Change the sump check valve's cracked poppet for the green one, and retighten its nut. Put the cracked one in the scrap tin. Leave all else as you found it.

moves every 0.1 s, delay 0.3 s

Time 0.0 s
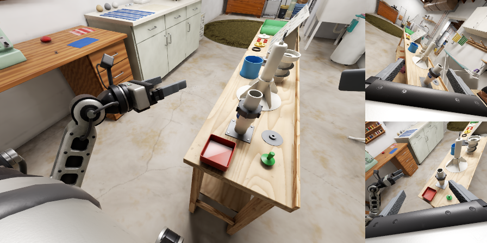C546 R557523290474551582596509525110e622542225 L492558346576507564562467429110e427600260

hold
B501500506
B503500520
B505500538
R499500501 L499500500 B507500552
R499500501 L499500500 B508501558
B508501556
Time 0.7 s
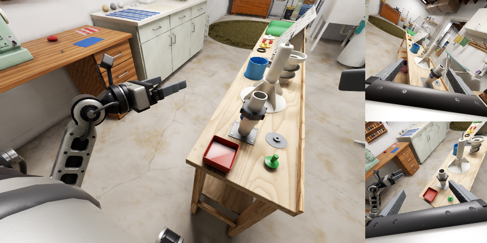C547 R555524291471551581596509528110e622543228 L489559345575507566564467431110e426602257

B507500546
L500500500 B504500530
R501500499
L501500500
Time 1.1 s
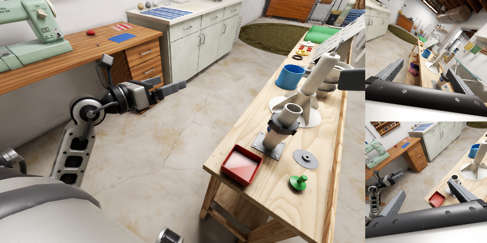C546 R554523294471551581595509528110e622542232 L487558347574507567565467431110e426600259

hold
hold
R500500500
hold
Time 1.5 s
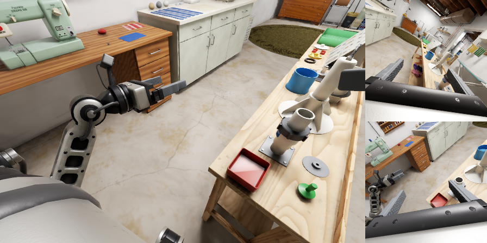C546 R556522291474551582596509525110e622542227 L492558347576507564562467429110e427600261

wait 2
R502502502498501500500
R504505505496503500500
R506510509494505501500
R509514513491507502500
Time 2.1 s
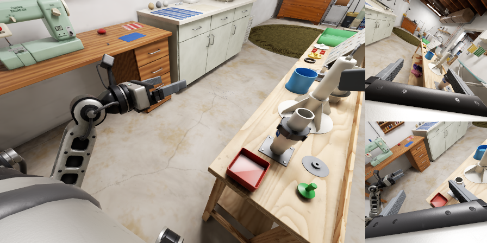C546 R556523291474551582596509525110e622542227 L491558347576507564563467429110e427600261

R512517516489509502500
R513519518487510502500
R513520518486511502500
R514520518486511502500
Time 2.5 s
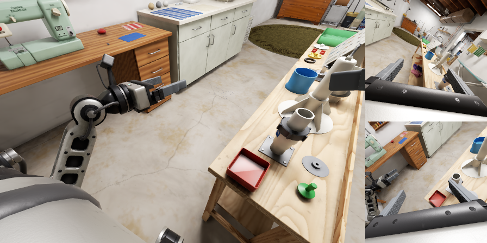C546 R559527295479558578598513517110e621541229 L491558347576507564563467429110e427600261

R514520517487511502500
R513520517487511501500
R513519518486511501500e496492513
R513519518486510502500e497488510
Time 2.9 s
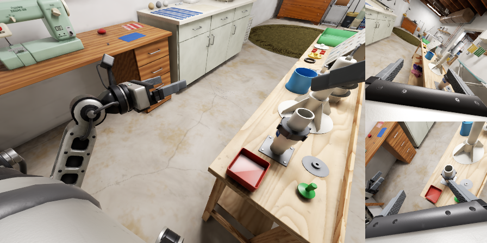C546 R566537304489575566598518495110e618541238 L491558347576507564563467429110e427600261

R513519517487510502500e496489510
R513519516487511502500e495489511
R513519517487511502500e493489514
R512518517487511502500e492488515
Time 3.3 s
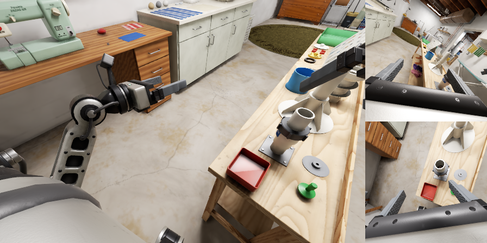C546 R571545312497587549595517476110e616536243 L491557347576507564563467429110e427600261

R512518517487511502500e490489517
R512518516487510502500e489489518
R512519516486510502500e487490518 Le500499500
R512517517487511502500
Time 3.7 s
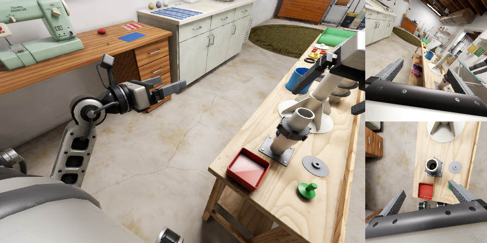C546 R576553319500595533590514459110e613533248 L491558347576507564563467429110e427600261

R511515515489510501500
R509513512490508501500
R506509509493505501500
R504506506496503501500
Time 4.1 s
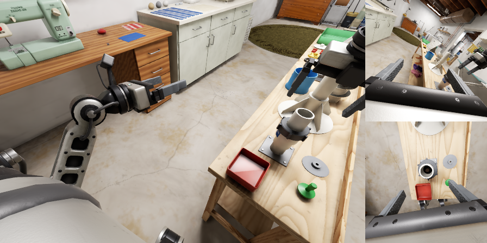C546 R582562327501600509580505441110e605529259 L491558347576507564563467429110e427600261

hold
hold
hold
hold
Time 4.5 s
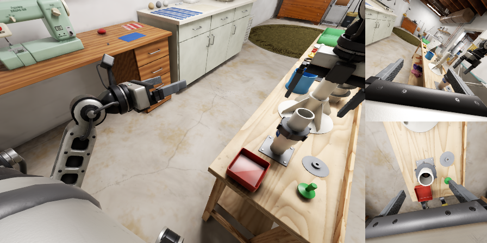C546 R585565330500600500576500435110e601529263 L491558347576507564563467429110e427600261

hold
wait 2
R501504501
R502509502500500500494
R503516503
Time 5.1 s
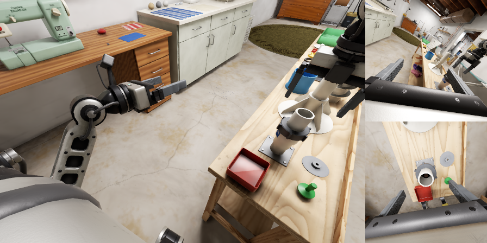C546 R585565331500600500576500435110e601529263 L491558347576507564563467429110e427600261

R503522503
R503530503
R503535502
R502536501
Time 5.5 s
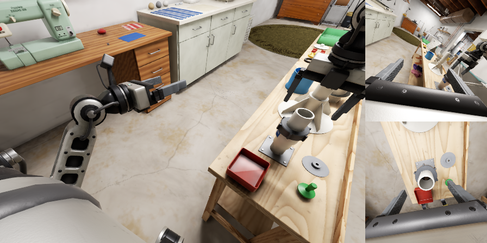C546 R586572332500600500576500435104e601532263 L491558347576507564563467429110e427600261

R501533501
R500526500
R500518500
R500512500
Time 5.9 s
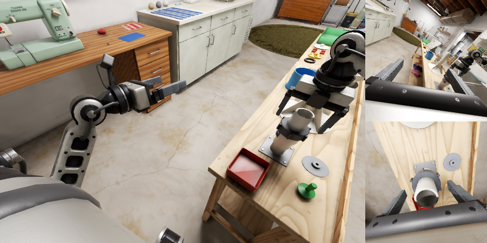C546 R587586332500600500576500435104e601537262 L491558347576507564563467429110e427600261

R500507500
R500503500
hold
R500500500500500500460
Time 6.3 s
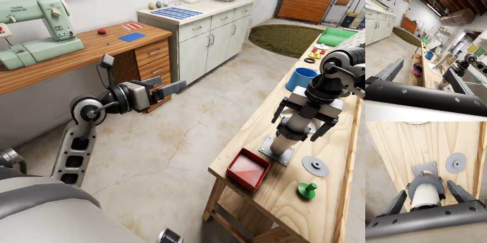C546 R587594332500600500576500435104e601542262 L491558347576507564563467429110e427600261

R499500500500500500460
R499500500500500500460
R499500500500500500490
R499500500500500500490
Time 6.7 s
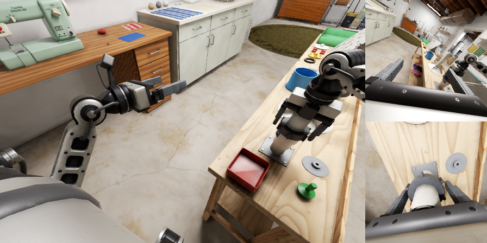C546 R587594332500600500576500435080e601542262 L491558347576507564563467429110e427600261

R499500500500500500490
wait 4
R499500500500478500500
R499500500500456500500
R500500500500448500500
R500500500500447500500
R500500500500447500500
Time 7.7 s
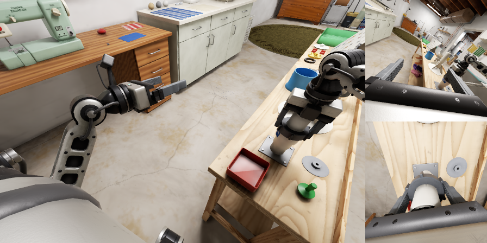C546 R587594332500600500593500462079e601541262 L491558347576507564563467429110e427600261

R500500500500447500500
R500500500500447500500
R500500500500447500500
R501500500500447500500
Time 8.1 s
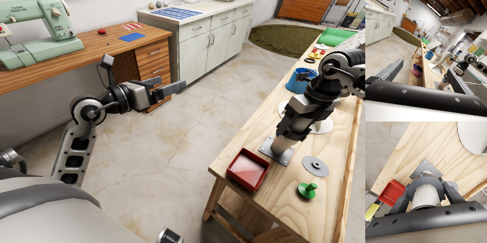C546 R587594332500600500591500541079e601540262 L491558347576507564563467429110e427600261

R501500500500447500500
R501500500499448500500
R501500501499448500500
R501500501499447500500
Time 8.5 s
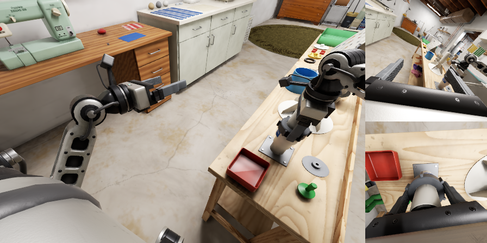C546 R587594332500600500542500591079e601539262 L491558347576507564563467429110e427600261

R501500501499447500500
R501500501499447500500
R501500501499447500500
R501500501499448500500
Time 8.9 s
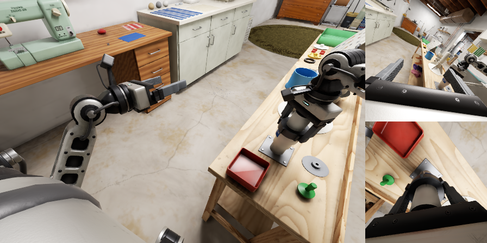C546 R587593332500600500454500589079e602538262 L491558347576507564563467429110e427600261

R501500502499450500500
R501500502499458500500
R501500502500470500522
R500500502500484500500
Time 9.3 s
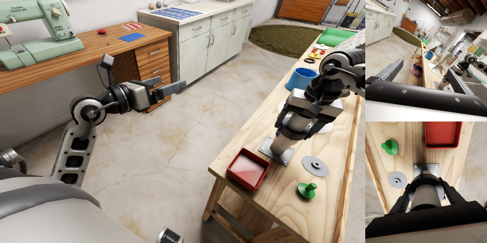C546 R587593332500600500405500530079e602537262 L491558347576507564563467429110e427600261

hold
hold
hold
hold
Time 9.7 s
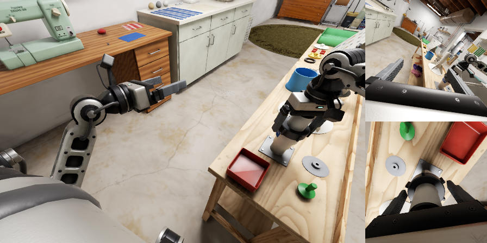C546 R587593332500600500400500502101e601537262 L491558347576507564563467429110e427600261

R500500500500523500500
R500500500500547500500
R500500500500554500500
R500500500500554499500
R500500500500555499500
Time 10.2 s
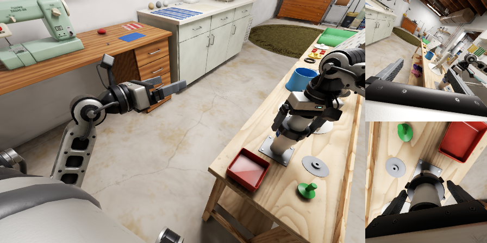C546 R587593332500600500404500526101e601537262 L491558347576507564563467429110e427600261

R500500500500555500500
R500500500500554500500
R500500500500554500500
R500500500500555500500
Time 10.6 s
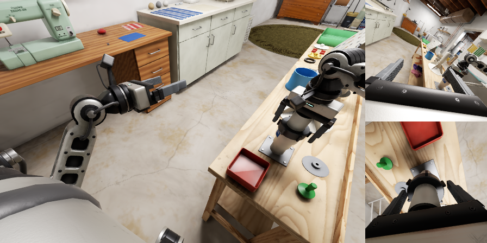C546 R587593332500600500446500584101e601537262 L491558347576507564563467429110e427600261

R500500500500555500500
R500500500500554500500
R500500500500554499500
R500500500500555499500
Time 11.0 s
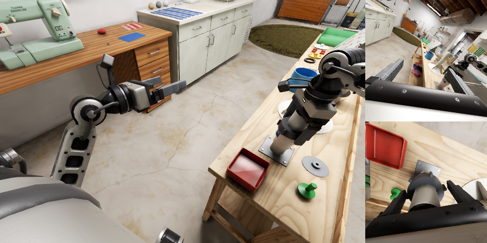C546 R587593332500600500536500593101e601538262 L491558347576507564563467429110e427600261

R500500500500555500500
R500500500500554500500
R501500500500554499500
R500500500500555499500
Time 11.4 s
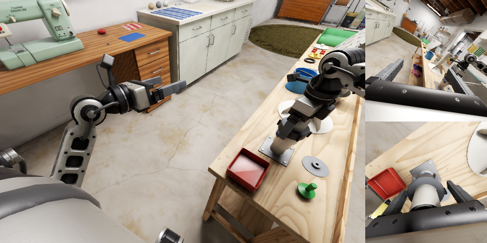C546 R587593333500600500593500536101e601539262 L491558347576507564563467429110e427600261

R500500500500555500500
R500500500500554500500e499507499
R500500500500554500500
R500500500500555499500
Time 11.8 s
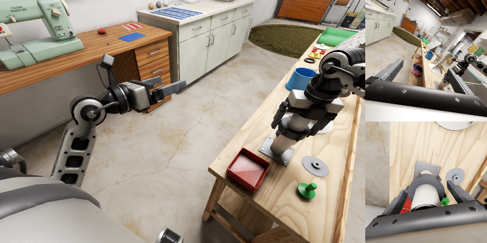C546 R587593332500600500589500455101e601540262 L491558347576507564563467429110e427600261

R500500500500555499500
R499501500500554500500
R500500500500554500500
R500500500500550500500
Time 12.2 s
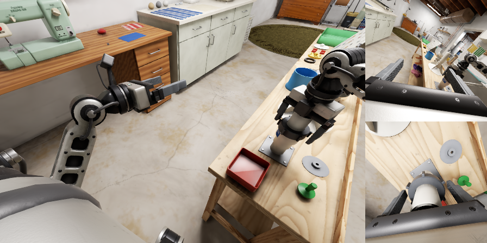C546 R587593332500600500536500407101e600542262 L491558347576507564563467429110e427600261

R500500500500542500500
R500500499500524500500
R500500500500508500500
hold
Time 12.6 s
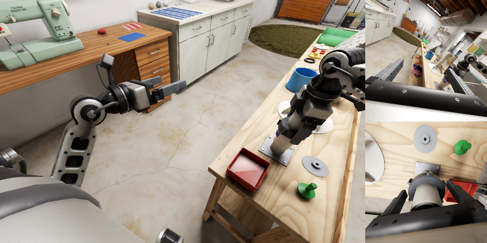C546 R587593333500600500458500409101e600544262 L491558347576507564563467429110e427600261

R500500500500500500460
R500500500500499500460
R500500500500499500460
R501500501500500500490
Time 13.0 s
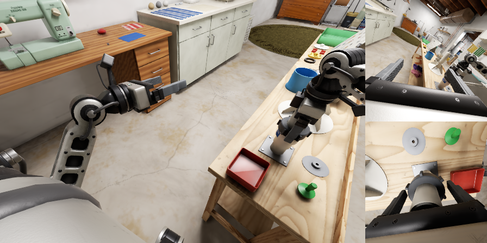C546 R587593333500600500439500421101e600544262 L491558347576507564563467429110e427600261

R501500500500496500490
R501500500500477500490
R501500500500456500500
R501500501500447500500
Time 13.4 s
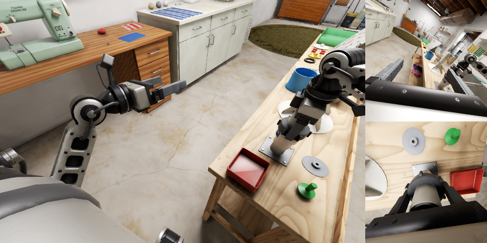C546 R587593332500600500440500420078e600544262 L491558347576507564563467429110e427600261

R501500501500446500500
R501500501500446500500
R501500501500445500500
R501500501500445501500
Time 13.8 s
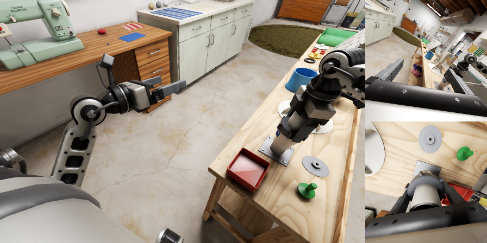C546 R587593332500600500501500400078e600542262 L491558347576507564563467429110e427600261

R501500501500445501500
R501500501500446501500
R500500502500446501500
R500500502500445501500
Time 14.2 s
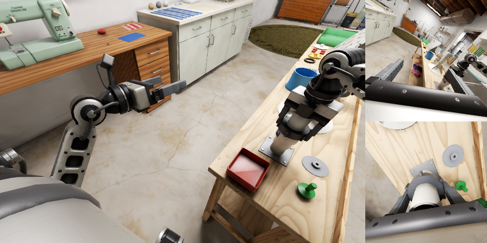C546 R587593332500600500568500426078e601541262 L491558347576507564563467429110e427600261

R500500502500445501500
R500500502500445501500
R500500502500445501500
R500500501499445501500
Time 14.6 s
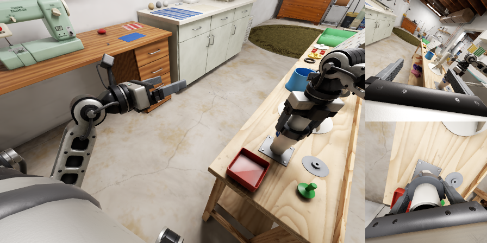C546 R587593332501600500599499511078e601540262 L491558347576507564563467429110e427600261

R500500501499445501500
R499500501499446501500
R499500501499446501500
R499500501499445501500
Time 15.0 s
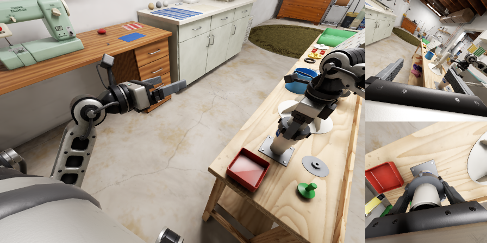C546 R587593332501600501558499581078e602539262 L491558347576507564563467429110e427600261

R499500501499445501500
R499500501499445500500
R499500501499445500500
R499500500499445500500
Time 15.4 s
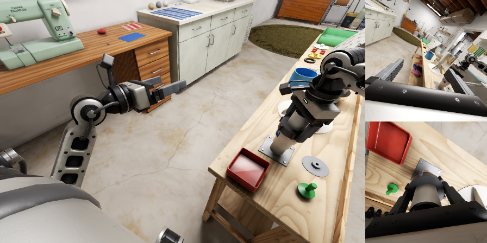C546 R587593332500600501479499598078e602538261 L491558347576507564563467429110e427600261

R500500500499446500500
R500500500499450500500
R500500500499457499523
R500500500499474499500
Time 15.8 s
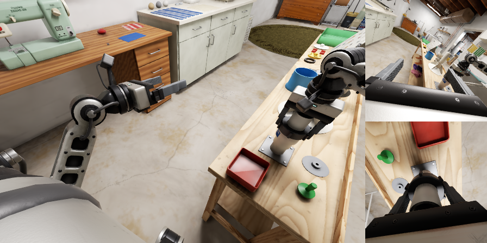C546 R587593332500600501419499559078e602537261 L491558347576507564563467429110e427600261

R500500500499491500500
hold
hold
hold
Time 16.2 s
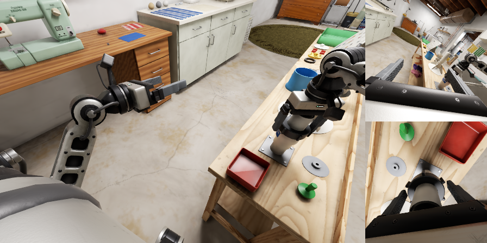C546 R587593332500600500400500502101e602536262 L491558347576507564563467429110e427600261

R499500500500523500500
R500500500500547500500
R500500500500554500500
R500500500500554499500
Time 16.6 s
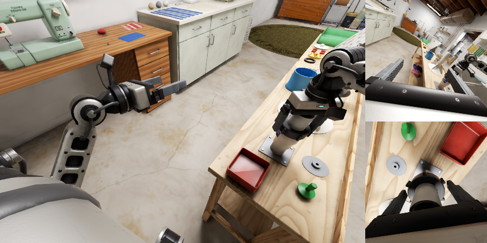C546 R587592332500600500400500506101e601536262 L491558347576507564563467429110e427600261

R500500500500555499500
R500500500500555500500
R500500500500554500500
R500500500500554500500
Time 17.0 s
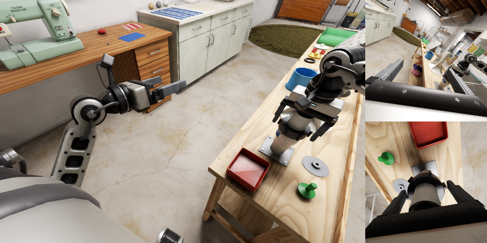C546 R587592332500600500445501583101e601537262 L491558347576507564563467429110e427600261

R500500500500555499500
R500500500500555499500
R500500500501554500500
R500500500501554500500
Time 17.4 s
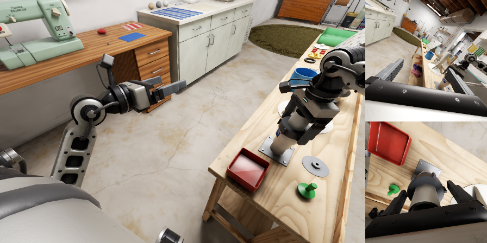C546 R587592332500600499514501599101e601538262 L491558347576507564563467429110e427600261

R500501500500555500500
R499501500499555500500
R500500500500555500500
R500499500500554499500
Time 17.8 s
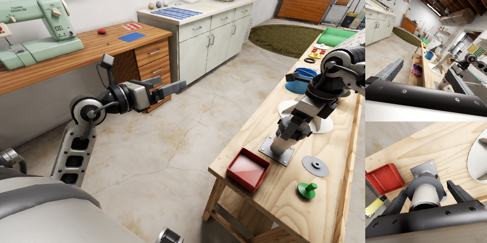C546 R587593332500600500588500547101e601539262 L491558347576507564563467429110e427600261

R500500500500554499500
R500500500500555500500e499506500
R500500500500555500500
R500500500500554500500
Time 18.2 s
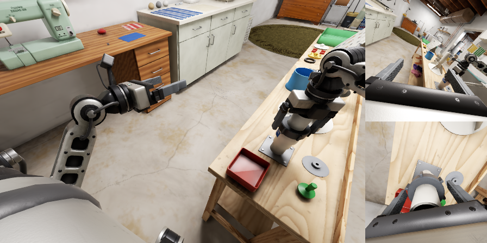C546 R587592332500600500597500476101e601539262 L491558347576507564563467429110e427600261

R500500500500554499500
R500500500500555499500
R500500500500555500500
R500500500500554500500
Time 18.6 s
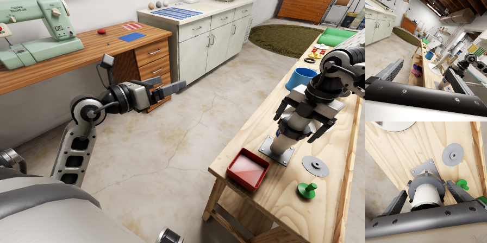C546 R587592332500600500547500412101e601541262 L491558347576507564563467429110e427600261

R500500500500550500500
R500500500500543500500
R500500500500526500500
R500500500500509500500
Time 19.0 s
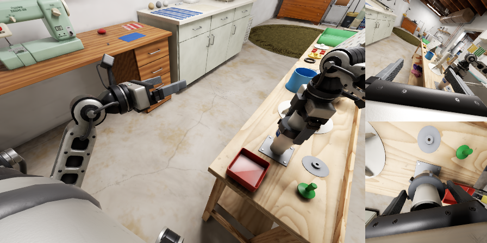C546 R587593332500600500459500409101e600543262 L491558347576507564563467429110e427600261

hold
R500500500500500500460
R500500500500500500460
R500500500500500500460
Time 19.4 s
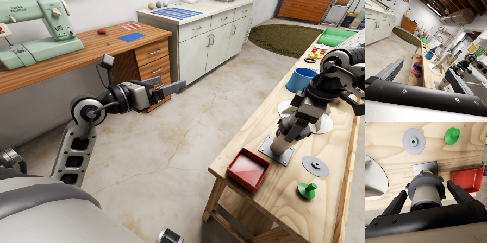C546 R587592332500600500439500421101e600543262 L491558347576507564563467429110e427600261

R501500500500500500490
R501500500500496500490
R501500500500476500490
R501500500500456500500
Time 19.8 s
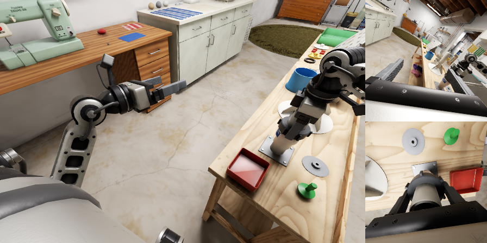C546 R587593332500600500438500421079e600543262 L491558347576507564563467429110e427600261

R501500501500447500500
R501500501500445500500
R501500501500445500500
R501500501500445501500
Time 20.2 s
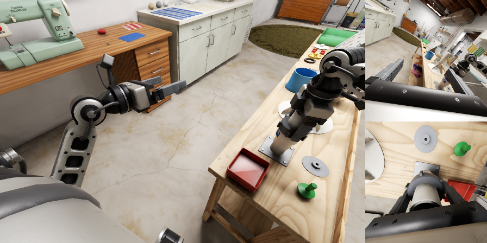C546 R587592332500600500489500401079e600542262 L491558347576507564563467429110e427600261

R501500501500445501500
R501500501500445500500
R501500502500445500500
R501500502500445501500
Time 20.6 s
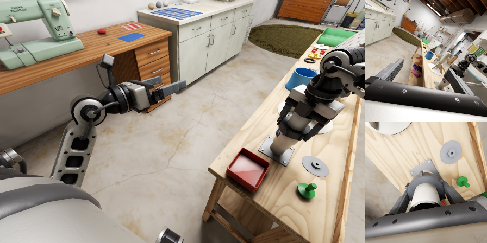C546 R587592332500600500567500425079e601541262 L491558347576507564563467429110e427600261

R501500502500445501500
R500500502500445501500
R500500502500445501500
R500500502500445501500
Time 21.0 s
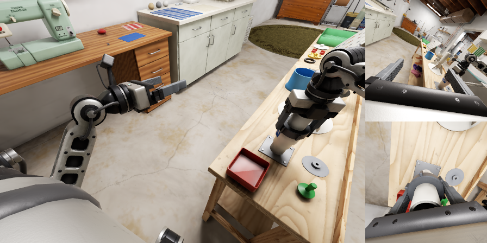C546 R587592332500600499600500499079e601539262 L491558347576507564563467429110e427600261

R500500502500445501500
R499500502500445501500
R499500502500444501500
R499500501499444501500
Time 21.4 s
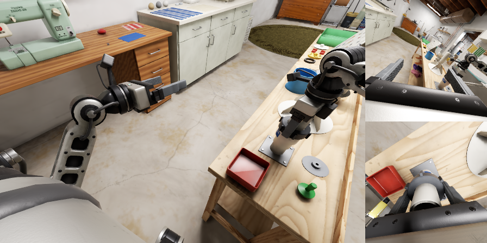C546 R587592332501600500575499566079e601539262 L491558347576507564563467429110e427600261

R499500501499445501500
R499500501499445501500
R499500501499445501500
R499500500498445501500
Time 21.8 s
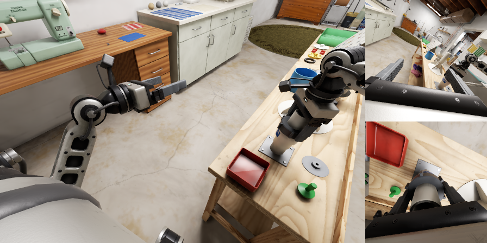C546 R587592332501600501501499600079e602538262 L491558347576507564563467429110e427600261

R499500500498445501500
R499500500499445500500
R500500500499449500500
R500500500499456500522
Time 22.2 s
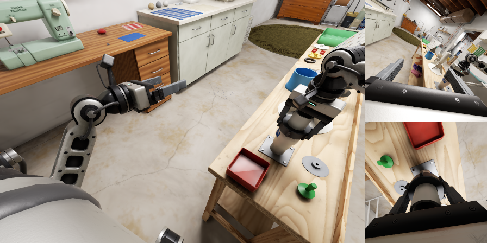C546 R587592332500600501427499568079e602537261 L491558347576507564563467429110e427600261

R500500500500474499500
hold
R500500500499499500500
hold
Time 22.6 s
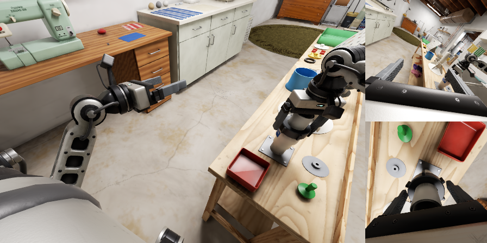C546 R587592332500600500400500502101e602536262 L491558347576507564563467429110e427600261

R499500500500500500500
hold
hold
R500500500500523500500
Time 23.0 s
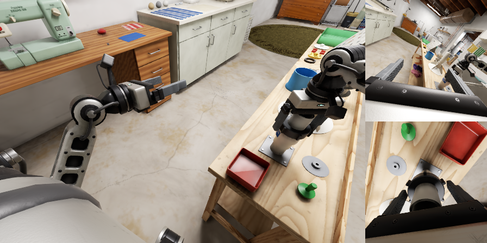C546 R587592332500600500400500501101e601536262 L491558347576507564563467429110e427600261

R500500500500547500500
R500500500500554500500
R500500500500554500500
R500500500500555500500
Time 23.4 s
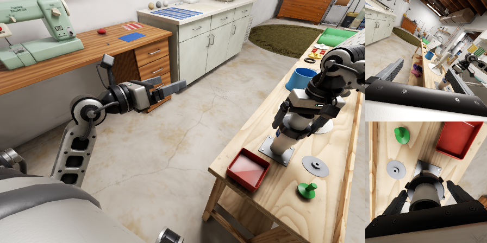C546 R587592332500600500406500535101e601536262 L491558347576507564563467429110e427600261

R500500500500555500500
R500500500500554499500
R500500500500554499500
R500500500500555500500
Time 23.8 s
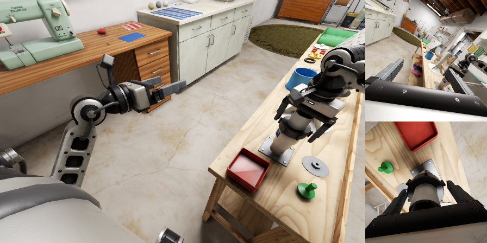C546 R587592332500600500464500593101e601537262 L491558347576507564563467429110e427600261

R500500500500555500500
R500500500500554500500
R500500500500554500500
R500500500500555499500
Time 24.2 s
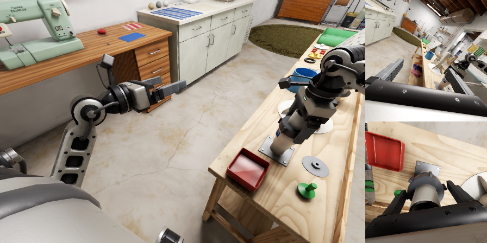C546 R587592332500600500545500589101e601537262 L491558347576507564563467429110e427600261

R500500500500555499500
R500500500500554500500
R500501500500554500500e499506500
R500500500500555500500
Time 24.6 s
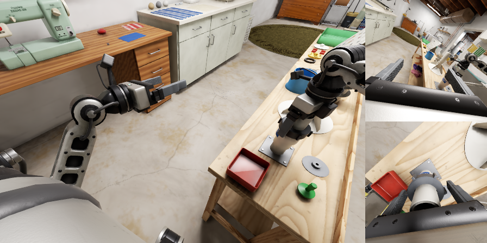C546 R587592332500600500596500527101e601538262 L491558347576507564563467429110e427600261

R500500500500555499500
R501500500500555499500
R500500500500554500500
R500500500500554500500
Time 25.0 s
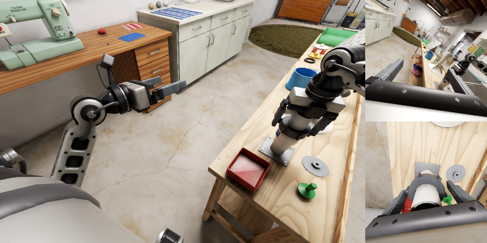C546 R587592332500600500584500446101e601540262 L491558347576507564563467429110e427600261

R500500500500555500500
R500500500500555500500
R500500500500554499500
R500500500500554499500
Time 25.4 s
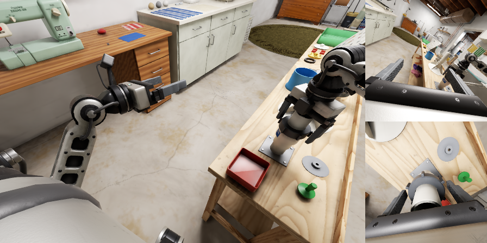C546 R587592332500600500517500401101e601541262 L491558347576507564563467429110e427600261

R499500500500550500500
R500500500500531500500
R500500500
hold
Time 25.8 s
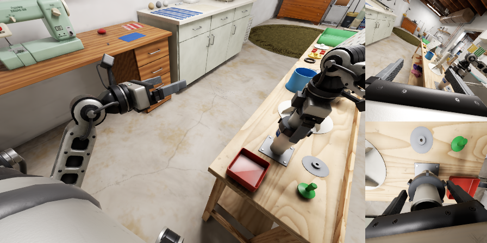C546 R587592332500600500448500415101e600542262 L491558347576507564563467429110e427600261

R500500500500500500460
R500500500500500500460
R500500500500500500460
R501500500500500500490
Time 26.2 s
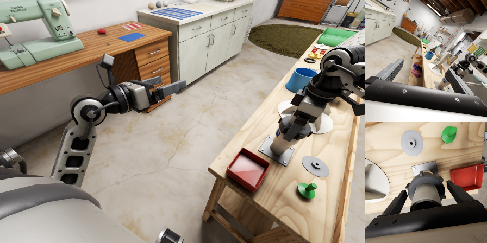C546 R587592332500600500433500425095e600543262 L491558347576507564563467429110e427600261

R501500500500496500490 L501500500
R501500500500477500490 L506502498500501502500
R501500500500456500500 L513505495500503504460
R501500501500447501500 L525508492501505506460
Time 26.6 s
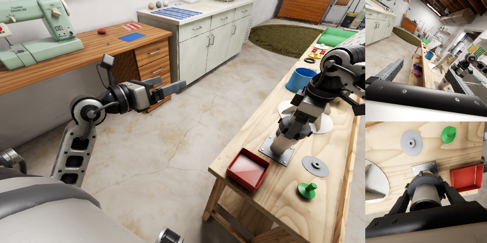C546 R587592332500600500435500424079e600543262 L491558347576507564563467429110e427600261

R501500501500445501500 L535512488501507509460
R501500501500445501500 L543515486500509511472
R501500501500445500500 L548517484500511512500
R501500501500445500500 L550518483501511513500
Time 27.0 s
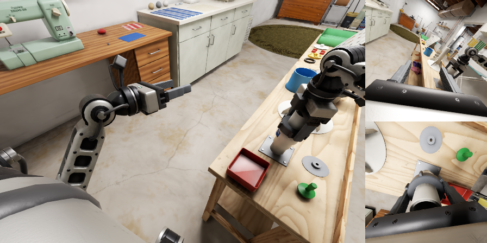C546 R587592332500600500503500400079e601541262 L502561343580514559560474424062e430601264

R501500501500445500500 L549518483501511513500
R501500501500445500500 L549517483501511513500
R501500502500445501500 L548517483501511513500
R501500502499445501500 L548518483501511513500
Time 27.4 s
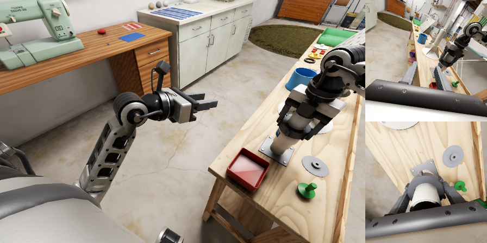C546 R587592332500600500576500435079e601540262 L524569336584529545551485415043e439602274

R500500502500445500500 L547518483500511513500
R500500502500444501500 L543516485500510512500
R500500502500444501500 L537513487501508510500e531493512
R500500502500445501500 L527509490500506507500e524495506
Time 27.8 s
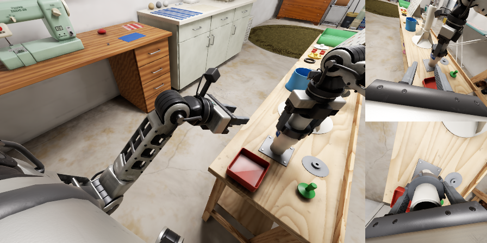C546 R587592332500600499600500502079e601539262 L543576329584543534540494408043e449601282

R500500502500445501500 L517506494500504504500
R499500502500445501500 L507503498500502502500
R499500501499445501500
R499500501499445501500
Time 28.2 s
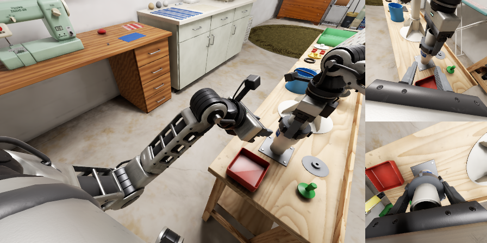C546 R587591332501600500557499582079e601538262 L558581324580555524529500404043e463597289

R499500501499445501500
R499500501499444501500
R499500501499444501500
R499500500499445500500
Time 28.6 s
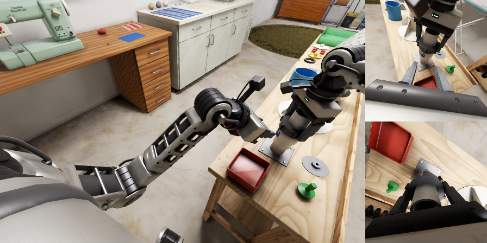C546 R587591332501600501488499599079e602537262 L558581324580555524529500404043e464597289

R499500500499446500500
R500501500499450500500
R500501500499458500500
R499501500500475500500
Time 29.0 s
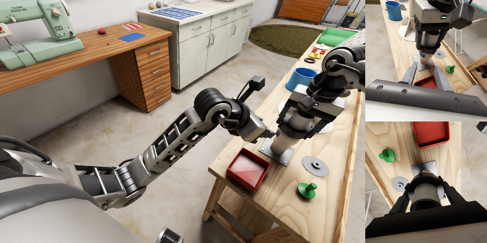C546 R587591332500600500412500548079e602536262 L558581324580555524529500404043e463597289

hold
R500501500499499500500
hold
hold
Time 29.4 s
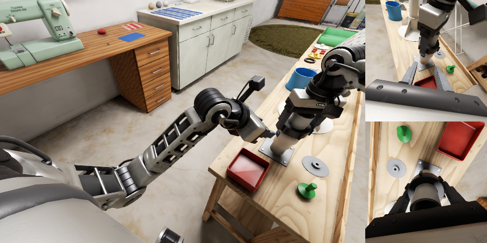C546 R587591332500600500401500510079e602536262 L558581324580555524529500404043e464597289

R500501500500500500513
hold
hold
hold
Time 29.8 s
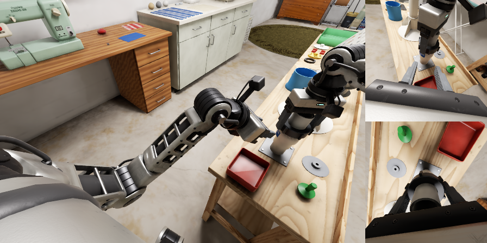C546 R587591333500600500400500510092e601536262 L558581324580555524529500404043e463597289

R500499500
R500493500
R500486500
R500484500
R500485500
R500491500
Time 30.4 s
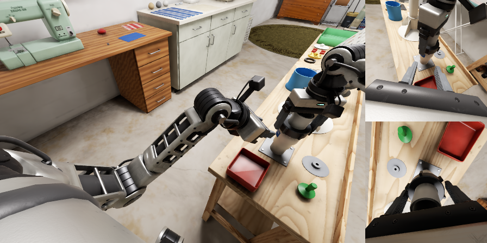C546 R587589332500600500400500510092e602534262 L558581324580555524529500404043e463597289

hold
hold
R500500500500500500460
R500500500500500500460
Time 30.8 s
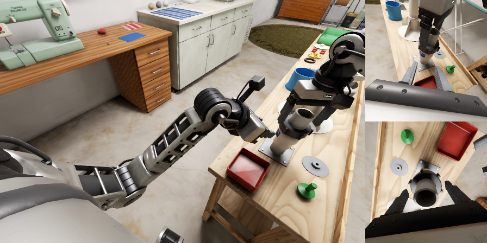C546 R587584332500600500400500510092e602532262 L558581324580555524529500404043e463597289

R500500500500500500460
R500500500500500500460
R500500500500500500490
R500500500500500500490
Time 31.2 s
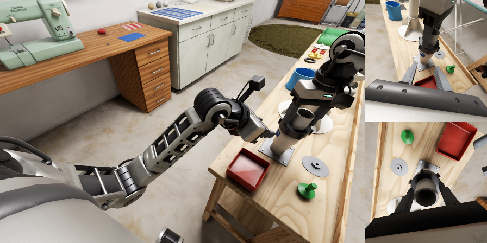C546 R587584332500600500400500510052e602532262 L558581324580555524529500404043e463597289

R500500500500500500490
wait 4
R500495500
R500491500
R500492500
R500496500
hold
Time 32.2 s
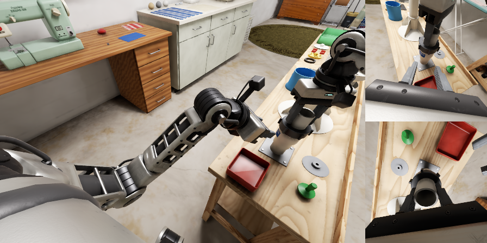C546 R587582332500600500400500510047e602531262 L558581324580555524529500404043e463597289

R500498500
R500498500
hold
R500499500
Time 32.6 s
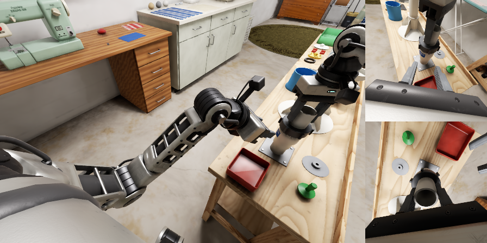C546 R587581332500600500400500510047e602531262 L558581324580555524529500404043e463597289

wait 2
R500495500
R500490500
R501484498500501500500
R504480495500503500500 L501500500
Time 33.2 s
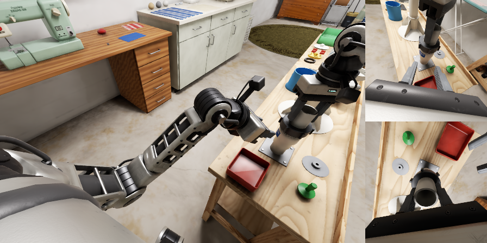C546 R587581332500600500400500510047e602530262 L558581324580555524529500404043e463597289

R511480489500506500500 L504500501
R519483483500510500500 L508499502
R526490476500513500500 L515498504
R530495471500516500500 L522498506
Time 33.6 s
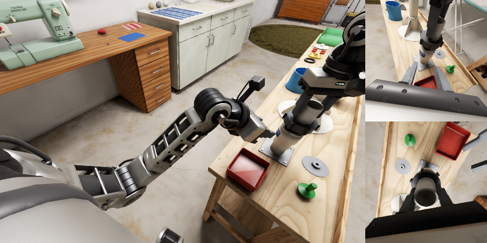C546 R587575331500600500401500512047e602528261 L558581324580555524529500404043e464597289

R532497469500517500500 L528498507
R532498470499517500500 L531498508
R529499473499515500500 L528498509
R524499477500513500500 L524498507
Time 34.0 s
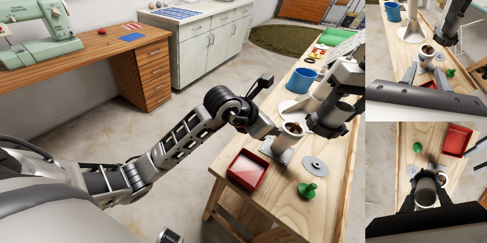C546 R600569320500600500406500534047e613526248 L566581326580555524529500404043e471594291

R517499483500509500500 L517498505
R510499489500505500500 L510499503e505494505
R504499495500503500500 L504500502e500497505
hold
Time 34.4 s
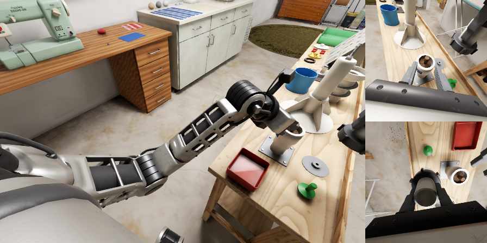C546 R611569310500600500415500552047e618527239 L577580329580556524529500404043e478590294

hold
hold
hold
hold
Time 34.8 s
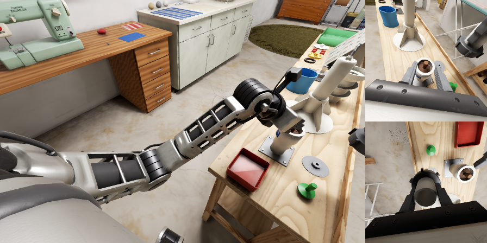C546 R614569307500600500418500557047e620527236 L580580330580555524529500404043e480589295

hold
L504504501
L509508502
L513511503e503496504
L515513503e502494508
L514512504e503494506
L510509503
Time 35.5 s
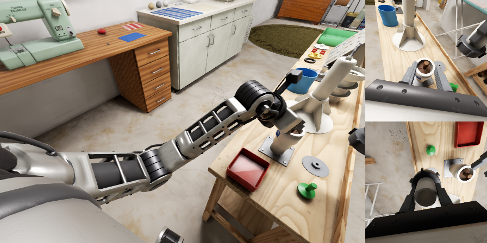C546 R614569307500600500418500557047e620527236 L583582331580555524529500404043e481588296

L505504501
hold
L500500500
L500500500500500500460
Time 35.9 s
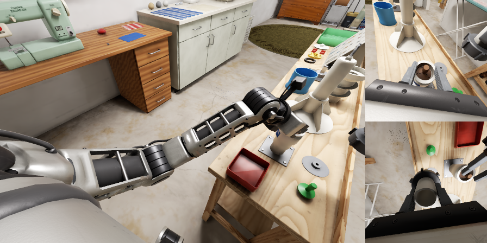C546 R614569307500600500418500557047e619527236 L588587332580556524529500404043e482586297

L500500500500500500460
L500500500500500500462
hold
hold
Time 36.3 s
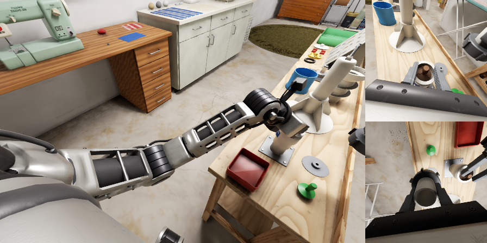C546 R614569307500600500418500557047e619527236 L588587332580555524529500404023e482586297

hold
L500496500
L500491500
L500483499
L498478498e501492511
L491477495500501500500e493492516
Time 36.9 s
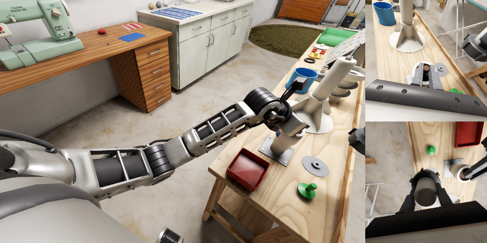C546 R614569307500600500418500557047e619527236 L588585332580555524529500404014e482585298

L483481490500502500500
L474490484500504500500
L467501480500505500500
L464511479500506500500
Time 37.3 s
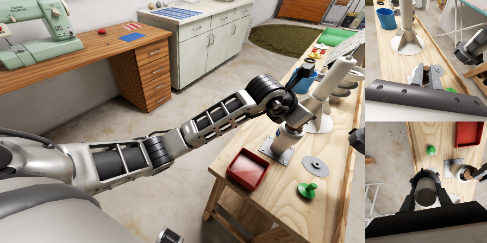C546 R614569307500600500418500557047e619527236 L585577331580555524528500404014e482583302

L465521479500507500500
L467530479499507500500
L470534480499508500500
L473533483500507500500
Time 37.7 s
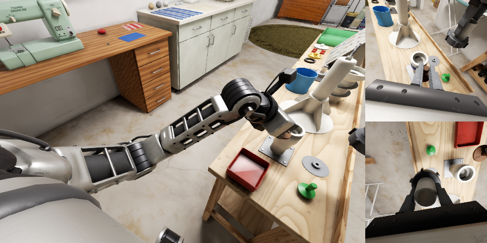C546 R614569307500600500418500557047e619527236 L569580321582555516519500402014e465590300

L477529486500506500500
L484520490500505501500
L490512494500503501500
L495506497
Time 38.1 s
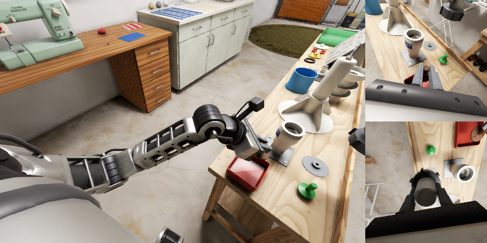C546 R614569307500600500418500557047e619527236 L557594313583555507509500400014e448595294

hold
hold
hold
L500506500
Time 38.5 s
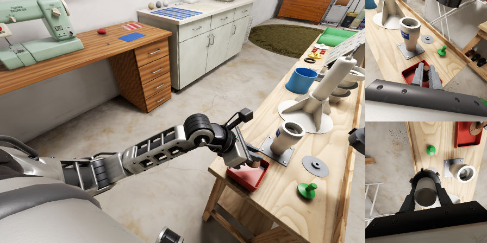C546 R614569307500600500418500557047e619527236 L554597311583556505506500400014e444595293

L499512499
L498518498
L498521498
L498520498
L499515498500500500530
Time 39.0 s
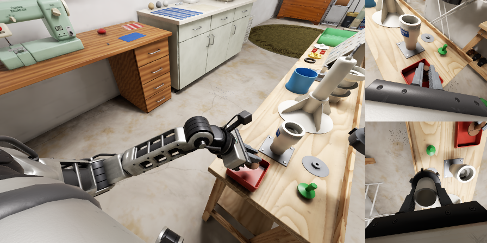C546 R614569307500600500418500557047e619527236 L554601311583555505506500400014e442596292

L499508499
hold
hold
hold
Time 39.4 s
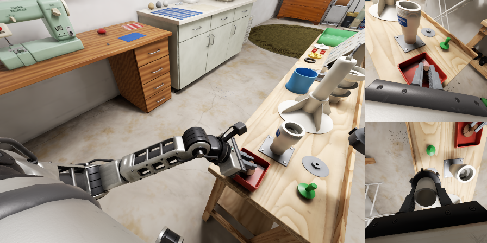C546 R614569307500600500418500557047e619527236 L553608310583556505506500400035e440597289

hold
L498496500
L496492500
L495488499
L497485497500501499500
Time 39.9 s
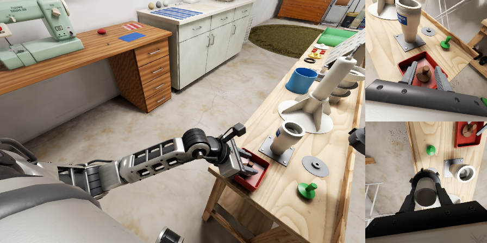C546 R614569307500600500418500557047e619527236 L553608310583556505506500400044e440597289

L505485494500503499500
L516488490500505499500
L530494486500506499500
L540499484500507499500
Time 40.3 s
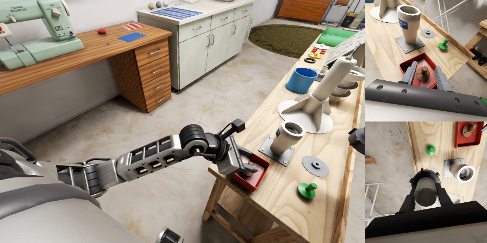C546 R614569307500600500418500557047e619527236 L552603309583555504505500400044e440596291

L545501482500508499500
L545502482500508498500
L541502483500507498500e537496498
L535501486500506499500e532495497
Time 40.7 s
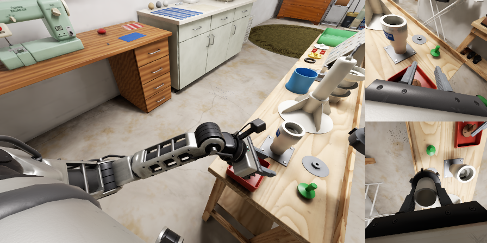C546 R614569307500600500418500557047e620527236 L566601303584554496495500400044e456596293

L525501490500505499500
L515501494
R500500500 L506500497500501500500
hold
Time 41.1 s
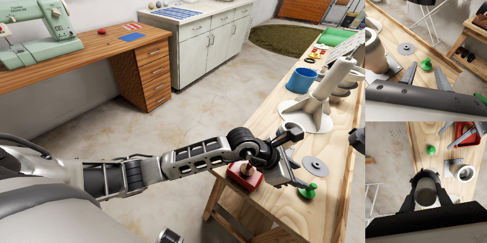C546 R614569307500600500418500557047e619527236 L584601296584552487485500401044e470594293

hold
hold
hold
hold
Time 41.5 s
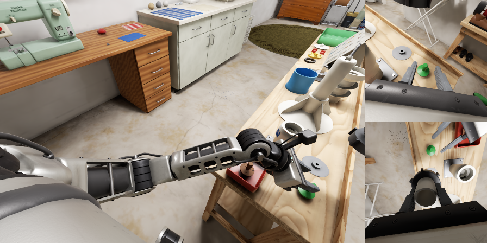C546 R614569307500600500418500557047e619527236 L586601295584552485483500401044e471593293

hold
L504504499
L508509499
L512513498
L513516497
L512514497
L509510498
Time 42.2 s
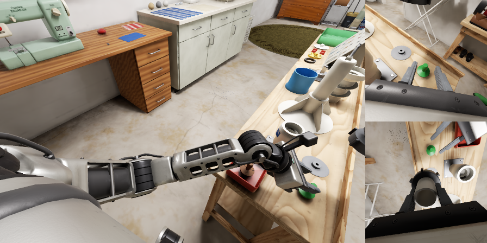C546 R614569307500600500418500557047e620527236 L589604295584552485483500401044e474593292

L505505499
hold
hold
L500500500500500500460
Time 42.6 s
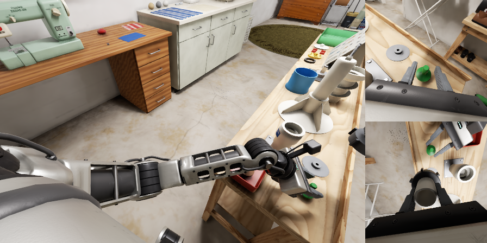C546 R614569307500600500418500557047e619527236 L593610294584552485483500401044e477593290

L500500500500500500460
L500500500500500500473
hold
hold
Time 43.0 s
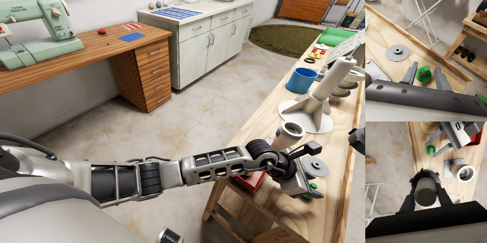C546 R614569307500600500418500557047e619527236 L593610294584552485483500401015e477593290

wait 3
L500495500
L500489500
L500480502500499500500
L499473505500498500500
L499467511500495500500
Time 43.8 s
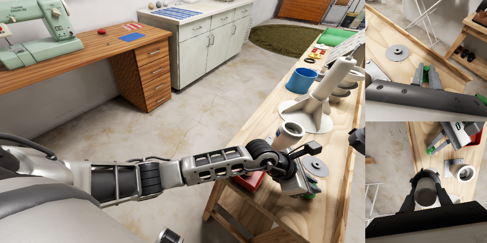C546 R614569307500600500418500557047e619527236 L593609294584552485483500401014e477593290

L498462518500492500500
L497460525500488500500
L497461530500486500500e510493504
L496464533500486499500
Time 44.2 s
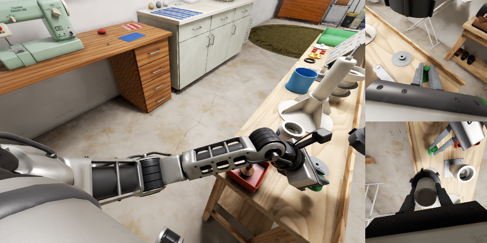C546 R614569307500600500418500557047e619527236 L593598296585552489487500401014e478591293

L496469535500486500500
L496478537500487500500
L495488538501489500500
L495496536501491500500
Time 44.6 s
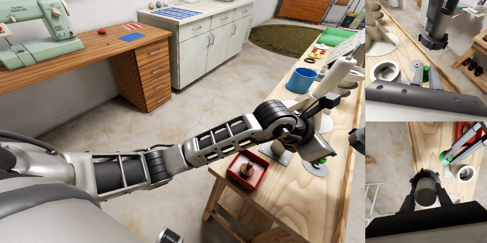C546 R614569307500600500418500557047e619527236 L591581309585552505507500400014e482587296

L496500531500493500500
L497502523500495500500
L498502514500497500500
L499501507
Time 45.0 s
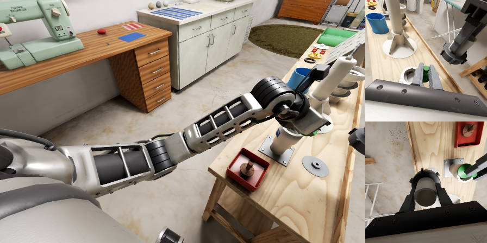C546 R614569307500600500418500557047e619527236 L589574325583552520523500403014e483583300

hold
hold
hold
hold
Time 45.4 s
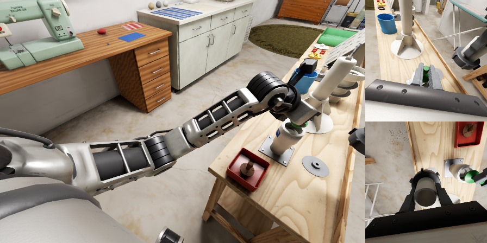C546 R614569307500600500418500557047e619527236 L588575333582552524528500404014e483582302

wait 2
L500502499
L500505499
L499508500
L499512500
L500515499
L500517499
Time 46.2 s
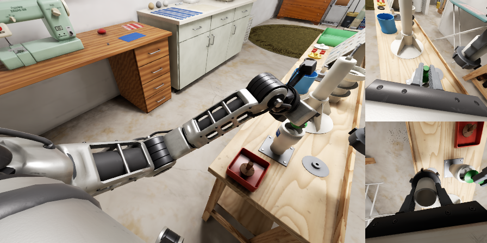C546 R614569307500600500418500557047e619527236 L588576332582552524528500404014e482583301

L500516500
L500513500
L500509500
L500506500
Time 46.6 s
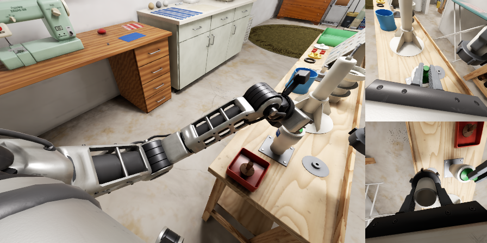C546 R614569307500600500418500557047e619527236 L588583332582552524528500404014e480586299

L500503500
hold
hold
L499500500500500500530
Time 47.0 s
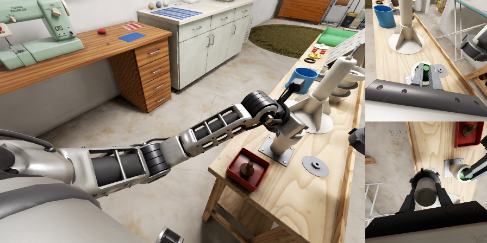C546 R614569307500600500418500557047e619527236 L588587332582552524528500404014e480586299

hold
hold
hold
L500499500
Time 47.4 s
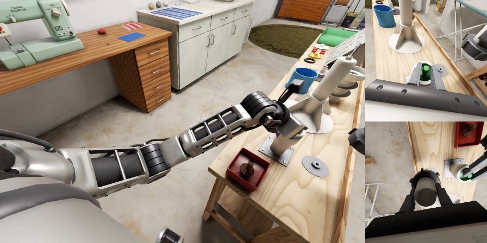C546 R614569307500600500418500557047e619527236 L588587332582552524528500404044e479586299

L497497500
R499500501500499500500 L493493498
R496500504500498500500 L487488496e494504498
R491500508500496500500 L480483494
R484501515500491500500 L471480492
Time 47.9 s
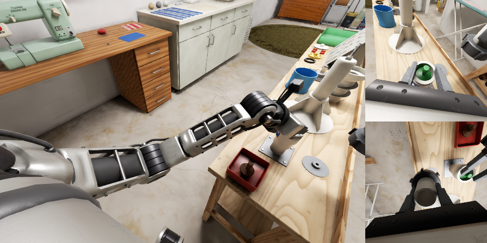C546 R614569307500600500418500557047e619527236 L587586332582552524528500404044e478587299

R477503522500487500500 L465477491
R471503528500485500500 L460476490
R467503531500483500500 L458477488500500500500
R467504532500483500500 L461478489
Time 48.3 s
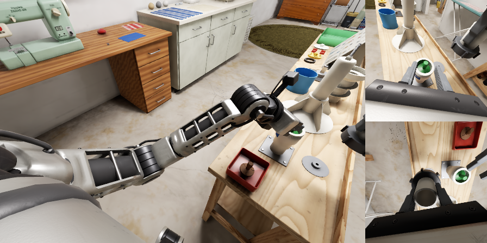C546 R610569311500600500413500550047e618527240 L578580329582552524528500404044e474589299

R469505530500484500500 L467481490
R474509525501486500500 L476487493
R480513519501489500500 L485492496
R489515511500494500500 L494496498
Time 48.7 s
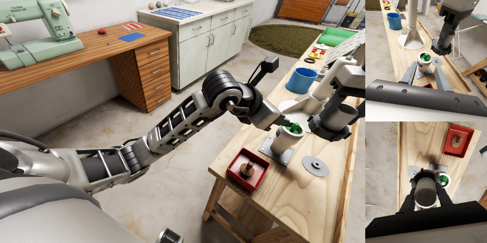C546 R594571325500600499403500524047e606527257 L559568324582551525529500404044e462590301

R495516505500497500500
R498513501
R499508500 L500500500
R500503500
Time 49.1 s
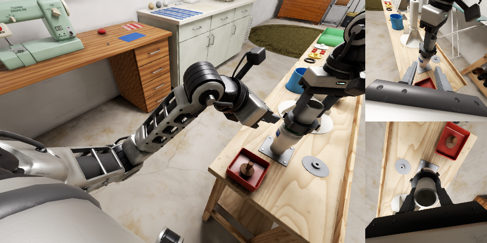C546 R587576332500600500401500511047e602529262 L553565322582552525529500404044e460590302

hold
hold
R500501500
R500503500
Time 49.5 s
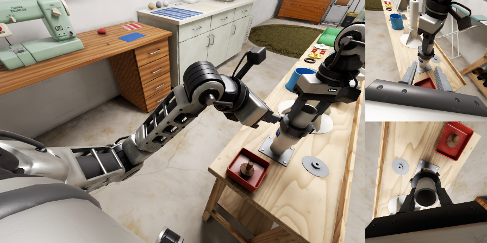C546 R587581332500600500400500510047e601531262 L553565322582552524529500404044e460590302

R500505500
R500506500
R500505500
R500504499
hold
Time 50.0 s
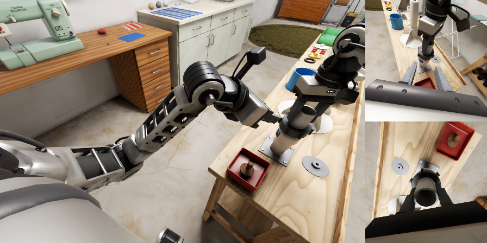C546 R587582332500600500400500510047e601532262 L553565322582552524529500404044e460590302

hold
hold
R500500500
R500501500
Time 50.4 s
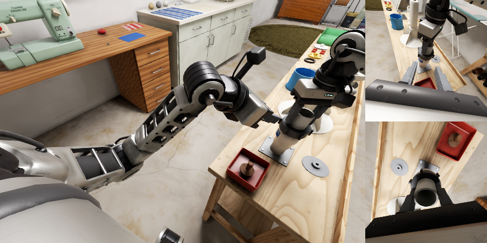C546 R587584332500600500400500510047e602533262 L553565322582552524529500404044e460590302

hold
R500502500500500500540
R500501500500500500540
R500500500500500500540
R500500500500500500516
hold
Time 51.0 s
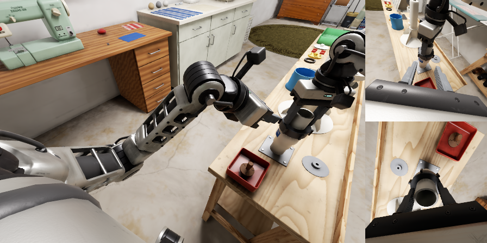C546 R587584332500600500400500510070e602533262 L553565322582552524529500404044e460590302

hold
R500501500
R500507500
R500513500500499500500
R500516500
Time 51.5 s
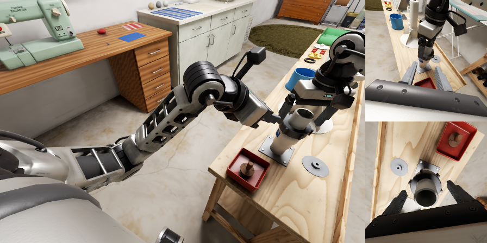C546 R587584332500600500400500510101e602533262 L553565322582552524529500404044e460590302

R500515500500499500500
R500509500
hold
hold
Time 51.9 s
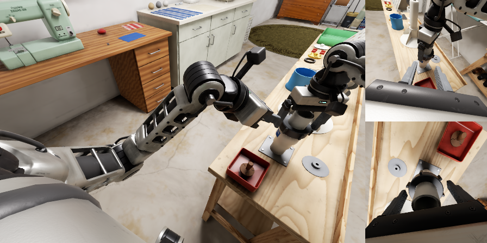C546 R587590332500600500400500509101e602535262 L553565322582552524529500404044e460590302

R500500500500500500460
R500500500500500500460
R500500500500500500460
R500499500500500500490
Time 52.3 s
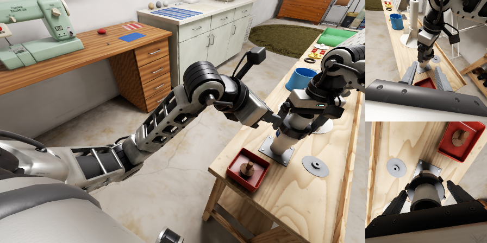C546 R587592332500600500400500508101e602536262 L553565322582552524529500404044e460590302

R500499500500500500490
R500500500500500500490
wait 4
R500500500500523500500
R500500500500546500500
R500500500500554500500
R500501501500555500500
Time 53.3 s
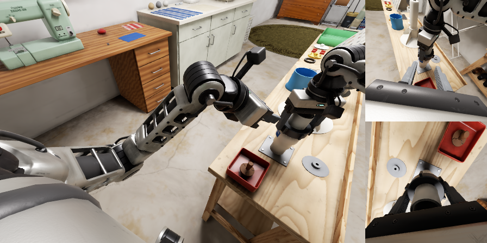C546 R587592332500600500401500513079e601536262 L553565322582552524529500404044e460590302

R500501501500555500500
R500501501500554499500
R500501501500554499500
R500501501500555499500
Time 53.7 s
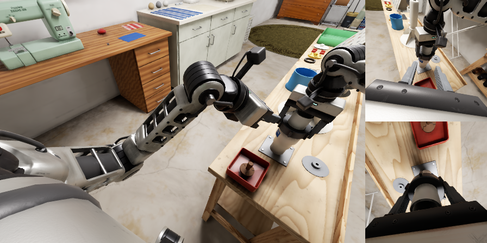C546 R587592332500600500442500582079e601537262 L553565322582552525529500404044e460590302

R499501501500555499500
R499501501500555500500
R499501501500554500500
R500501501500554500500
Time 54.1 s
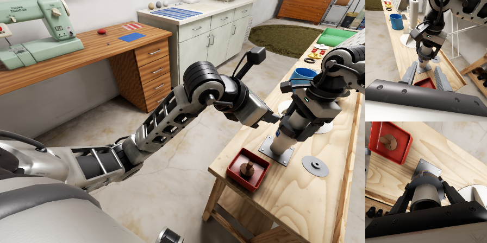C546 R587592332500600500511500599079e601538262 L553565322582552525529500404044e460590302

R500501501500555500500
R500501501500555500500
R500501502500555499500
R500501502499555499500
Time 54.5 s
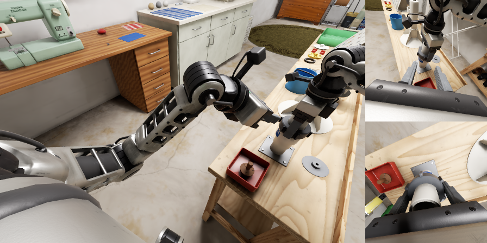C546 R587592332500600500587500550079e602539262 L553565322582552525529500404044e460590302

R500501502500554500500
R500501502500554499500
R500501502500555499500
R500501502500555499500
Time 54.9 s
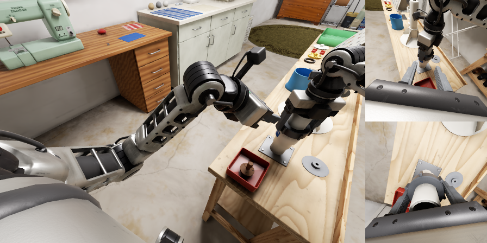C546 R587592332500600500598500479079e601539262 L553565322582552525529500404044e460590302

R500501501500555499500
R501501501499555499500
R501501501499554499500
R501501501499554499500
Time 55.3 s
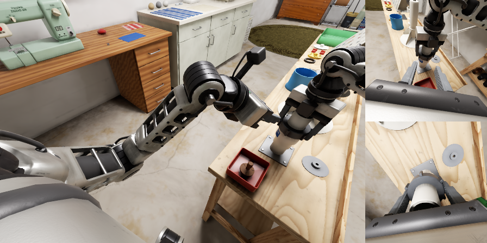C546 R587592332499600500550501413079e601541262 L553565322582552525529500404044e460590302

R500501501499555499500
R500501501499553500500
R500501501499543500500
R500501501499531500522
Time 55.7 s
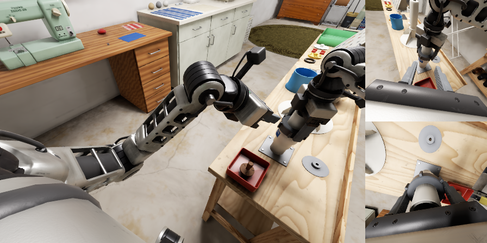C546 R587592332500600501469501405079e601542262 L553565322582552524529500404044e461590302

R500501500499516500500
R501501500499505500500
hold
R500499500
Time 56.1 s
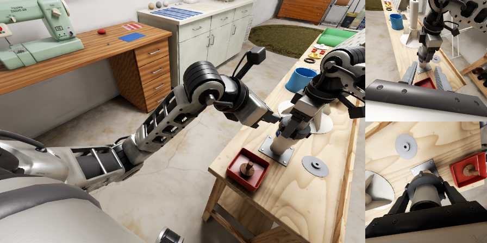C546 R587592333500600500416500445101e600543262 L553565322582552524529500404044e460590302

hold
hold
R500500500500477500500
R500500500500454500500
R500499500500446500500
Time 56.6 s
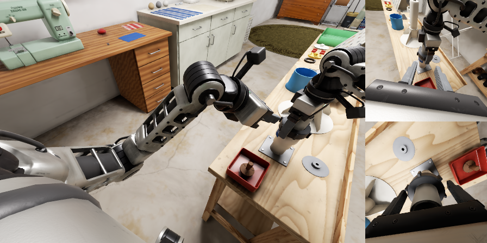C546 R587592332500600500415500447101e600543262 L553565322582552524529500404044e460590302

R500499500500445500500
R500500500500445501500
R500500500500446501500
R500500500500446500500
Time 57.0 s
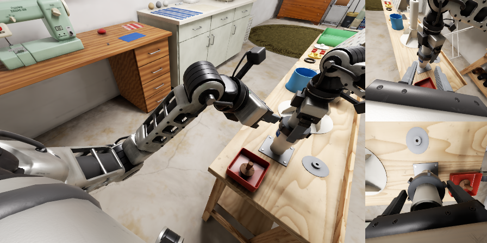C546 R587592333500600500456500410101e600542262 L553565322582552524529500404044e460590302

R500500500500445500500
R500500500500445500500
R500500500500446500500
R500500500500446500500
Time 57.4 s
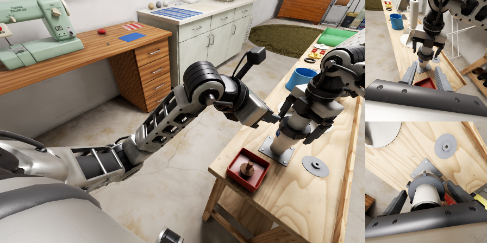C546 R587592332500600500537500407101e601540262 L553565322582552524529500404044e460590302

R500500500500445500500
R500500500500445501500
R500500500500445501500
R500500500500446500500
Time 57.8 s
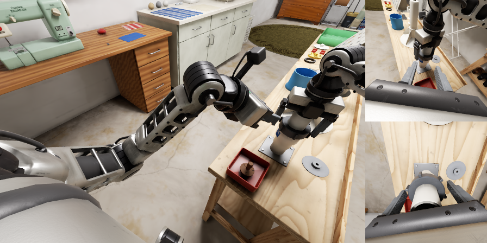C546 R587592332500600500597500475101e601539262 L553565322582552524529500404044e460590302

R500500500500446500500
R500500500500445500500
R500500500500445500500
R500500500500446501500
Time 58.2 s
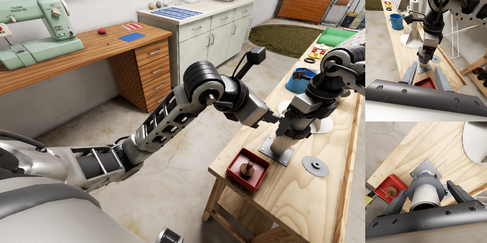C546 R587592332500600500589500546101e601538262 L553565322582552524529500404044e460590302

R500500500500446501500
R500500500500445500500
R500500500500445500500
R500500500500446500500
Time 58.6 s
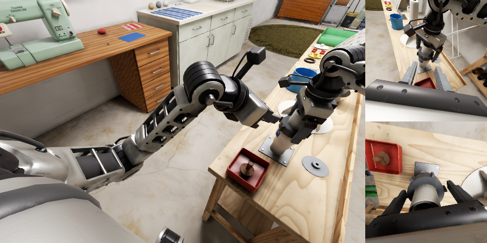C546 R587592332500600500515500599101e601537262 L553565322582552524529500404044e460590302

R500500500500447500500
R500500500500451500500
R500500500500458500500
R500500500499475500500
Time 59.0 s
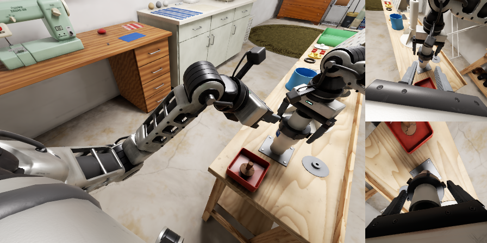C546 R587592332500600500445500584101e601537262 L553565322582552524529500404044e460590302

hold
hold
R500500500500501500460
R500500500500500500460
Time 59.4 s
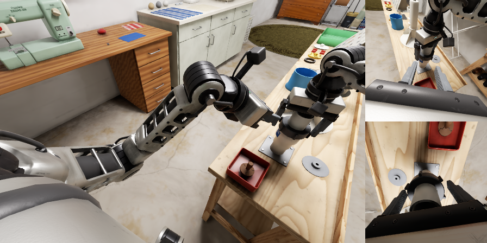C546 R587592332500600500408500538101e601536262 L553565322582552524529500404044e460590302

R500500500500500500460
R499500500500500500490
R499500500501504500490
R500500500501523500490
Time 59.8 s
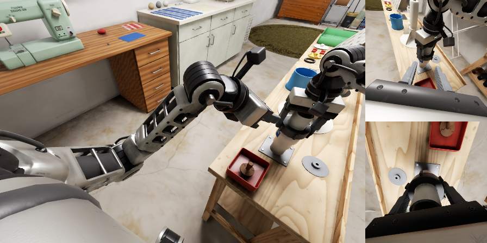C546 R587592332500600499407501538079e601536262 L553565322582552524529500404044e460590302

R499500500500544500500
R499500500500553500500
R499500500500554500500
R499500500500555500500
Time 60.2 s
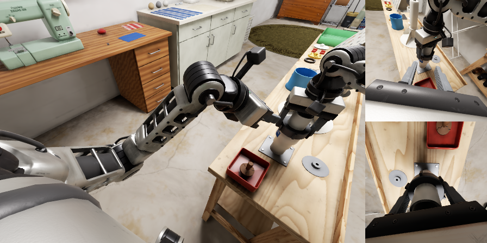C546 R587592332500600500414501551079e601536262 L553565322582552524529500404044e460590302

R499500501500555500500
R499500501500554499500
R499500501500554499500
R499500501500555499500
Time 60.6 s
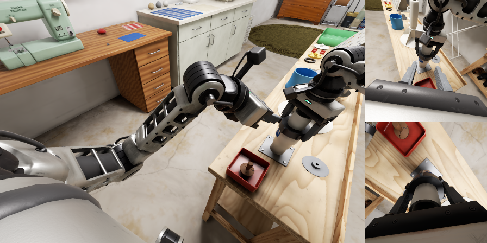C546 R587592332500600499490500599079e601537262 L553565322582552524529500404044e460590302

R499500501500555499500
R499500502500554499500e498506500
R499500502500554499500
R499500502501555499500
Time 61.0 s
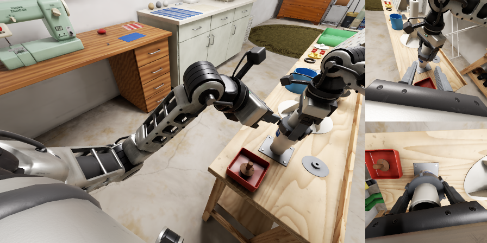C546 R587592332500600499559501581079e601538262 L553565322582552525529500404044e460590302

R500500502501555499500
R500500502500555499500
R500500502500555499500
R500500502500554498500
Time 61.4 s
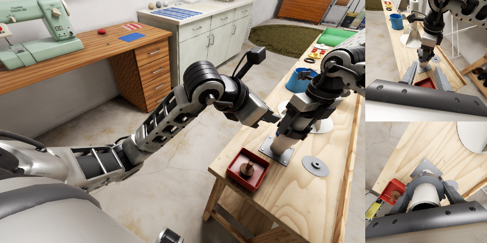C546 R587592332499600499599501511079e601540262 L553565322582552524529500404044e460590302

R501500502500554498500
R501500502499555498500
R501500502499555499500
R501500501499555499500
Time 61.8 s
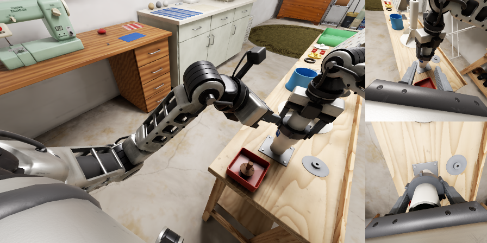C546 R586592332499600500568501426079e601541261 L553565322582552525529500404044e461590302

R501500501499555499500
R501500501498555499500
R501500501498554499500
R501500501499550500500
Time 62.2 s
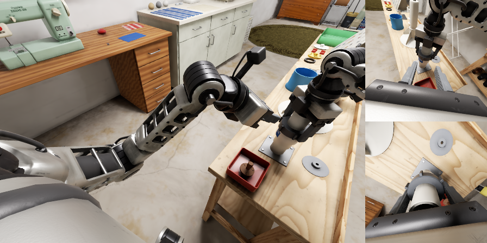C546 R586592332499600501490501400079e601542261 L553565322582552524529500404044e461590302

R501500500499543500522
R501500500499526501500
R500500500500509501500
hold
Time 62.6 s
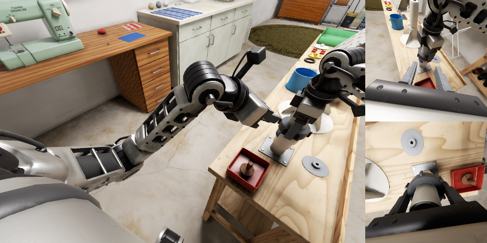C546 R587593332501600500428501430079e600543262 L553565322582552524529500404044e461590302

R500500500500500500500
hold
hold
R500500500500477500500
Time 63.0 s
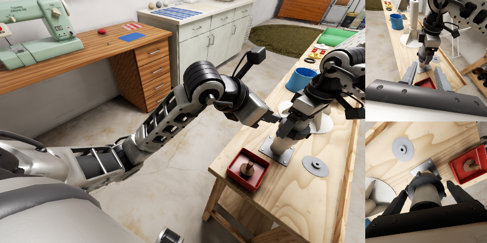C546 R587593332500600500414500449101e600544262 L553565322582552524529500404044e461590302

R500500500500453500500
R501500500500446500500
R501500500500446500500
R500500500500446500500
R500500500500445500500
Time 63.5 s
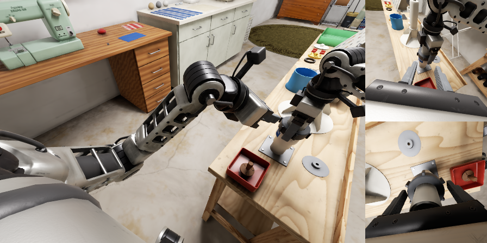C546 R586593332500600500437500422101e600543262 L553565322582552524529500404044e461590302

R500500500500445500500
R500500500500446500500
R500500500500446500500
R500500500500445501500
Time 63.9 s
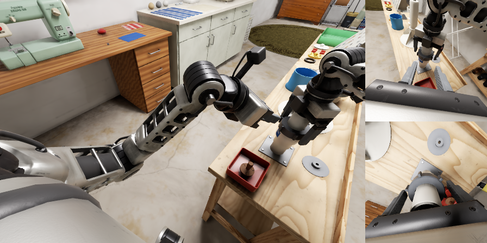C546 R587593332500600500515500401101e601541262 L553565322582552524529500404044e461590302

R500500500500445501500
R500500500500445500500
R500500500500445500500
R500500500500446500500
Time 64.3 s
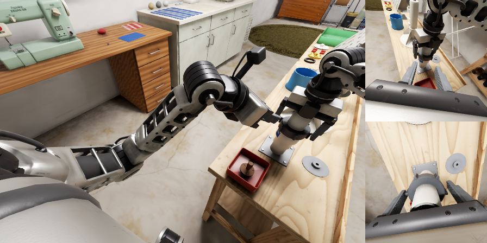C546 R587593332500600500583500445101e601540262 L553565322582552524529500404044e461590302

R500500500500446500500
R500499500500445501500
R500499500500445501500
R500500500500446500500
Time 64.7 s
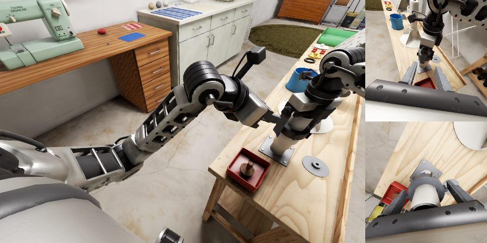C546 R587593332500600500597500525101e601539262 L553565322582552524529500404044e461590302

R500501500500446500500
R500500500500445500500
R500500500500445500500
R500500500500446501500
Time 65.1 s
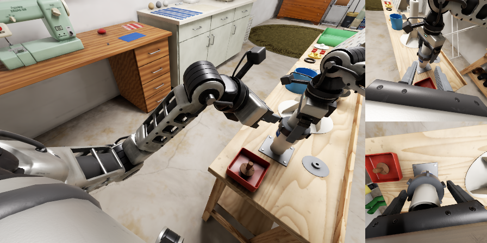C546 R587592332500600500547500588101e601538262 L553565322582552524529500404044e461590302

R500500500500446501500
R500500500500446500500
R500500500500449500500
R500500500500456500500
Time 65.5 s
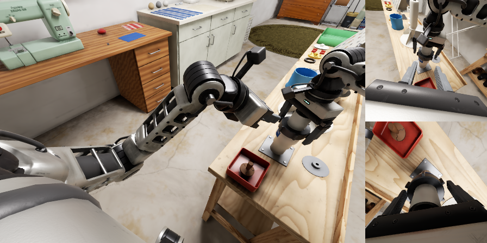C546 R587593332500600500456500590101e601537262 L553565322582552524529500404044e461590302

R500500500500474500500
R500500500500491500500
hold
R500500500500500500460
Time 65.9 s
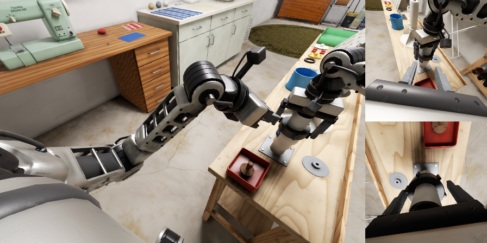C546 R587593332500600500410500544101e602537262 L553565322582552524529500404044e461590302

R500500500500500500460
R500500500500500500460
R500500500500501500490
R500500500500504500490
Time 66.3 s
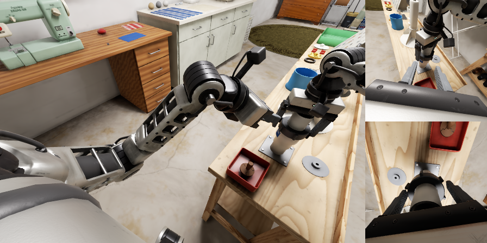C546 R587593332500600500407500537083e602537262 L553565322582552524529500404044e461590302

R500500500500523500490
R500500500500544500500
R500500500500553500500
R499500500500554500500
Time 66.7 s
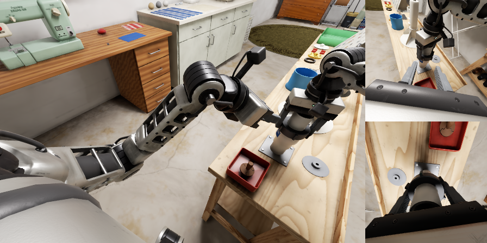C546 R587593332500600500410500543079e602537262 L553565322582552524529500404044e461590302

R499500500500555500500
R499500501500555500500
R499500501500554500500
R499500501500554499500
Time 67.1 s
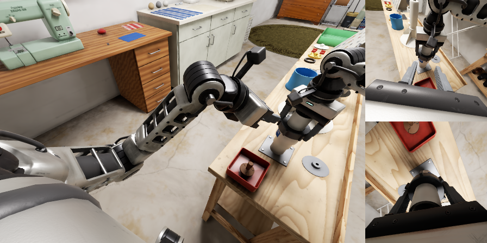C546 R587593332500600500458500591079e602537262 L553565322582552524529500404044e460590302

R499500501499555499500
R499500501500555500500
R499500501500555500500
R499500502500555500500
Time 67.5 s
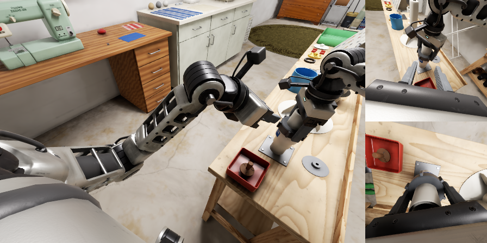C546 R587593332500600500539500592079e602538262 L553565322582552524529500404044e460590302

R499500502500554500500
R500500502500554500500
R500500502500555500500
R500500502500555500500
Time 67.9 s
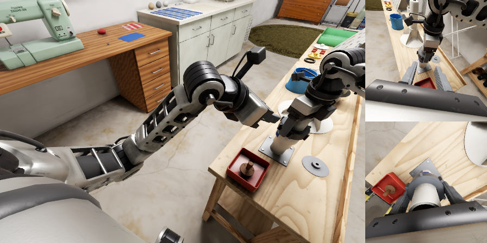C546 R587593332500600500595500532079e601539262 L553565322582552525529500404044e460590302

R500500502500555500500
R500500502500555499500
R501500502500554499500e497506502
R501500502500554499500
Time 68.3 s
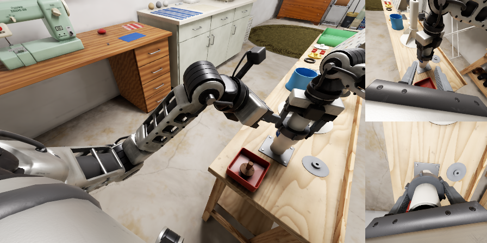C546 R587593332500600500587500451079e601540262 L553565322582552524529500404044e461590302

R501500501499555499500
R501500501499555499500
R501500501499555499500
R501500501499554499500
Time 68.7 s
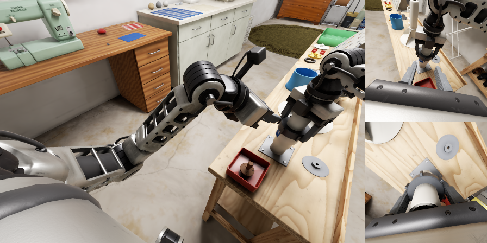C546 R586593332500600500512500401079e601542262 L553565322582552524529500404044e461590302

R501500501499551500500
R501500500499544500522
R501500500499527500500
hold
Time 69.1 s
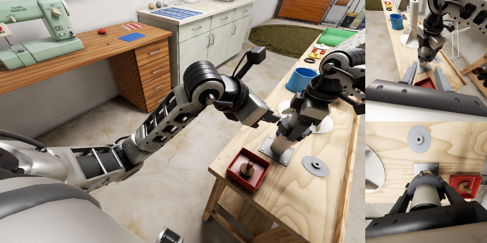C546 R587593332500600500436500424079e600544262 L553565322582552524529500404044e461590302

hold
hold
R500500500500500500500
hold
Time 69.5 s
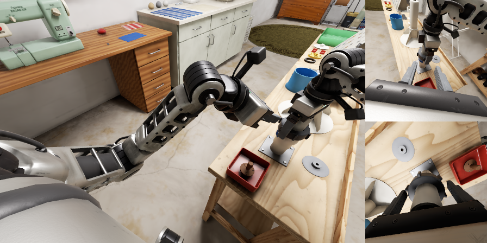C546 R587593332500600500414500449101e600544262 L553565322582552524529500404044e461590302

hold
R500500500500477500500
R500500500500454500500
R500500500500447500500
R500500500500447500500
R500500500500446500500
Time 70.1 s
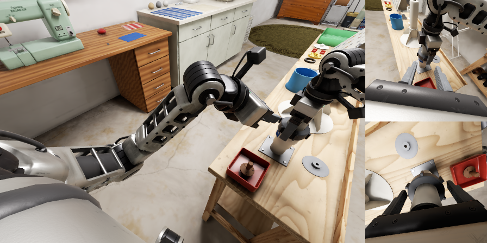C546 R587593332500600500429500430101e600544262 L553565322582552524529500404044e461590302

R500500500500446500500
R500500500500447501500
R500500500500447501500
R500500500500446500500
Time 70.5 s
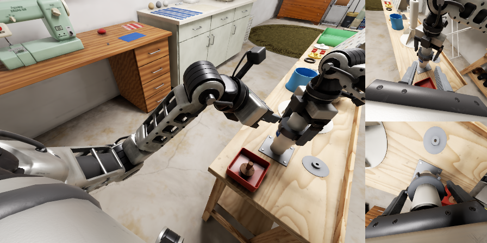C546 R587593332500600500513500401101e601542262 L553565322582552524529500404044e461590302

R500500500500446500500
R500500500500446500500
R500500500500447500500
R500500500500447501500
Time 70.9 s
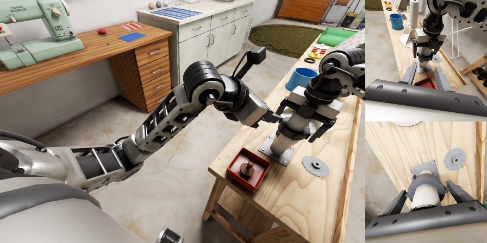C546 R587593332500600500575500434101e601541262 L553565322582552524529500404044e461590302

R500500500500446501500
R500500500500446500500
R500500500500446500500
R500499500500446500500
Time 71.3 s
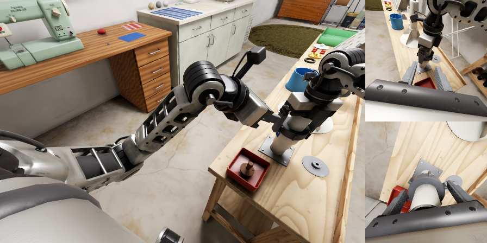C546 R587593332500600500600500510101e601540262 L553565322582552524529500404044e461590302

R500500500500447500500
R500500500500447501500
R500500500500448501500
R500500500500458500500
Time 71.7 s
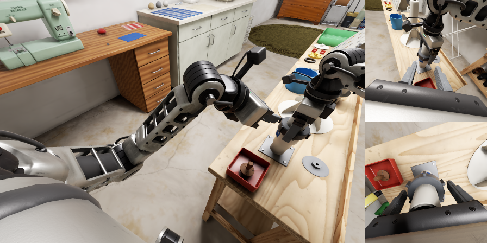C546 R587593332500600500552500585101e601538262 L553565322582552524529500404044e461590302

R500500500500470500500
R500500501500484500500
R500500500
hold
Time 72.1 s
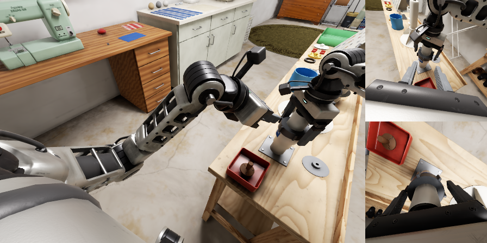C546 R587593332500600500490500600101e601538262 L553565322582552524529500404044e461590302

R500500500500500500460
R500500500500500500460
R500500500500501500460
R500500501500501500490
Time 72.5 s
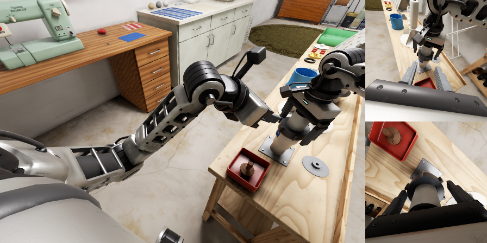C546 R587593332500600500486500599098e601538262 L553565322582552524529500404044e461590302

R500500501500504500490
R500500501500523500490
R500500501500543500500
R500500501500553500500
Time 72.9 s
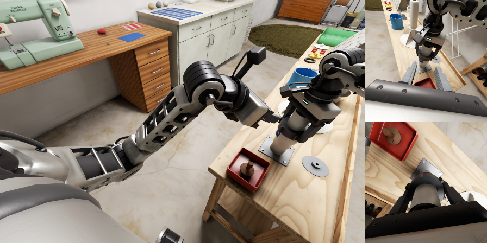C546 R587593332500600500487500599079e601538262 L553565322582552524529500404044e461590302

R500500501500555500500
R500500501500555499500
R500500501500555499500
R500500501500555499500
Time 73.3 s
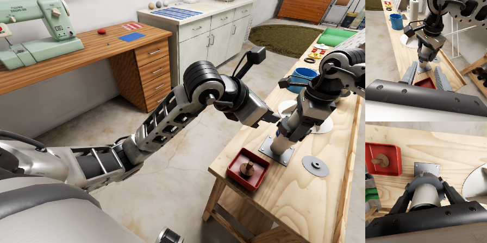C546 R587593332500600500558501582079e601538262 L553565322582552524529500404044e461590302

R500500501500555499500
R500500501500555499500
R500500501500554499500
R500500501500554499500
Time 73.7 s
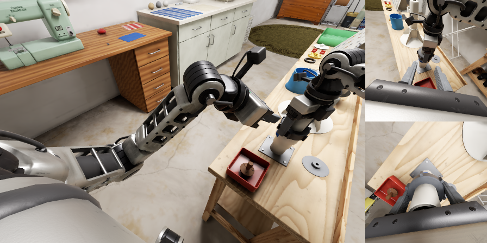C546 R587593332499600500599501513079e601539262 L553565322582552524529500404044e461590302

R500500501500555499500
R500500501499555499500
R500500501499553499500
R500500501499545499500
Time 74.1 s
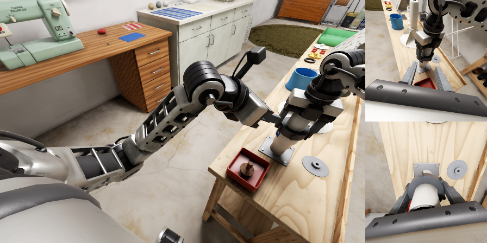C546 R587594332499600500577501436079e601540261 L553565322582552524529500404044e461590302

R500500501499536499500
R500500501499528499500
R501500501499523500490
R499500501499514500490
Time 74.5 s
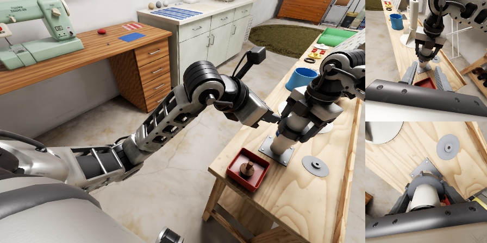C546 R587594332499600501528501404079e601541261 L553565322582552525529500404044e460590302

R499500501500508500490
hold
hold
hold
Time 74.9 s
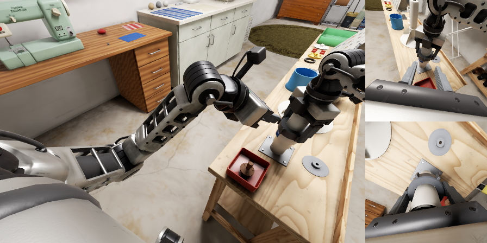C546 R587594332500600500507500400079e601541262 L553565322582552524529500404044e460590302

hold
R500500501500508500500
R500500501500511500500
hold
R500500501500510500500
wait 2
R500500501500509500525
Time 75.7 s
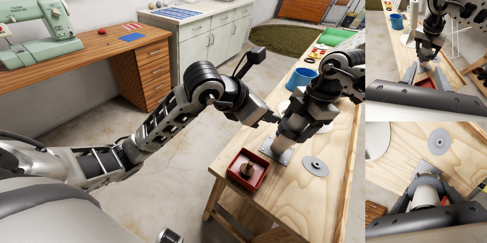C546 R587594332500600500505500400079e601541262 L553565322582552524529500404044e460590302

hold
hold
hold
R500499500
R500496500
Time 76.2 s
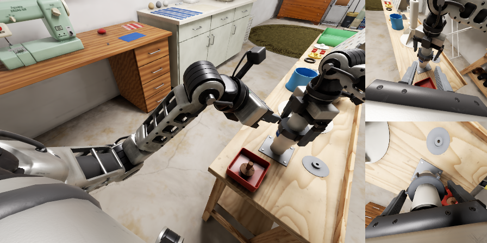C546 R587594332500600500500500400104e601541262 L553565322582552524529500404044e461590302

R500489500500501500500
R500482500
R500474500
R500466500
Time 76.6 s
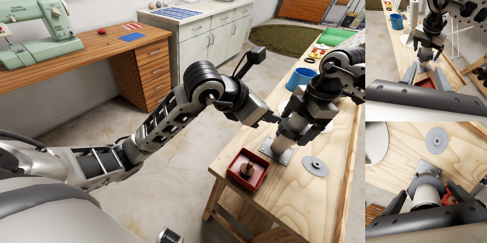C546 R587592332500600500497500400104e601541262 L553565322582552524529500404044e461590302

R500462498501500500500
R499463496503500499500
R498469492506500498500e511492489
R496478488510500497500e517500482
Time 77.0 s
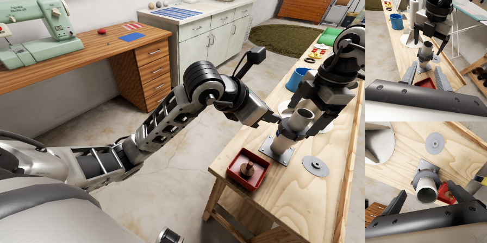C546 R587579332500600500497500400104e601536262 L553565322582552524529500404044e461590302

R496485484513500496500
R495489481514500496500
R494492481514500496500
R494494483513500496500
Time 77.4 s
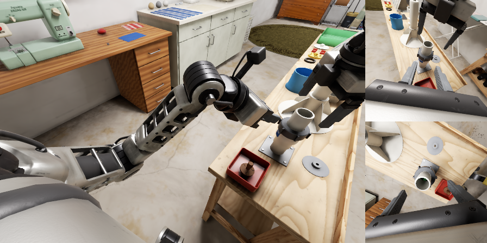C546 R585567328504599513497513401104e606532257 L553565322582552524528500404044e461590302

R495495487510500497500
R497497492506499499500
R499499496503499499500
R499499498
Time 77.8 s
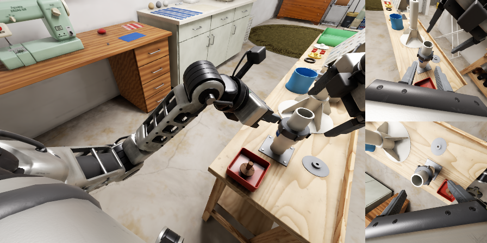C546 R583563320510594533498534406104e615533246 L553565322582552524528500404044e461590302

hold
R500500500
hold
hold
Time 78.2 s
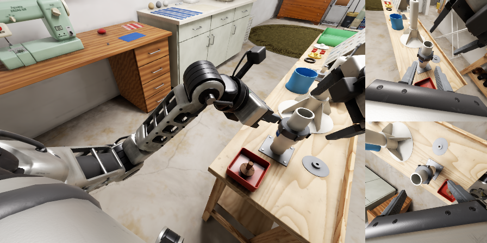C546 R582563318511592537499538407104e617534242 L553565322582552524529500404044e461590302

hold
hold
hold
hold
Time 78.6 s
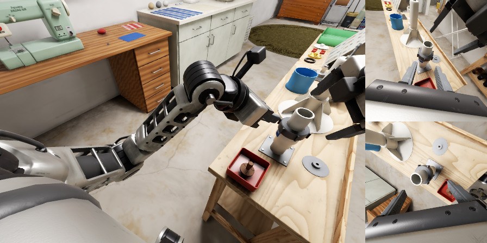C546 R583563318511592537499537407104e617534242 L553565322582552524529500404044e461590302

hold
hold
hold
hold
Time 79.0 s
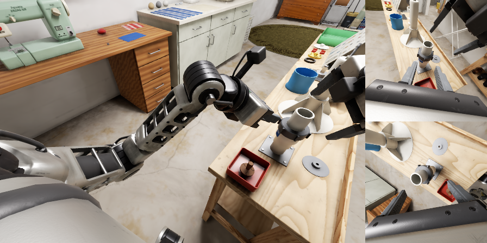C546 R583563318511592537499537407104e617534242 L553565322582552524529500404044e461590302

done
